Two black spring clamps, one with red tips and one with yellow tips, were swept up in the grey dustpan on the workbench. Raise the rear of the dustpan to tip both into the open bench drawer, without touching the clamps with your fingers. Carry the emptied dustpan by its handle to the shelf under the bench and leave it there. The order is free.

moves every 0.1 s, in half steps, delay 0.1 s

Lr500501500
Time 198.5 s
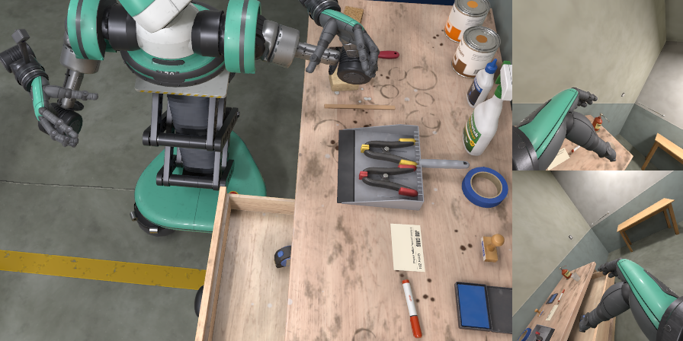C558 R395732431594528479479496402096t515488623i521606624m504606625r487607622l472604602e350805481 L531694430477530408414538534096t515512623i521394624m504394625r487393622l472396602e559765498

L513500488509502496500t500494501i500506501m500506500r500506500l500504502
L533502469522506491500t500489501i500511501m500512500r500512500l500509504
L553506450533510486500t500488501i500512501m500512500r500512500
L566510438543512483500t500487500i500512500m500512500r500512500l500504502
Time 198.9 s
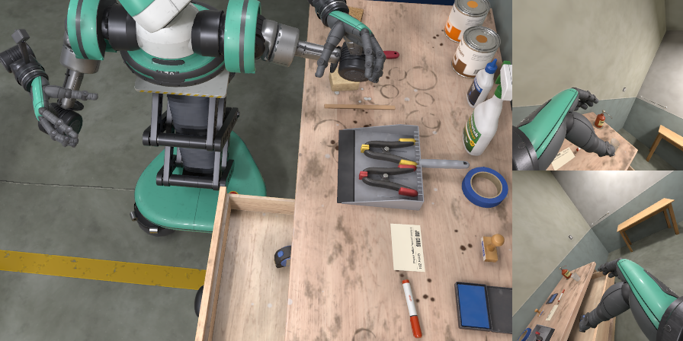C558 R395733431594528479479496402096t515488623i521606624m504606625r487607622l472604602e350805481 L535694425476541412417538541085t515503624i521404626m504403625r487403622l472402605e560763498

L572516434547518483500t500488500i500511500m500512500r500512500l501505503
L575520435550522484500t500493500i500503500m500502500r500506500l501507503
L576528437549526487500t501478498i500511499m500506499r500504500l500509502
L574534439546530490500t500497500i500501500m500501500
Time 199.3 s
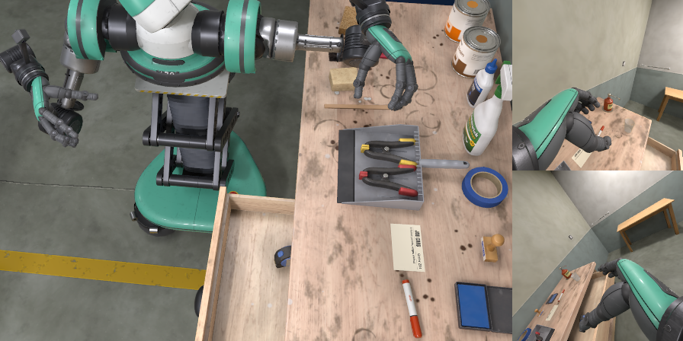C558 R395733431594528479479496402096t515488623i521606624m504606625r487607622l472604602e350805481 L550699413471571436429529564062t515490624i521414626m504413625r488414622l473410609e561750498

L571542441541536494500t501483498i500510499m500508499
L570548445539540499500t499509500i500497500m500501500
L564554450530542505500
L556556458519542509500
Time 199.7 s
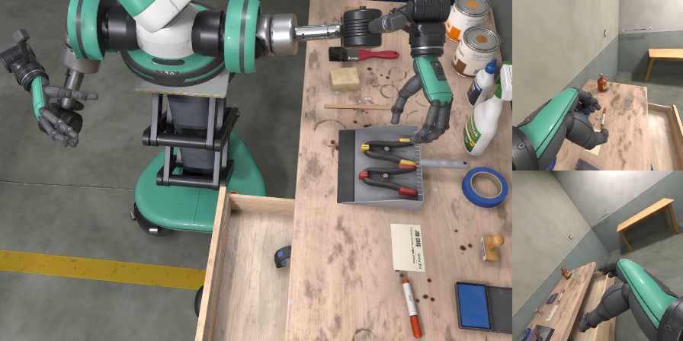C558 R395733431594528479479496402096t515488623i521606624m504606625r487607622l472604602e350805481 L566710401458587474454505589052t515485624i521418625m504417625r488416622l472414609e556729493

L549562462506540510500
L545570467494538511500
L544578469482536509500
L547586477467532505500
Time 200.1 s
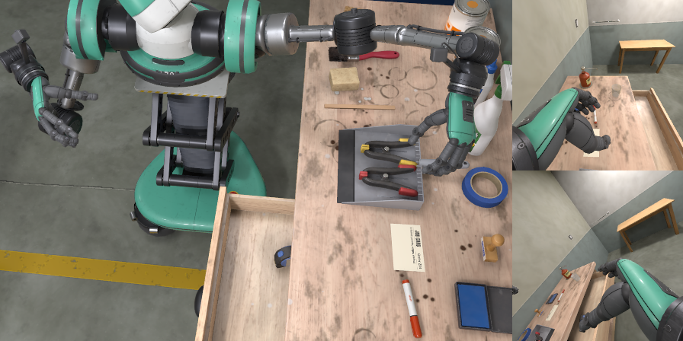C558 R395733431594528479479496402096t515488623i521606624m504606625r487607622l472604602e350805481 L575724394446583487482504598057t515489624i521417625m504417625r488416622l472414609e550725480

L550590486457528500500
R501498502 L553594502448522495500
L549594514446516490500
L541594531445510486500
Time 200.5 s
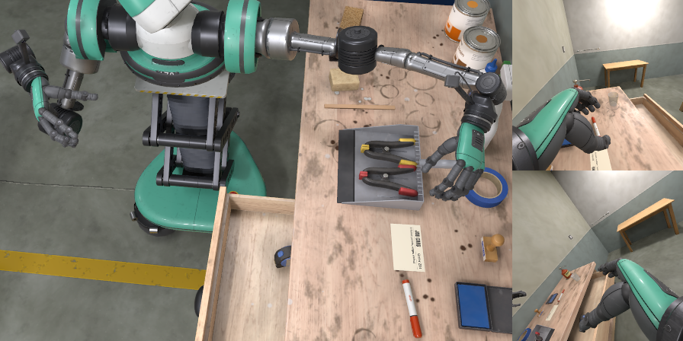C558 R395733431594528479479496402096t515488623i521606624m504606625r487607622l472604602e350804481 L583741391443578472499533595058t515489624i521417625m504417625r488416622l472414609e553735480

L532594545447506483500
L524586564457500479500
L521576578468494474500
L524564585480492473500e498578596
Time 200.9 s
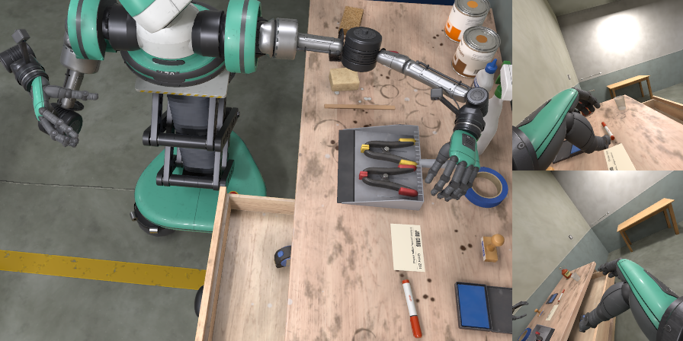C558 R395732431594528479479496402096t515488623i521606624m504606625r487607622l472604602e350804481 L591762403455571446509564576058t515489624i521417625m504417625r488416622l472414609e561759506

L531554587493490473500e490554582
L536546589506488472500e488536572
L541540589513488473500e487522564
L545536589518490475500e488506555
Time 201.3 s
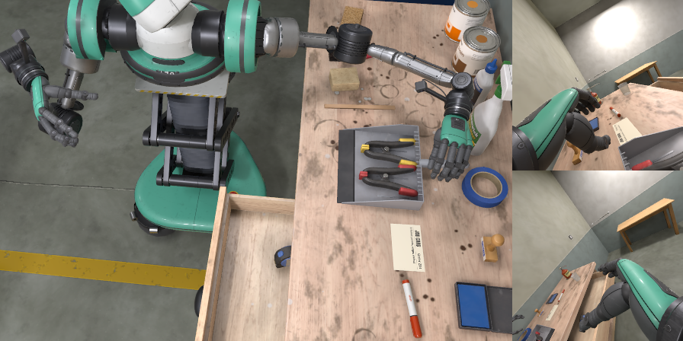C558 R395732431594528479479496402096t515488623i521606624m504606625r487607622l472604602e350805481 L599773421475578443515561578058t515489624i521417625m504417625r488416622l472414609e559768522

L545532588521490476500e490502545
L542534582523490477500e487512536
L539538575522488480500
L532540558519490483500
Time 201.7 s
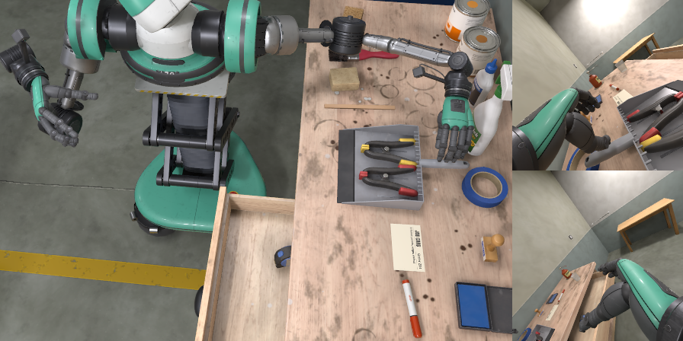C558 R395732431594528479479496402096t515488623i521606624m504606625r487607622l472604602e350805481 L609781439493589454517546587058t515490624i521417625m504417625r488416622l472414609e556770530

L523538540515494489500
L510524520508498494500
L502510506
hold
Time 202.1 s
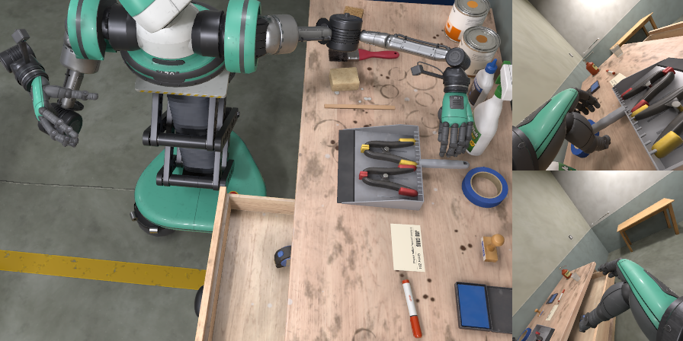C558 R395732431594528479479496402096t515488623i521606624m504606625r487607622l472604602e350804481 L613787444499592460517539590058t515490624i521417625m504417625r488416622l472414609e555771533

hold
L487500490500502500500t500496500i500503500m500502500r500503500l500504500
L476506479500504500500t500491500i500509500m500508500r500508500l500510500
L479524476t500493500r500508500l500505500
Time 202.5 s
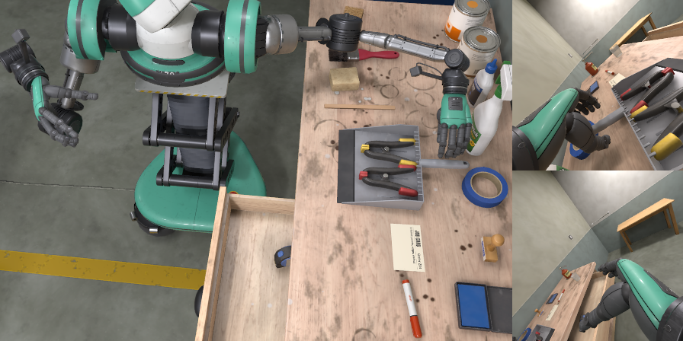C558 R395732431594528479479496402096t515488623i521606624m504606625r487607622l472604602e350804481 L610788442498592461518539590050t515486624i521420625m504420625r488419622l472419609e555771533

L488540477500502500500t501489499m500502500l500503500
L495548478t500500501m500501500l500503500
L498548479t500498500i500504500m500504500r500504500l500505500e501508491
L499542483t500499500e501504493
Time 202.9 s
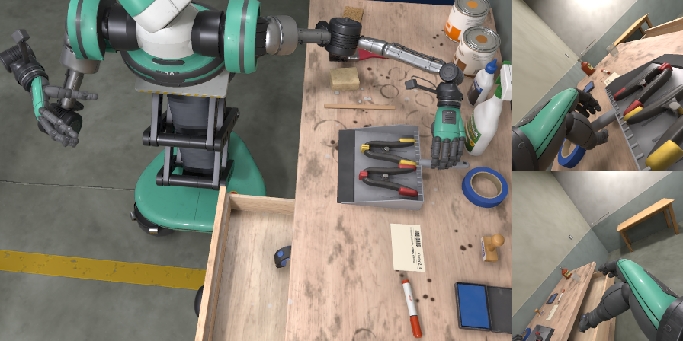C558 R395732431594528479479496402096t515488623i521606624m504606625r487607622l472604602e350804481 L609796438498592461519539590040t515480624i521426625m504424625r488425622l472423609e555773532

L499534487m500504500
L499520492t501484497i500508498m500503499
Lt500500501i500500501m500501500
Lt500493499i500504500m500502500
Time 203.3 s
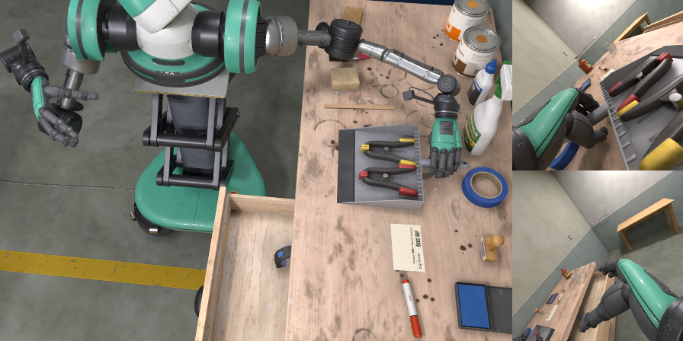C558 R395732431594528479479496402096t515488623i521606624m504606625r487607622l472604602e350805480 L608802435498592461519539590025t516471623i521433624m504429624r488428622l472426609e555775530

Lt499507501i500496501m500500501
hold
Lt500506501
Li501509501m500509502r499510501l499512501
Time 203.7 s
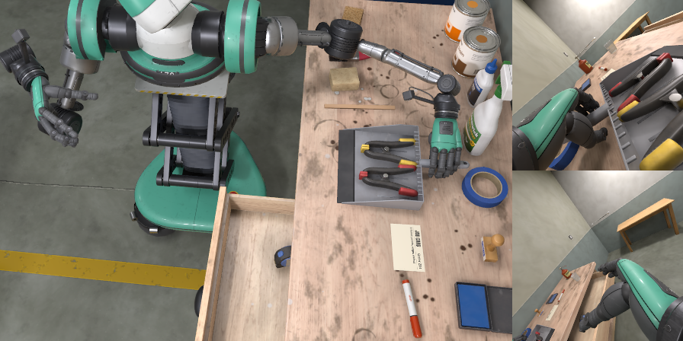C558 R395732431594528479479496402096t515488623i521606624m504606625r487607622l472604602e350805480 L608802435498592461519539590033t515477624i521429626m504429625r488428622l472426609e555775530

Li500518495m500517493r500517494l500516498
Li500518494m501517492r501517494l502516497
Li499518493m501516491r502516492l505514495
Li499516491m501515490r502515491l506513494
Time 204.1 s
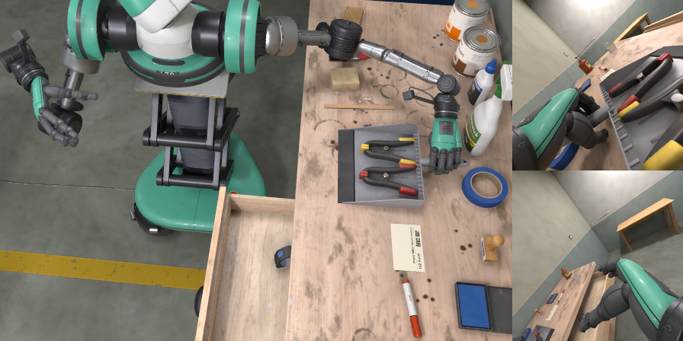C558 R395732431594528479479496402096t515488623i521606624m504606625r487607622l472604602e350805480 L608802435498592461519539590016t515478624i521447621m505446619r488446617l473444607e555775530

Li498516490m500514489r502514490l505513493
Li498515489m500513488r501513489l505512492
Li498514488m499512487r502512488l505511491
Li495512488m499511487r502511488l504510490
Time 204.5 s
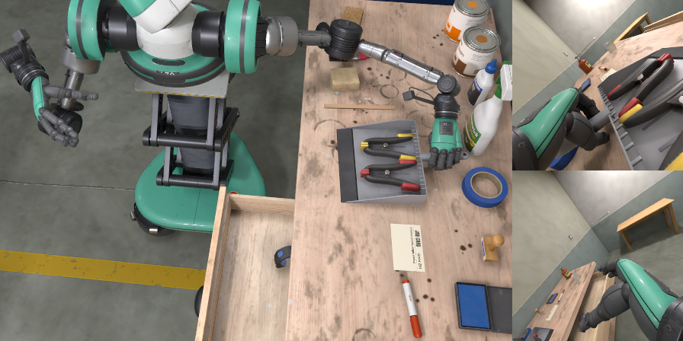C558 R395732431594528479479496402096t515488623i521606624m504606625r487607622l472604602e350805480 L608802435498592461519539590005t515485625i519467610m505463606r490464604l480462597e555775530

Li496509489m499510486r502510487l504509490
Li499503494m501509486r501509487l504509489
Li501500498m503507486r501508486l503508489
hold
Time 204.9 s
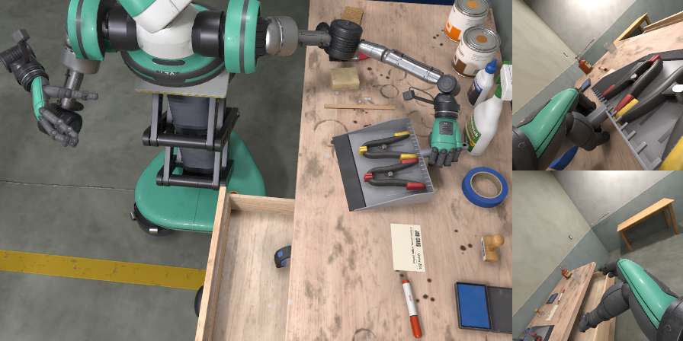C558 R395732431594528479479496402096t515488623i521606624m504606625r487607622l472604602e350804480 L608802435498592460519539590000t516481625i517473600m505476588r492476587l482472585e555775530

Lm500498496r500501493l504502493
Lm499497497r499499495l505500493
L501496502m499497496r499498495
Lm500498495r499498495l505499494
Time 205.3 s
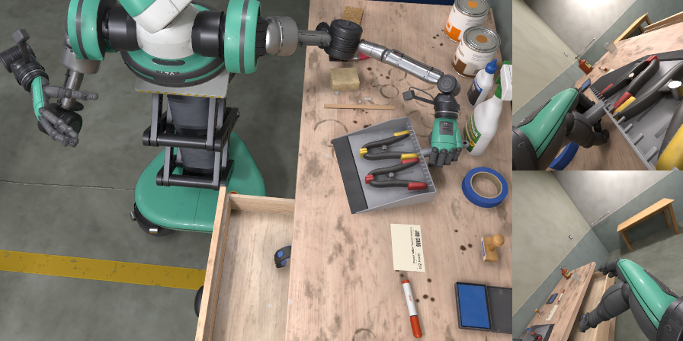C558 R395732431594528479479496402096t515488623i521606624m504606625r487607622l472604602e350805480 L608802435497592460519539590000t516479624i517473600m505473584r493477579l482474579e555775530

L500496500m500498495r499498495l503499495
Lm500498495r499498495l502499495
Lm500498495r499498495l502499495
Lm500498495r499498495l502499495
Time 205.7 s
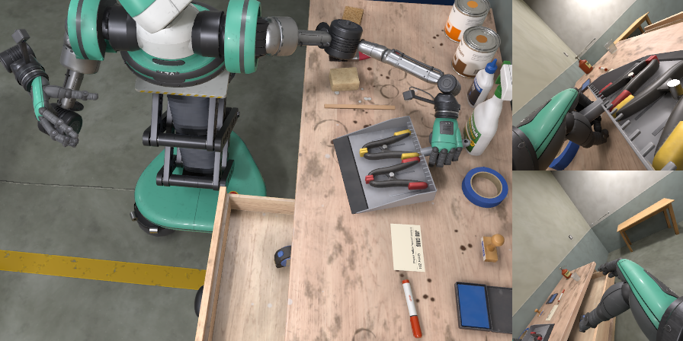C558 R395732431594528479479496402096t515488623i521606624m504606625r487607622l472604602e350805480 L608801435498592460519539590000t515479624i517473600m505471578r492474574l482473574e555775530

Li502496500m500498495r499497495l502498496
Li502497499m500498495r499497496l502498495
Li501498498m500497495r499497496l501498495
Li500500495m500497495r499497496l501498495
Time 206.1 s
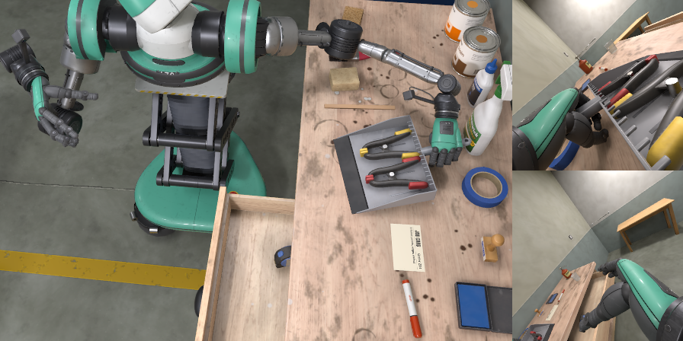C558 R395732431594528479479496402096t515488623i521606624m504606625r487607622l472604602e350805480 L608801435498592460519539590000t515478624i519470598m505467571r492470567l481471566e555775530

Li500500495m500497496r499497496l501498495
Li500500495m500497496r499497496l501498495
Li500500495m500497496r499497496l501498496
Li500500495m500497496r499497495l501498495
Li500500495r499498495l501498495
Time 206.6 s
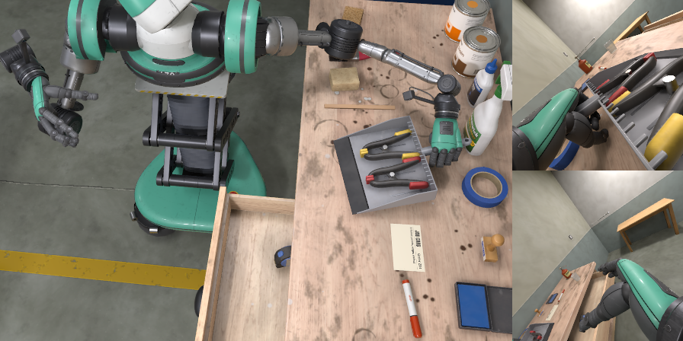C558 R395732431594528479479496402096t515488623i521606624m504606625r487607622l472604602e350805480 L609802435498592461519539590000t515478624i519470590m505465570r491468565l480468562e555775530

Li500500494r498498494l501498494
Li500500495r499498493l501498494
hold
hold
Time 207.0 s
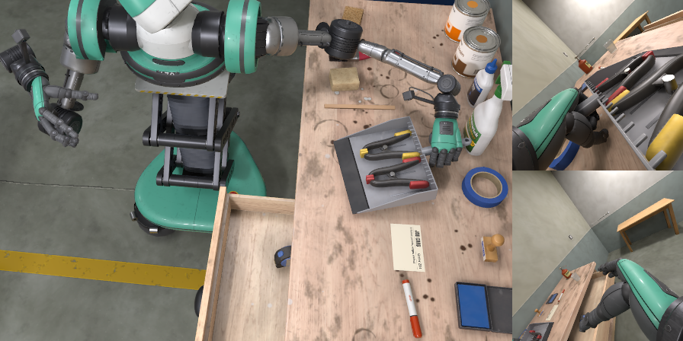C558 R395732431594528479479496402096t515488623i521606624m504606625r487607622l472604602e350805480 L609802435499592461519539590000t515478624i519470584m505464569r490468564l480468561e555775530

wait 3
L499496503
hold
hold
L498496501i501498496m500497497r500496497l501497497
Li500498495m500497495r500497496l501498495
Li500498495m500498494r500497495
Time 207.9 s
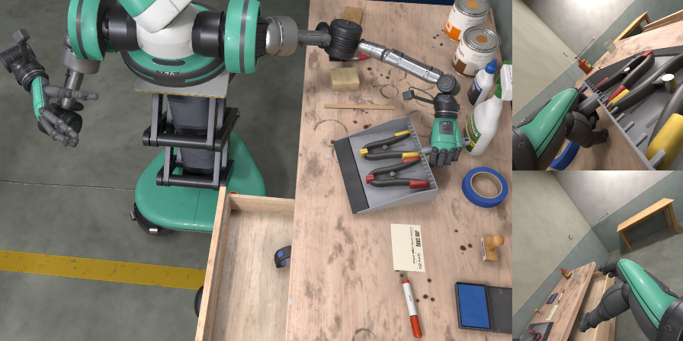C558 R395732431594528479479496402096t515488623i521606624m504606625r487607622l472604602e350805480 L608801435499592461519539590000t515478624i519469581m505463569r491467565l480467562e555775531

Li500498495m501498492r500498493
Li500498495m501499491r500498492l501498495
Li500498495m501499491r499499491
Li500498496
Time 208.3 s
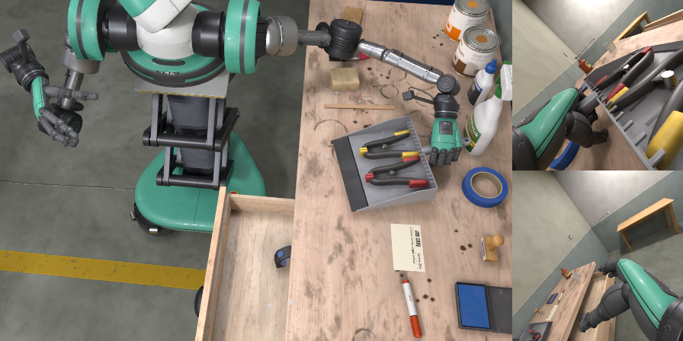C558 R395732431594528479479496402096t515488623i521606624m504606625r487607622l472604602e350805480 L608802435499592461520539590000t515478624i519466573m506464567r491467563l480467561e555775531

hold
hold
L491494499499500509500
L482490499499500513500
L475488497499500518500
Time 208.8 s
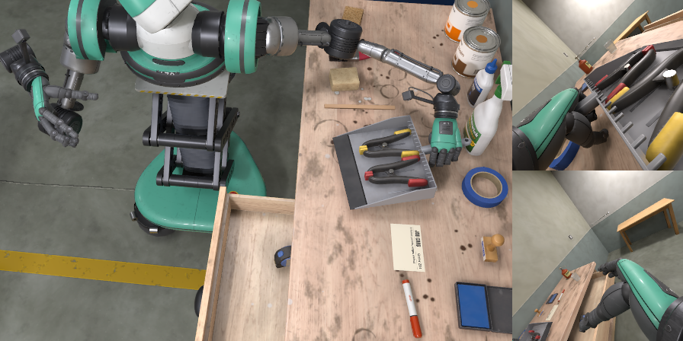C558 R395732431594528479479496402096t515488623i521606624m504606625r487607622l472604602e350805480 L607801435497592460519540590000t515478624i519465571m506464566r491467563l480467561e554775531

L468484496499500520500
L460472493498500522500
L455462490498500522500
L458464491499500518500
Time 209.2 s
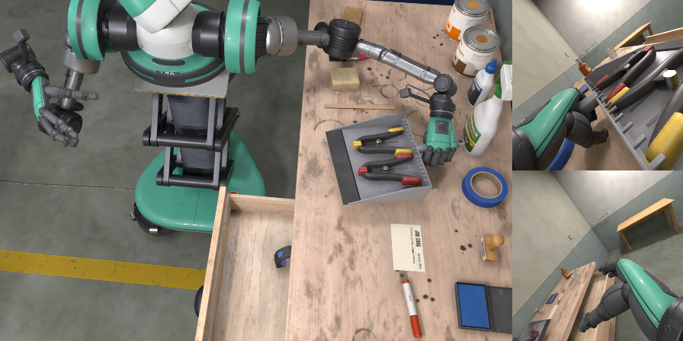C558 R395732431594528479479496402096t515488623i521606624m504606625r487607622l472604602e350805480 L600797434486590459514543589000t515478624i519465571m506464566r491467563l480467561e554776533

L465470495500500515500
L480482498e499494507
Le501494502
hold
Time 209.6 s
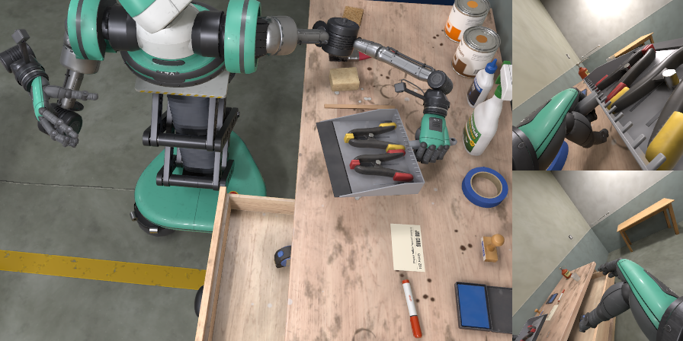C558 R395732431594528479479496402096t515488623i521606624m504606625r487607622l472604602e350804481 L594793433480589459511544589000t515478624i519465571m506464566r491467563l480467561e553775534

L501496502500500504500
L497496497
L481498480502500504500
L464502459504500500500
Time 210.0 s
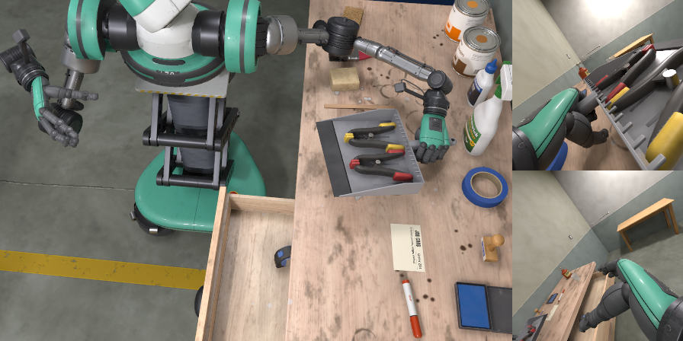C558 R395732431594528479479496402096t515488623i521606624m504606625r487607622l472604602e350804481 L593793432479589459510544589000t515478624i519465571m506464566r491467563l480467561e553775534

L447504440506500500500e508488488
L437506426506500500500e512480482
L430506419506500500500
L429508417506500500500e514492460
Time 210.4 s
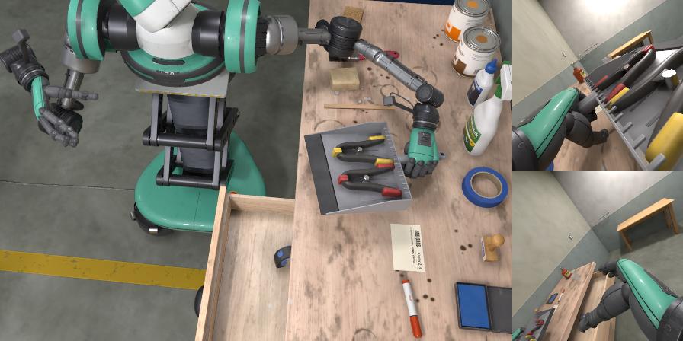C558 R395732431594528479479496402096t515488623i521606624m504606625r487607622l472604602e350804481 L582795419481591463511540591000t515478624i519465571m506464566r491467563l480467561e556772530

L430504414504498500500
L434500413503498501500
L435496410
L437496409500500500500
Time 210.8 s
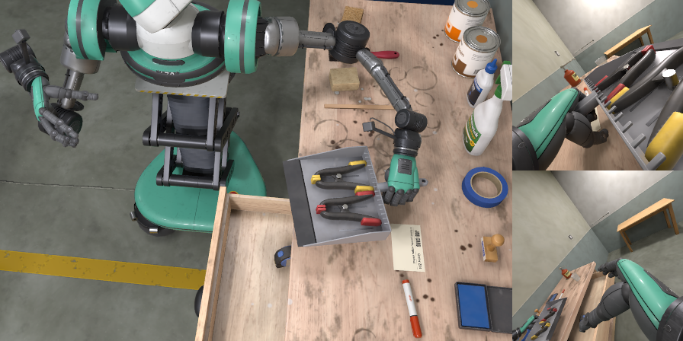C558 R395732431594528479479496402096t515488623i521606624m504606625r487607622l472604602e350804481 L569796403483592466512536592000t515478624i519465571m506464566r491467563l480467561e558770522

L437494409
L435496410
L437496409500500500500
L439494408
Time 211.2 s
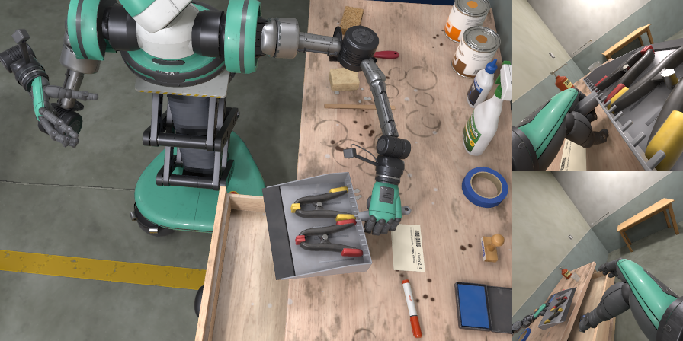C558 R395732431594528479479496402096t515488623i521606624m504606625r487607622l472604602e350804481 L554797381484593467512535593000t515478624i519465571m506464566r491467563l480467561e561757502

L440494408498500496500
Re502500499 L446494405498500490500e472446399
L453498402498500479500e459454396
L459500406497502471500e451462401
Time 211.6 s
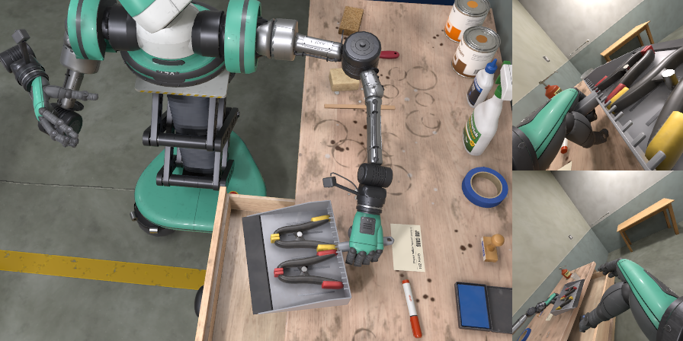C558 R395732431594528479479496402096t515488623i521606624m504606625r487607622l472604602e350804481 L542797362490594467516534593000t515478624i519465571m506464566r491467563l480467561e555745480

L474492433495502467500e458464431
L484484467494500466500e472466464
L492474490494500466500e485468485
L492470501495500467500
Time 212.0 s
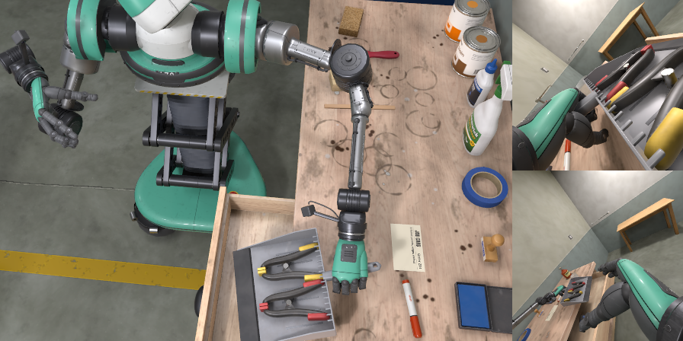C558 R395733431594528479479496402096t515488623i521606624m504606625r487607622l472604602e350804481 L538797350511593465524531592000t515478624i519465571m506464566r491467562l480467561e549739471

L490468502497500467500
L488468503497500467500
L486466502498500468500
L482464503498500473500
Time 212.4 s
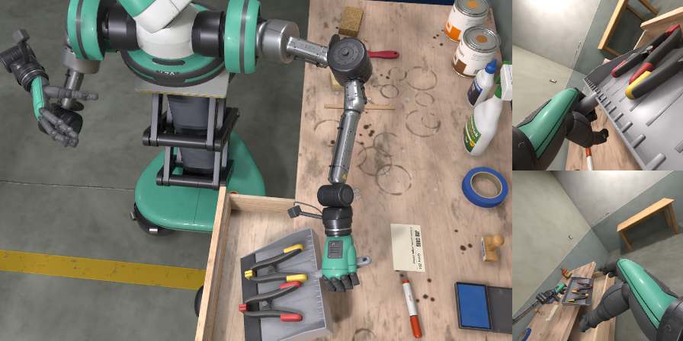C558 R395733431594528479479496402096t515488623i521606624m504606625r487607622l472604602e350805481 L537790350538584462533526591000t515478624i519465571m506464566r491467562l480467561e547734470

L479464502496500476500
L482470503497500477500
L481472501500500478500
L479472502500500478500
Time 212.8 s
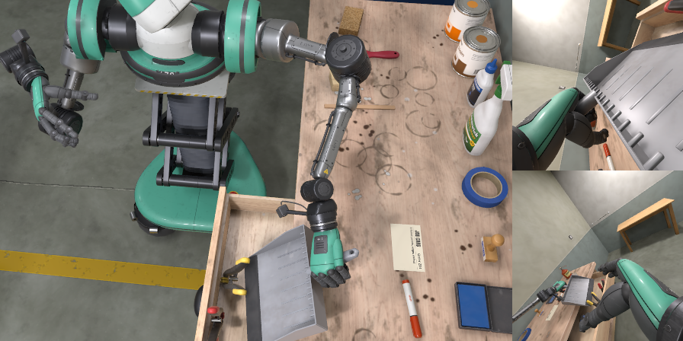C558 R395732431594528479479496402096t515488623i521606624m504606625r487607622l472604602e350805481 L534783350554574460537521590000t515478624i519465571m506464565r491467562l480467561e545731468

L477472503497500477500
L477474503497500477500
L477472503499500477500
L476472504499500477500
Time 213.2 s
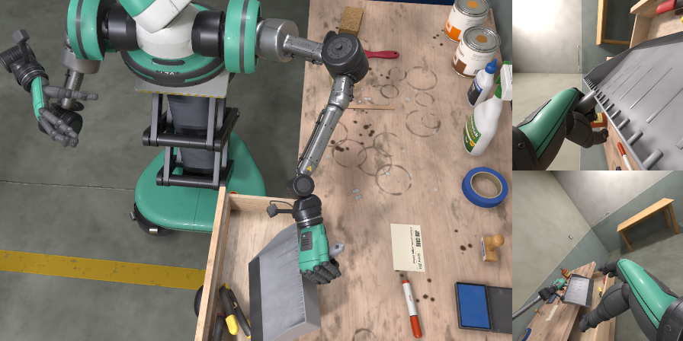C558 R395733431594528479479496402096t515488623i521606624m504606625r487607622l472604602e350805481 L530777350566563459541516590000t515478624i519465571m507464565r491467562l480467561e542728466

L476470504499500477500
L476468504499500477500
L483456501498500479500
L491442499497500482500
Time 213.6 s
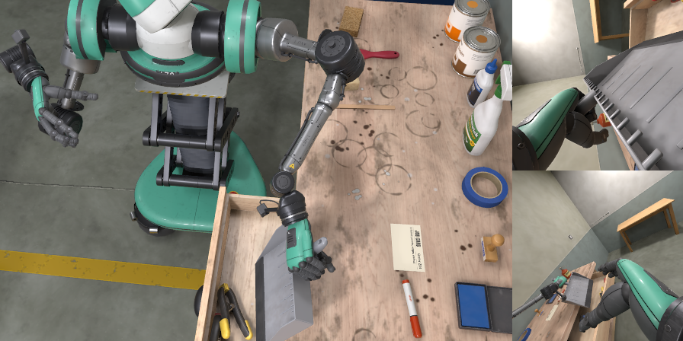C558 R395733431594528479479496402096t515488623i521606624m504606625r487607622l472604602e350805481 L526771351576550458543509590000t515478624i519465571m507464565r491467562l480467561e539724464

L502432499499500487500
L513432499500500494500
L519434499498500496500
L522440500
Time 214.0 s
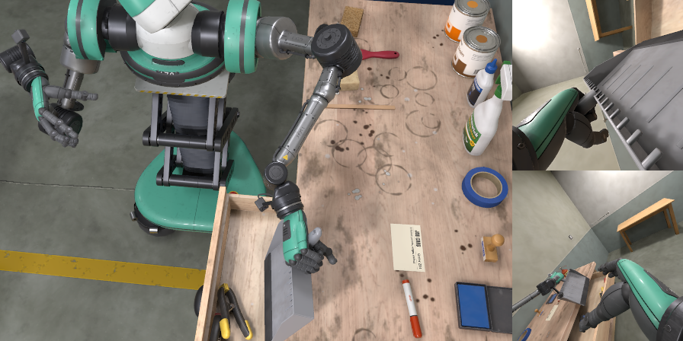C558 R395732431594528479479496402096t515488623i521606624m504606625r487607622l472604602e350805481 L527757350580542458544506590000t515478624i519465571m507464565r491467562l480467561e538719466

L513462501
hold
L500498500
hold
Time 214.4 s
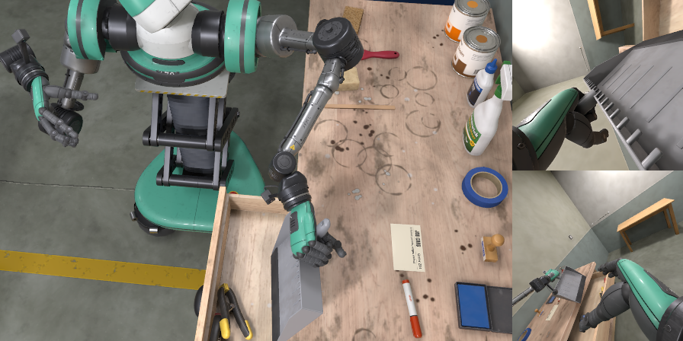C558 R395732431594528479479496402096t515488623i521606624m504606625r487607622l472604602e350805481 L529751350581541458544506590000t515478624i519465571m507464565r491467562l480467561e538718468

L501498502501500502500
L501492513504506509500
L499484524509514518500e533512532
L498478533512520525500
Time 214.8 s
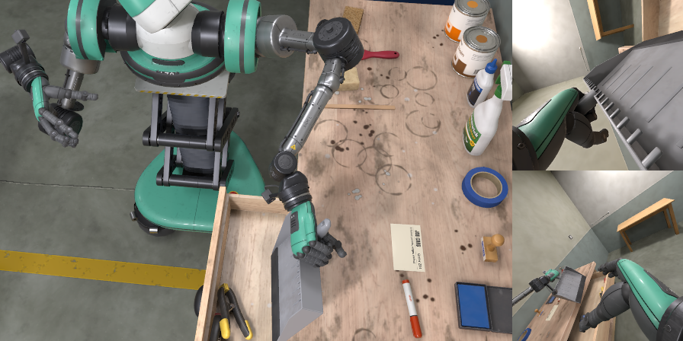C558 R395733431594528479479496402096t515488623i521606624m504606625r487607622l472604602e350805481 L530750351579543457545506589000t515478624i519465571m507464565r491467562l480467561e539718469

L498478538512524530500
L494484537508526531500
L488490533504526531500
L485492532501526530500
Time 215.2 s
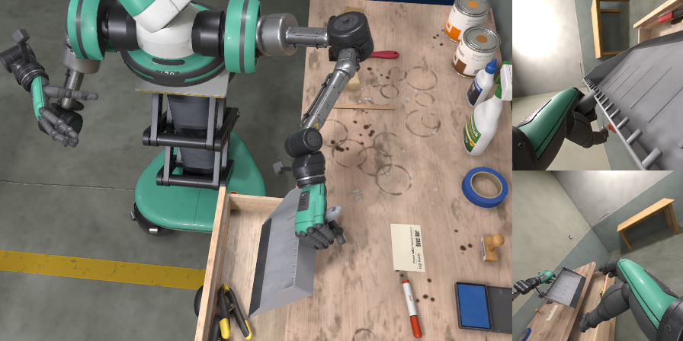C558 R395732431594528479479496402096t515488623i521606624m504606625r487607622l472604602e350805481 L528748359559562448560510580000t515478624i519465571m507464565r491467562l480467561e550725480

L485494532500528530500
L488498533498528531500
L490502532496526532500
L490506534493524531500
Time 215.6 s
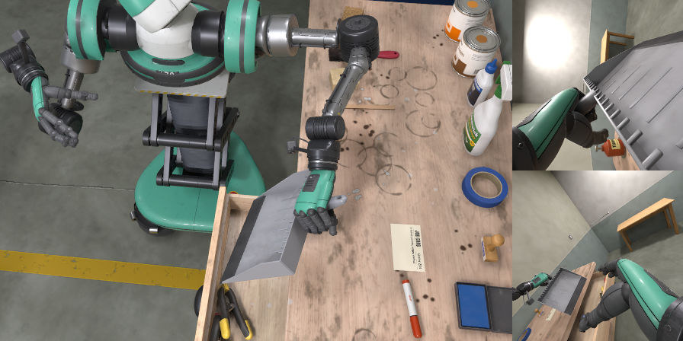C558 R395733431594528479479496402096t515488623i521606624m504606625r487607622l472604602e350805481 L524747364537570439570522568000t515478624i519465571m507464565r491467562l480467561e555733486

L491510536489524531500
L491514536487524531500
L487516538487524531500
L477520540485524528500
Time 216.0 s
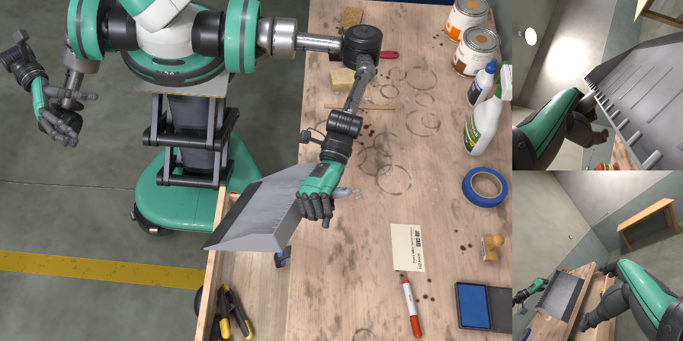C558 R395732431594528479479496402096t515488623i521606624m504606625r487607622l472604602e350805481 L521750371510570429574543552000t515478624i519465571m507464565r491468562l480467561e560747494

L463522541483524527500
L442522537481526523500
L421520535481528521500
L403520527482528518500e492538497
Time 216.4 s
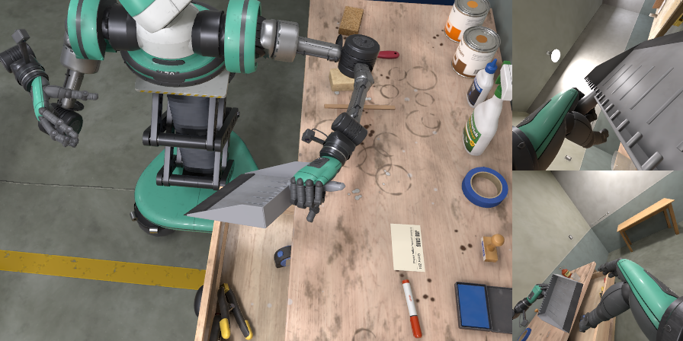C558 R395732431594528479479496402096t515488623i521606624m504606625r487607622l472604602e350804481 L512754379484560421572561532000t515478624i519465571m507464565r491468562l480467561e560762500

L394522520485526517500e489536483
L392526505492520516500e481546465
L391530493496518517500
L393534477501516519500
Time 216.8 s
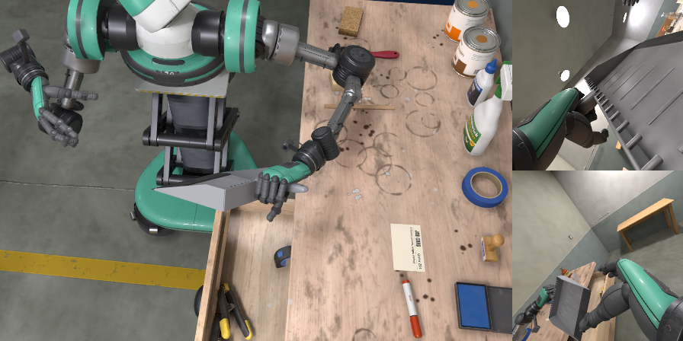C558 R395732431594528479479496402096t515488623i521606624m504606625r487607622l472604602e350804481 L487759382462547420568573510000t515478624i519465571m507464565r491468562l480467561e556774494

L396534463505512517500
L395530459508510514500
L393526460508510510500
L392522462509510505500
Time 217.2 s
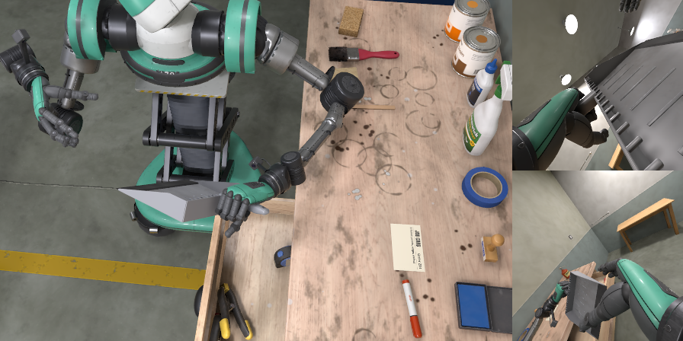C558 R395733431594528479479496402096t515488623i521606624m504606625r487607622l472604602e350804481 L468765376452544424561579507000t515478624i519465571m507464565r491468562l480467561e549782482

L391520467507510501500e451496423
L391518471506510498500e450488425
L391516476502510495500
L388516481501510493500
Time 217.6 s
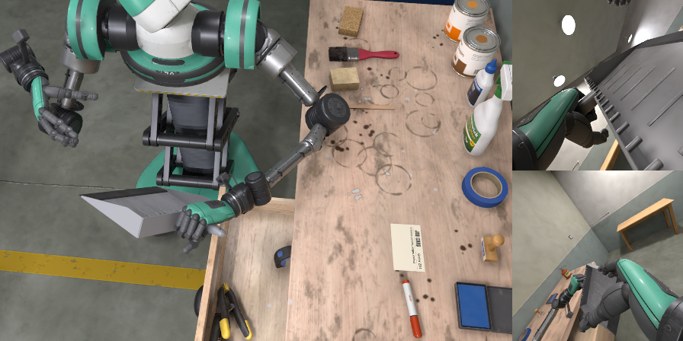C558 R395733431594528479479496402096t515488623i521606624m504606625r487607622l472604602e350805481 L442770368445547431561579505000t515478624i519465571m507464565r491468562l480467561e535783462

L388518485500508494500
L390520491500508494500
L391524497497508493500e432492455
L393530503498508494500e428500462
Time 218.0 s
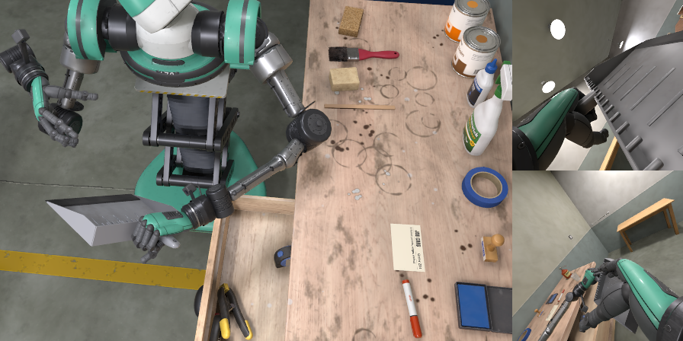C558 R395732431594528479479496402096t515488623i521606624m504606625r487607622l472604602e350804481 L418774365443549434566575499000t515478624i519465571m507464565r491468562l480467561e520782451

L393536509497508497500
L398546516
L403554522502502504500
L413564529503496507500
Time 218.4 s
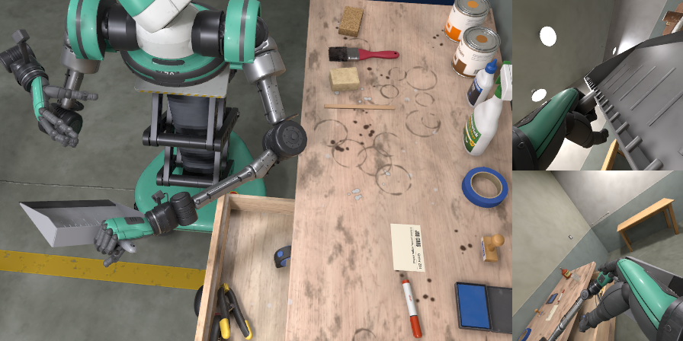C558 R395733431594528479479496402096t515488623i521606624m504606625r487607622l472604602e350804481 L396783367441548435568573493000t515478624i519465571m507464565r491468562l480467561e504788448

L421574535504492509500
L432580541505486511500
L443586550506482510500e453552539
L454586558505476511500e465548540
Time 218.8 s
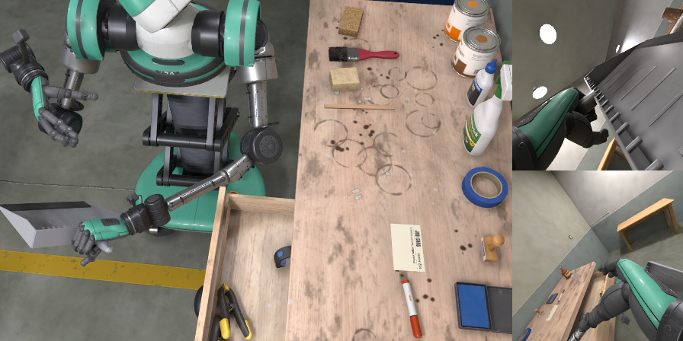C558 R395733431594528479479496402096t515488623i521606624m504606625r487607622l472604602e350804481 L380799375443546432563578499000t515478624i519465571m507464565r491468562l480467561e491800455

L466582564505472511500e465552551
L475568564502472510500
L483550554501476508500
L492528534500486506500
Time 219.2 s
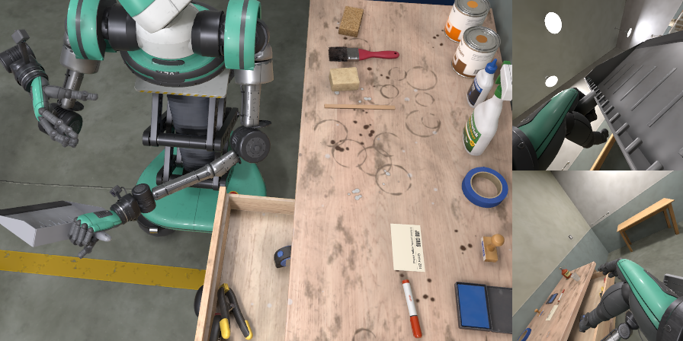C558 R395732431594528479479496402096t515488623i521606624m504606625r487607622l472604602e350804481 L373815387453543423556582511000t515478624i519465571m507464564r491468562l480467561e485810466

hold
hold
L500498500503500501500
hold
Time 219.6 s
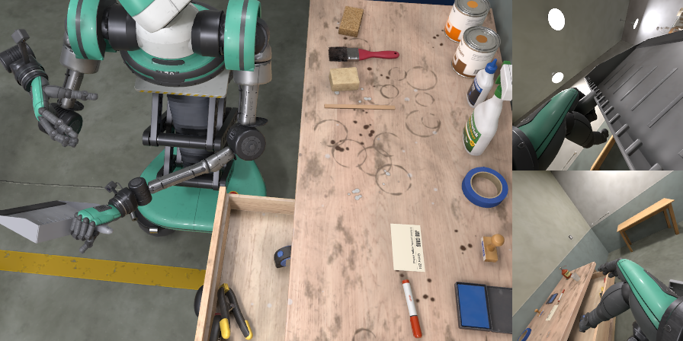C558 R395733431594528479479496402096t515488623i521606624m504606625r487607622l472604602e350804481 L373817390456542421554583514000t515478624i519465571m507464564r491468562l480467561e484811467

hold
hold
L501498502503500501500
R500504500e485502506 L501504502
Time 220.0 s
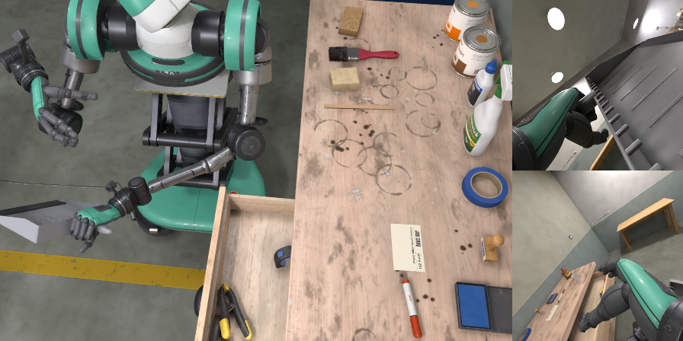C558 R395733431594528479479496402096t515488623i521606624m504606625r487607622l472604602e350804481 L372817390456542421554583514000t515478624i519465571m507464564r491468562l480467561e484811467

R499514498e456506520 L500516500e495526513
R499528498e435516527 L502532499503500501500e491548521
R498542496502500499500e433524526 L500544500e489564522
R498552496e439534525 L501554497503500501500e491570519
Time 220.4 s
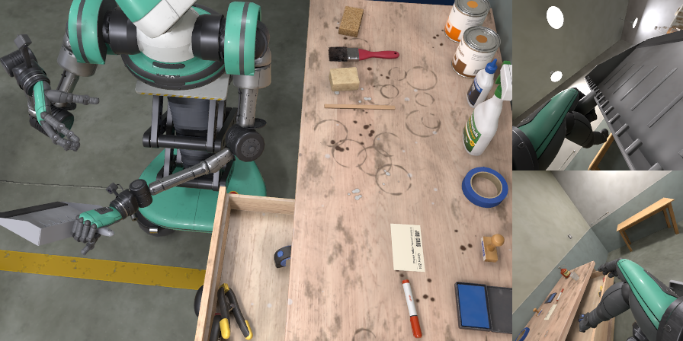C558 R395739431594528479479497402096t515488623i521606624m504606625r487607622l472604602e339808486 L372824390456543421554583515000t515478624i519465571m507464564r491468562l480467561e482819470

R498556496e448538526 L501556497e490570517
R499550498e460538514 L500548500e494566511
R500552494502500499500e477542501 L501542502e496562506
R498562486506500500500e490550496 L501538502e497560503
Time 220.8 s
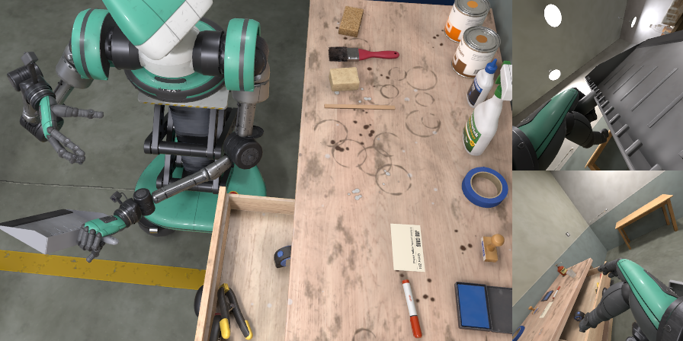C558 R395749430594528479479497402096t515488623i521606624m504606625r487607622l472604602e332814489 L372834390456543422554583515000t515478624i519465571m507464564r491468562l480467561e481830473

R498572479508500499500e497558497 L502540499503500501500e498560501
R497574477508500499500e498560496 L500540500e500558496
R497574477508500499500e500560494 L500538500e503558492
R497574477508500499500e499560492 L500536500e505556487
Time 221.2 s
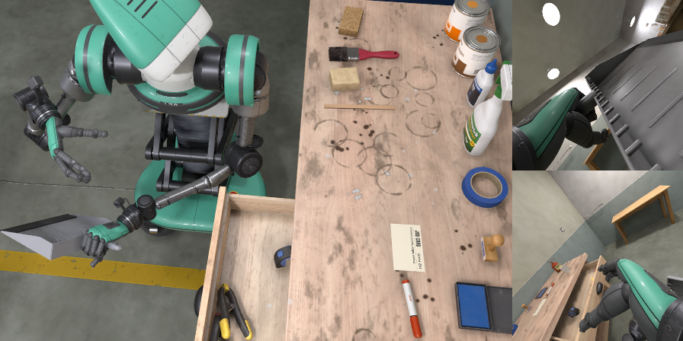C558 R394764425594529481479503402096t515488623i521606624m504606625r487607622l472604602e330825489 L372843390456544422554582515000t515478624i519465571m507464564r491468562l480467561e481842473

R499578477508500499500e500562494 L500536500e509556481
R498582475508500499500e500564494 L500538500e511556478
R496582476510500498500e500564494 L500534500e513554473
R498576479510500498500e496560491 L501530502499500503500e515552468
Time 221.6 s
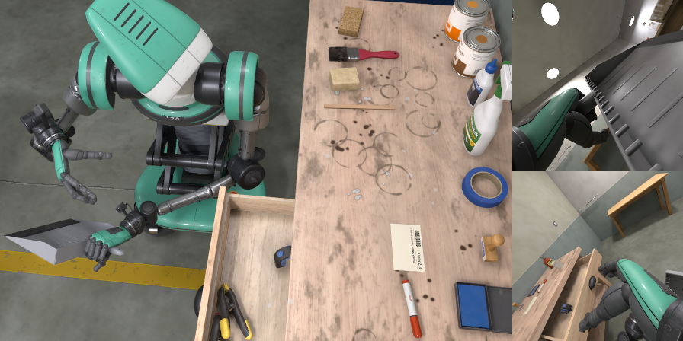C558 R394784419594529483479511403096t515488623i521606624m504606625r487607622l472604602e330842487 L372853390456544422554582515000t515478624i519465571m507464564r491468562l480467561e484857468

R498558486506500500500e491550478 L500518500e515550463
R501532491e492530482 L500504500e511530469
Re499510492 L500494500e508506482
R502498504500500500500
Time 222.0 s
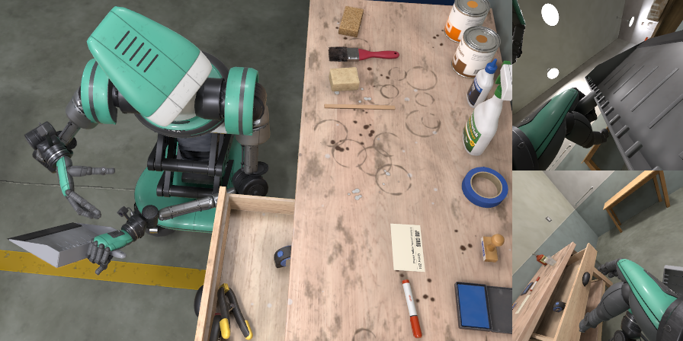C558 R393791417594529484479513403096t515488623i521606624m504606625r487607622l472604602e329849484 L372854389456542421554583514000t515478624i519465571m507464564r491468562l480467561e486864461

R500502504
hold
hold
L510520503510496503500
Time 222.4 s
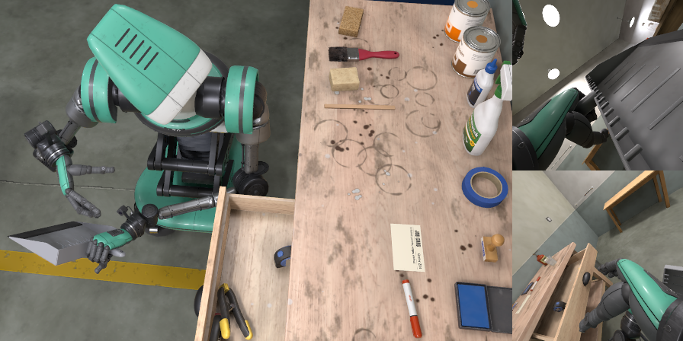C558 R393792417594529484479514403096t515488623i521606624m504606625r487607622l472604602e329849484 L372854390455543421554583514000t515478624i519465571m507464564r491468562l480467561e486863461

R501500502 L517538504522492506500
L526556505532490509500
L529564503535492512500
L534574503536492513500
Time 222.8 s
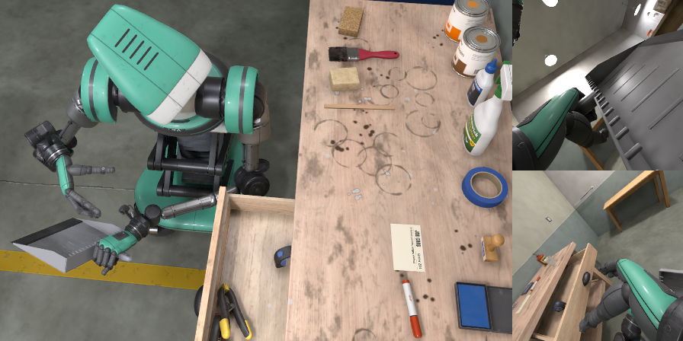C558 R393792417594529484479514403096t515488623i521606624m504606625r487607622l472604602e329849484 L376863390458553426549582530000t515478624i519465571m507464564r491468562l480467561e487865465

R502500499 L536576503537492515500
L539576501537494515500
L542574498537494517500
L548574495535492518500
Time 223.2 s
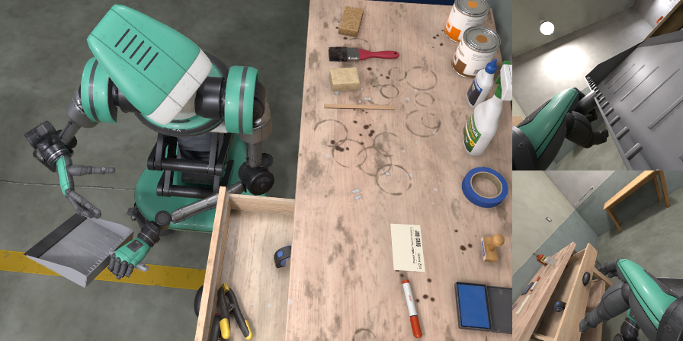C558 R393792417594529484479514403096t515488623i521606624m504606625r487607622l472604602e329849484 L385882391454567442538574555000t515478624i519465571m507464564r491468562l480467561e492867472

L552574496534492520500
L560574495533490521500e520508537
L568572492533488521500e517508541
L577572492530484520500e517506543
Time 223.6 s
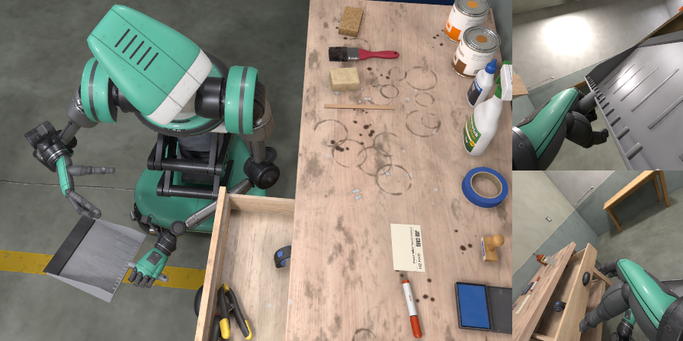C558 R393792417594529484479514403096t515488623i521606624m504606625r487607622l472604602e329849484 L397898389447572455524563574000t515478624i519465571m506464564r491468562l480467561e496869479

L586568493527482519500e517504543
L592566497525480518500e514502550
L596560502522480517500
L599554509519478514500
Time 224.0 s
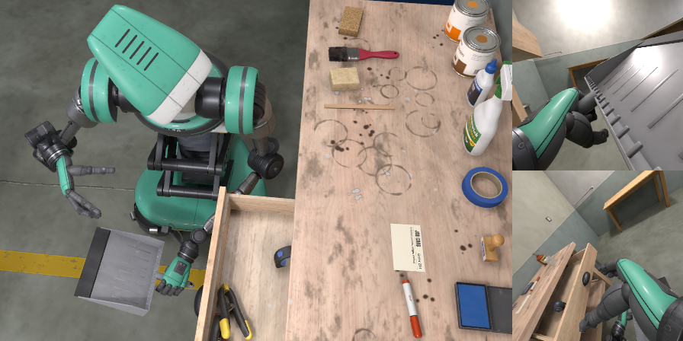C558 R393792417594529484479514403096t515488623i521606624m504606625r487607622l472604602e329849484 L416912389443572461505551586000t515478624i519465571m506464564r491468562l480467561e500869489

L602548517515476511500
L602538523512476508500
L602532527510476504500e495494573
L604526531510476503500e493490572
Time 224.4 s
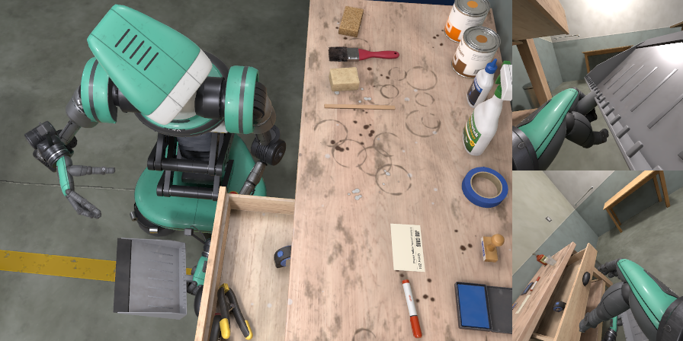C558 R393792417594529484479514403096t515488623i521606624m504606625r487607622l472604602e329849484 L437920392446573458488542590000t515478624i519465571m506464564r491468562l480467561e501868503

L603524535509476501500e494488570
L602518538507476497500e496484564
L601518541507476497500e495482562
L602512542505476496500e496478558
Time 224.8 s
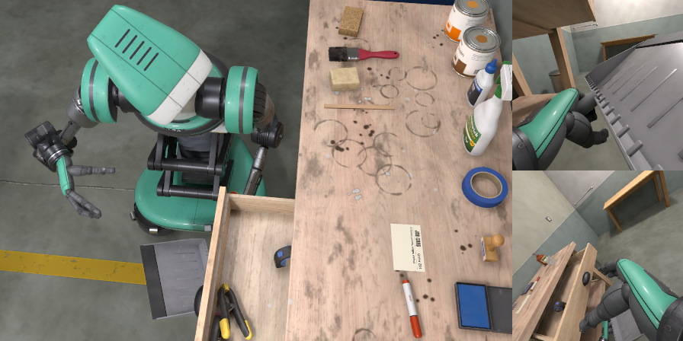C558 R394792417594529484479514403096t515488623i521606624m504606625r487607622l472604602e329849484 L459925400454576454473537589000t515478624i519465571m506464564r491468562l480467561e501865517

L601510545507478495500
L600508548507478495500
L600508548507478495500
L597506551506478493500e474478552
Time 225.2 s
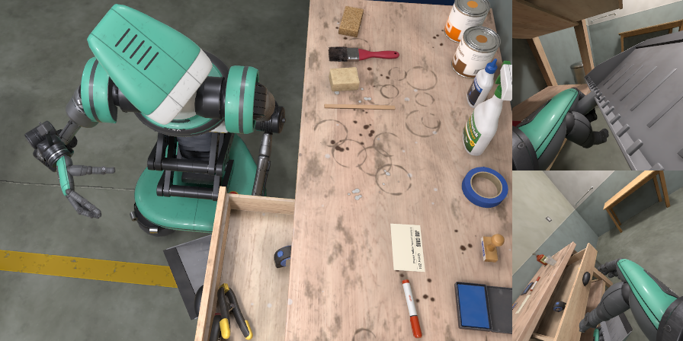C558 R394792417594529484479514403096t515488623i521606624m504606625r487607622l472604602e329849485 L481928410465580451460534585000t515478624i519465571m506464565r491468562l480467561e503859528

L596502549505478491500e473478546
L597502553507476491500e484476541
L597500553507476491500e509474533
L597504553508476492500e531470528
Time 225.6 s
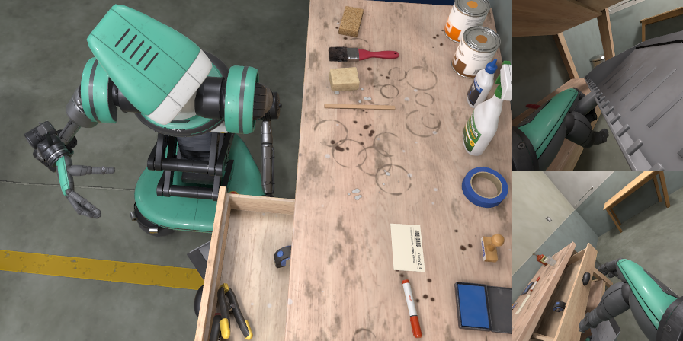C558 R393792417594529484479514403096t515488623i521606624m504606625r487607622l472604602e329849484 L499929419477584451450533580000t515478624i519465571m506464565r491468562l480467561e500856535

L597502551507476491500e551468520
L596502554507476491500e558464515
L592504555507476491500e539468516
L592506555508474488500e513478516
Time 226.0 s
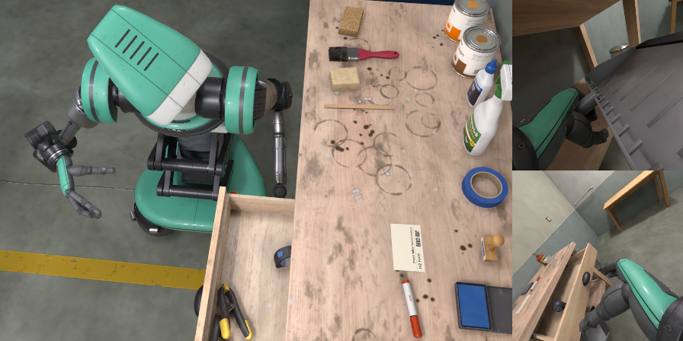C558 R394792417594529484479514403096t515488623i521606624m504606625r487607622l472604602e329849484 L523930431493588453438533571000t515478624i519465571m506464565r491468562l480467561e510847541

L591508558508472488500e498486516
L590510560509470490500e493490514
L588510561509470490500e491494510
L587514564511468489500e502494504
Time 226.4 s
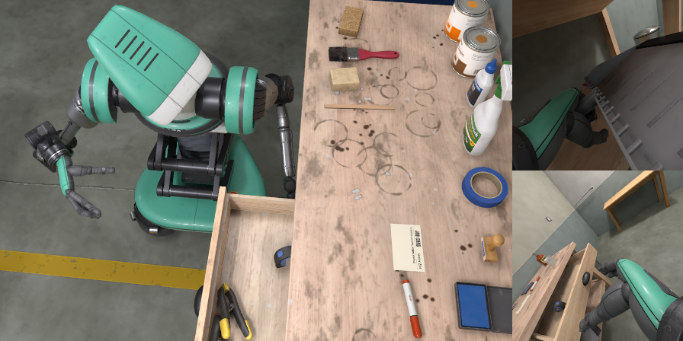C558 R394792417594529484479514403096t515488623i521606624m504606625r487607622l472604602e329849484 L540933442508591459428534561000t515478624i519465571m506464565r491468562l480467561e510845543

L583518565511466489500e514496497
L577524566511466489500e510502494
L570530566513466490500e498512490
L563536563516466491500e491520484
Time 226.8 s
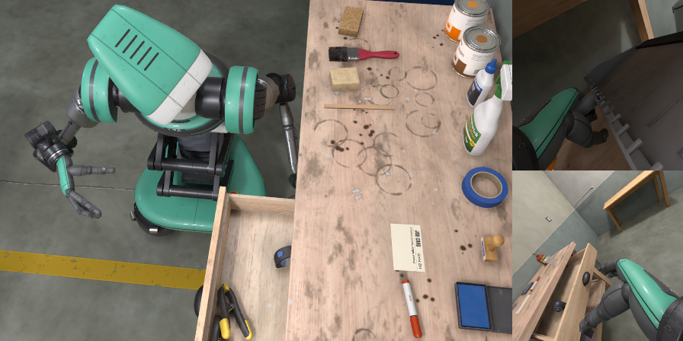C558 R394792417594529484479514403096t515488623i521606624m504606625r487607622l472604602e329849484 L560939458525593473417535543000t515478624i519465571m506464565r491468562l480467561e511845543

L556540563518466492500e491526478
L547548563521468493500e495530472
L542550556524470495500
L534546546523476499500
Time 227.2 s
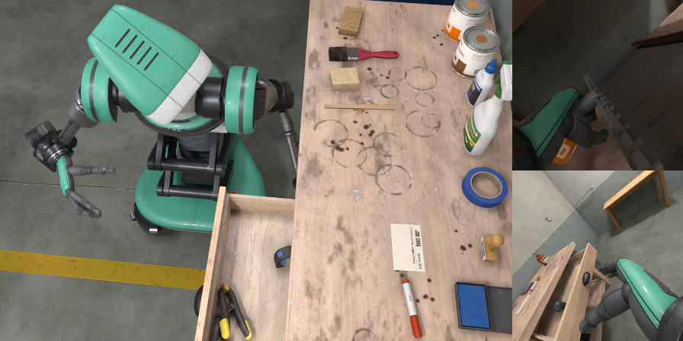C558 R394792417594529484479514403096t515488623i521606624m504606625r487607622l472604602e329849484 L572949471534594494410534528000t515478624i519465571m506464565r491468562l480467561e510851537

L527540539522480500500
L520530528517484499500
L514520518513490501500e493518477
L506508510507494501500
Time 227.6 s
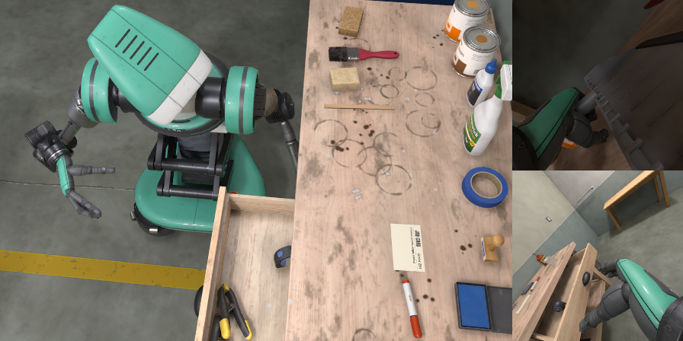C558 R394792417594529484479514403096t515488623i521606624m504606625r487607622l472604602e329849484 L576956478534593510408531522000t515478624i519465571m506464565r491468562l480467561e510855532

L500502504
L500498500
hold
L500498500496502500500
hold
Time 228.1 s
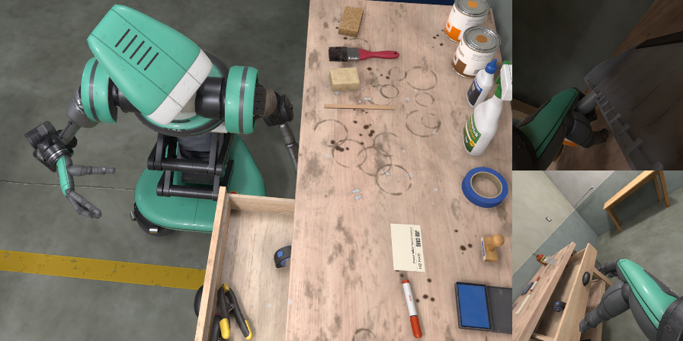C558 R394792417594529484479514403096t515488623i521606624m504606625r487607622l472604602e329849484 L577957479534593513407531521000t515478624i519465571m506464565r491468562l480467561e509856530

L500500500
L499504498
L499508498
L498510501
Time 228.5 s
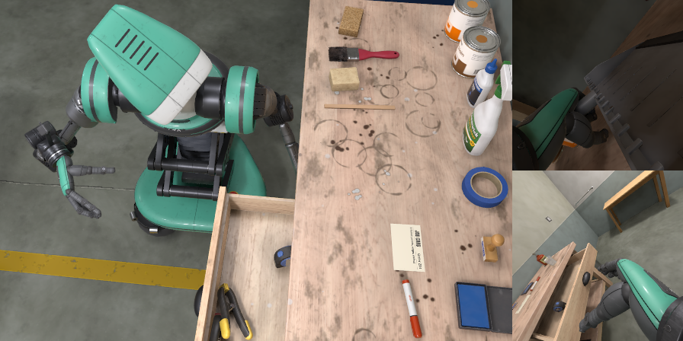C558 R394792417594529484479514403096t515488623i521606624m504606625r487607622l472604602e329849484 L577958479534593512407531522000t515478624i519465571m506464565r491468562l480467561e509857529

L498510501
L500510500
L500510500
L500510500
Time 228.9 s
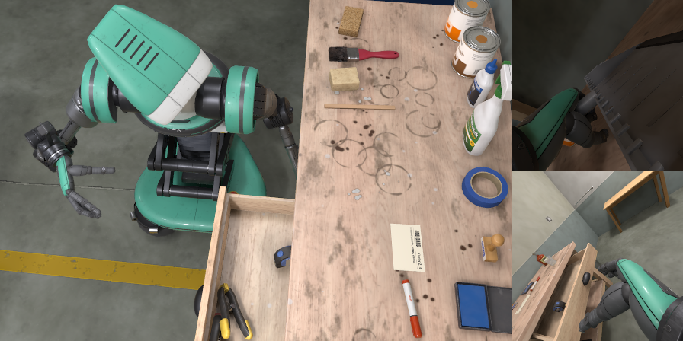C558 R394792417594529484479514403096t515488623i521606624m504606625r487607622l472604602e329849484 L577960479534593511407531522000t515478624i519465571m506464564r491468562l480467561e509858527

L500510500497500499500
L500510500
L500510500
L500498500
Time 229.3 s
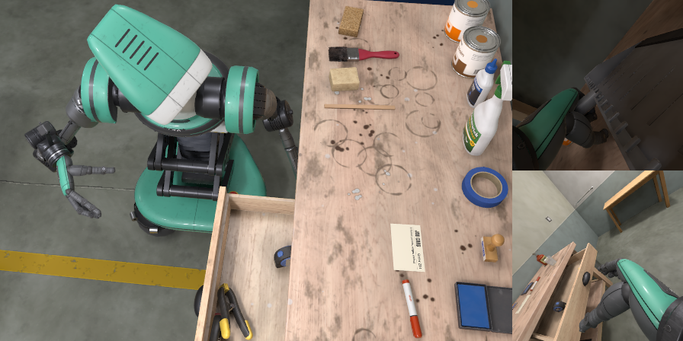C558 R394792417594529484479514403096t515488623i521606624m504606625r487607622l472604602e329849484 L577962479534593510408532521000t515478624i519465571m507464564r491468561l480467561e509859526

Li501497496m498494501r499495499
Lm498492503r499494500
Li501497496m498492503r499494501
Li500497497m499494500r499495498
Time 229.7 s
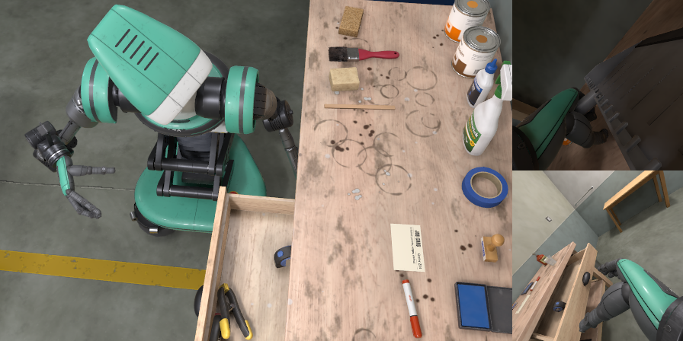C558 R394792417594529484479514403096t515488623i521606624m504606625r487607622l472604602e329849484 L577962479534594510407531521001t515478624i520462568m505460567r491465563l480467561e509858526

Li500497497m500497496r499497495
Li500497497m501499495r499499496
L500498500502500499500i500499499m500501497r500500497l500499498
L500494500i500501501m500500501r500500501l500500501
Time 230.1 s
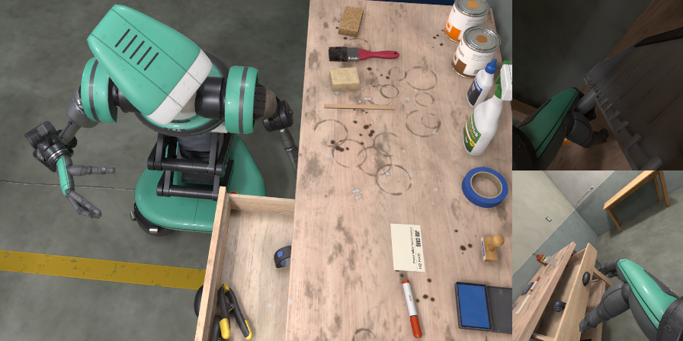C558 R394792417594529484479514403096t515488623i521606624m504606625r487607622l472604602e329849484 L577962479534593510407531521004t515478624i520460566m505456567r490463564l480467561e509858526

L499490498t500501500r500499501
L500490500t500502500i500500501m500498501r500498501l499499500
L500492500t500503500i500499500l499499500
L500490500t500506500i501500509m500499510r499499511l499498509
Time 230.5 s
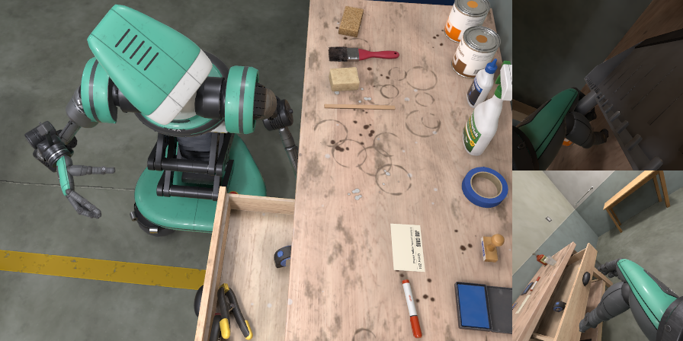C558 R394792417594529484479514403096t515488623i521606624m504606625r487607622l472604602e329849484 L577961479534593511407531522005t515479624i520461568m504456570r490463566l479467563e509858527

Lt500513500i502482544m501485539r497478543l497480538
Lt500518500i501457554m500457551r498449551l497460545
Lt500515500i500455538m500458538r497460536l491436525
Lt500507500i500467512m499472514r500471511l495450502
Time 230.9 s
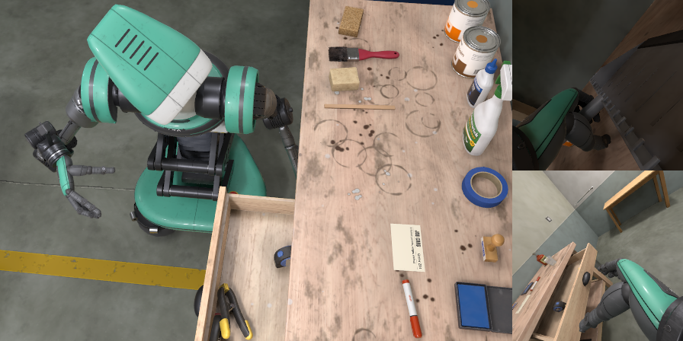C558 R394792417594529484479514403096t515488623i521606624m504606625r487607622l472604602e329849484 L577960479534593511408531522048t515495625i522433621m505429618r487429617l476437608e509857528

Li500486502m499489503r500488502l499480496
Li500492501m500494501r500490501l501501500
Lm500496501
L500502500i500497500r500497500
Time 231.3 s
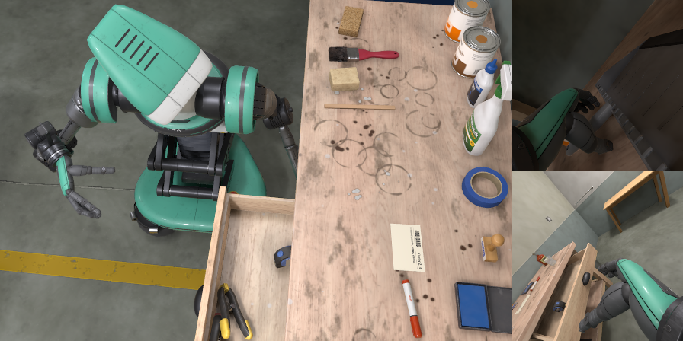C558 R393792417594529484479514403096t515488623i521606624m504606625r487607622l472604602e329849484 L577960479534593511408531522072t515498625i521411626m504411625r487411621l473406607e509857528

Lm500498500
Lr500499500
Lr500499500
hold
L498494501t500504500i500495500m500496500r500495500l499493497
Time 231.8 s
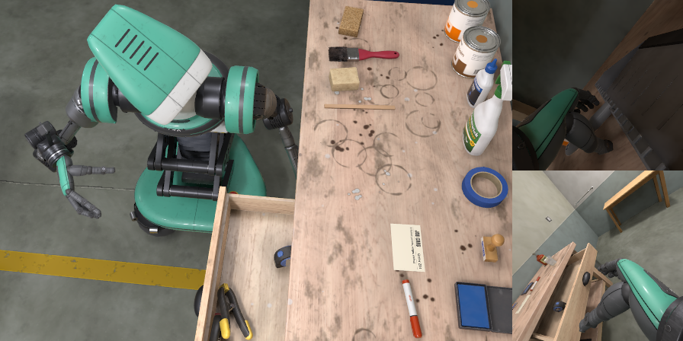C558 R394792417594529484479514403096t515488623i521606624m504606625r487607622l472604602e329849484 L577960479534593511408531522076t515499625i521408626m504407625r487407621l473410609e509858528

L493478503t500507500i500492500m500493500r500493500l499491496
L484460504i500494500l499493497
L478442505l499494497e511464547
L474430506502500499500e515454552
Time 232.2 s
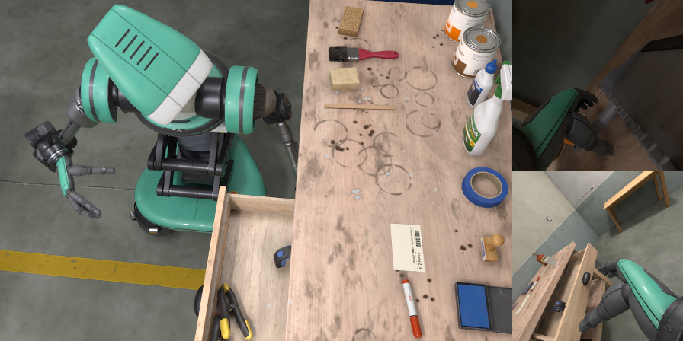C558 R393792417594529484479514403096t515488623i521606624m504606625r487607622l472604602e329849484 L574952480534593511408531521090t515506625i521401626m504401625r487401621l473404607e509853534

L471424508502500499500e504454552
L471422508e499454550
L473420507e516446543
L474424506e518446538
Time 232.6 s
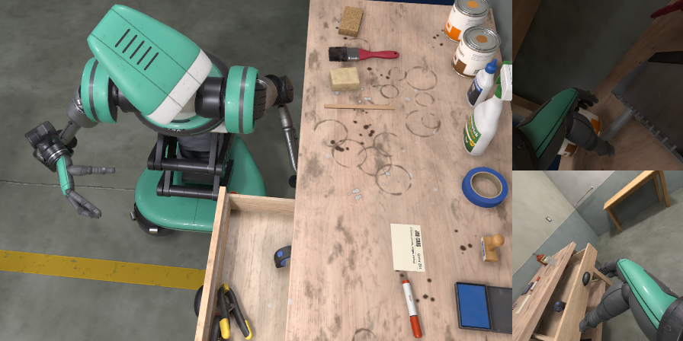C558 R393792417594529484479514403096t515488623i521606624m504606625r487607622l472604602e329849484 L567936481534593512408531522090t515506625i521401626m504401625r487401621l473404606e511843545

L477436507e507456532
L481452506e497472523
L490472502e498484512
hold
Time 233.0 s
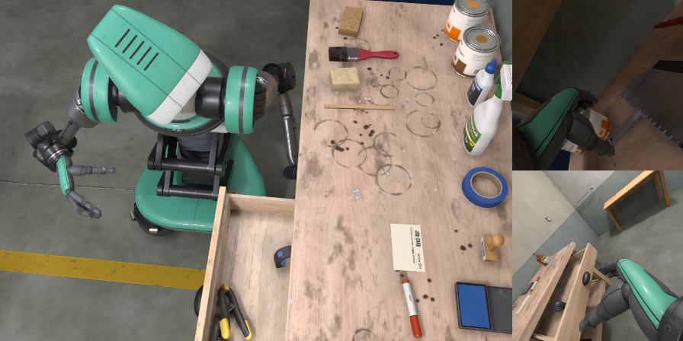C558 R393792417594529484479514403096t515488623i521606624m504606625r487607622l472604602e329849484 L563926483534593512408531522090t515506625i521401626m504401625r487401621l473404606e511836550

hold
hold
hold
hold
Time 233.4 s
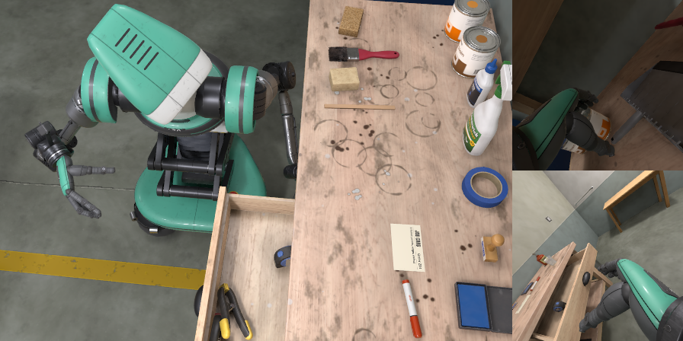C558 R393792417594529484479514403096t515488623i521606624m504606625r487607622l472604602e329849485 L563926483534593512408531522090t515506625i521401626m504401625r487401621l473404606e511836550

hold
hold
hold
hold
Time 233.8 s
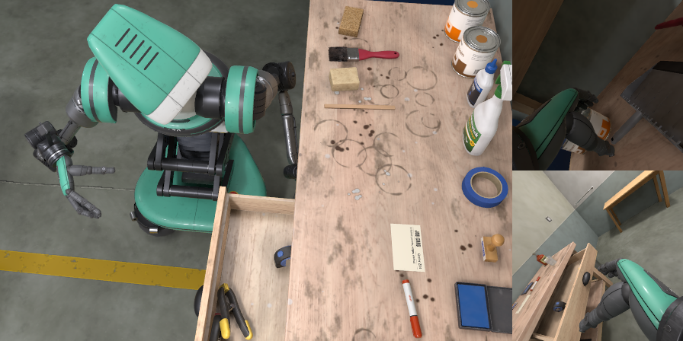C558 R393792417594529484479514403096t515488623i521606624m504606625r487607622l472604602e329849485 L563926483534593512408531522090t515506625i521401626m504401625r487401621l473404606e511836550

hold
hold
hold
hold
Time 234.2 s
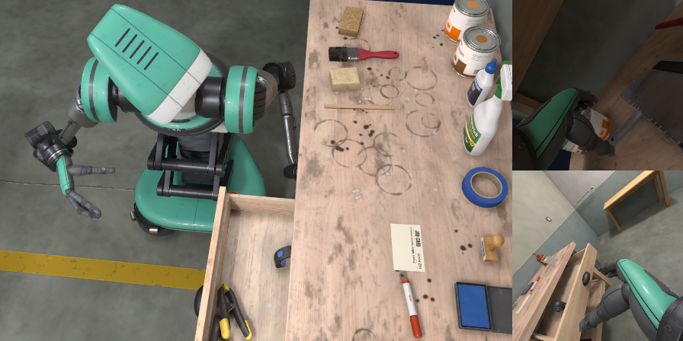C558 R393792417594529484479514403096t515488623i521606624m504606625r487607622l472604602e329849485 L563926483534593512408531522090t515506625i521401626m504401625r487401621l473404606e511836550

done
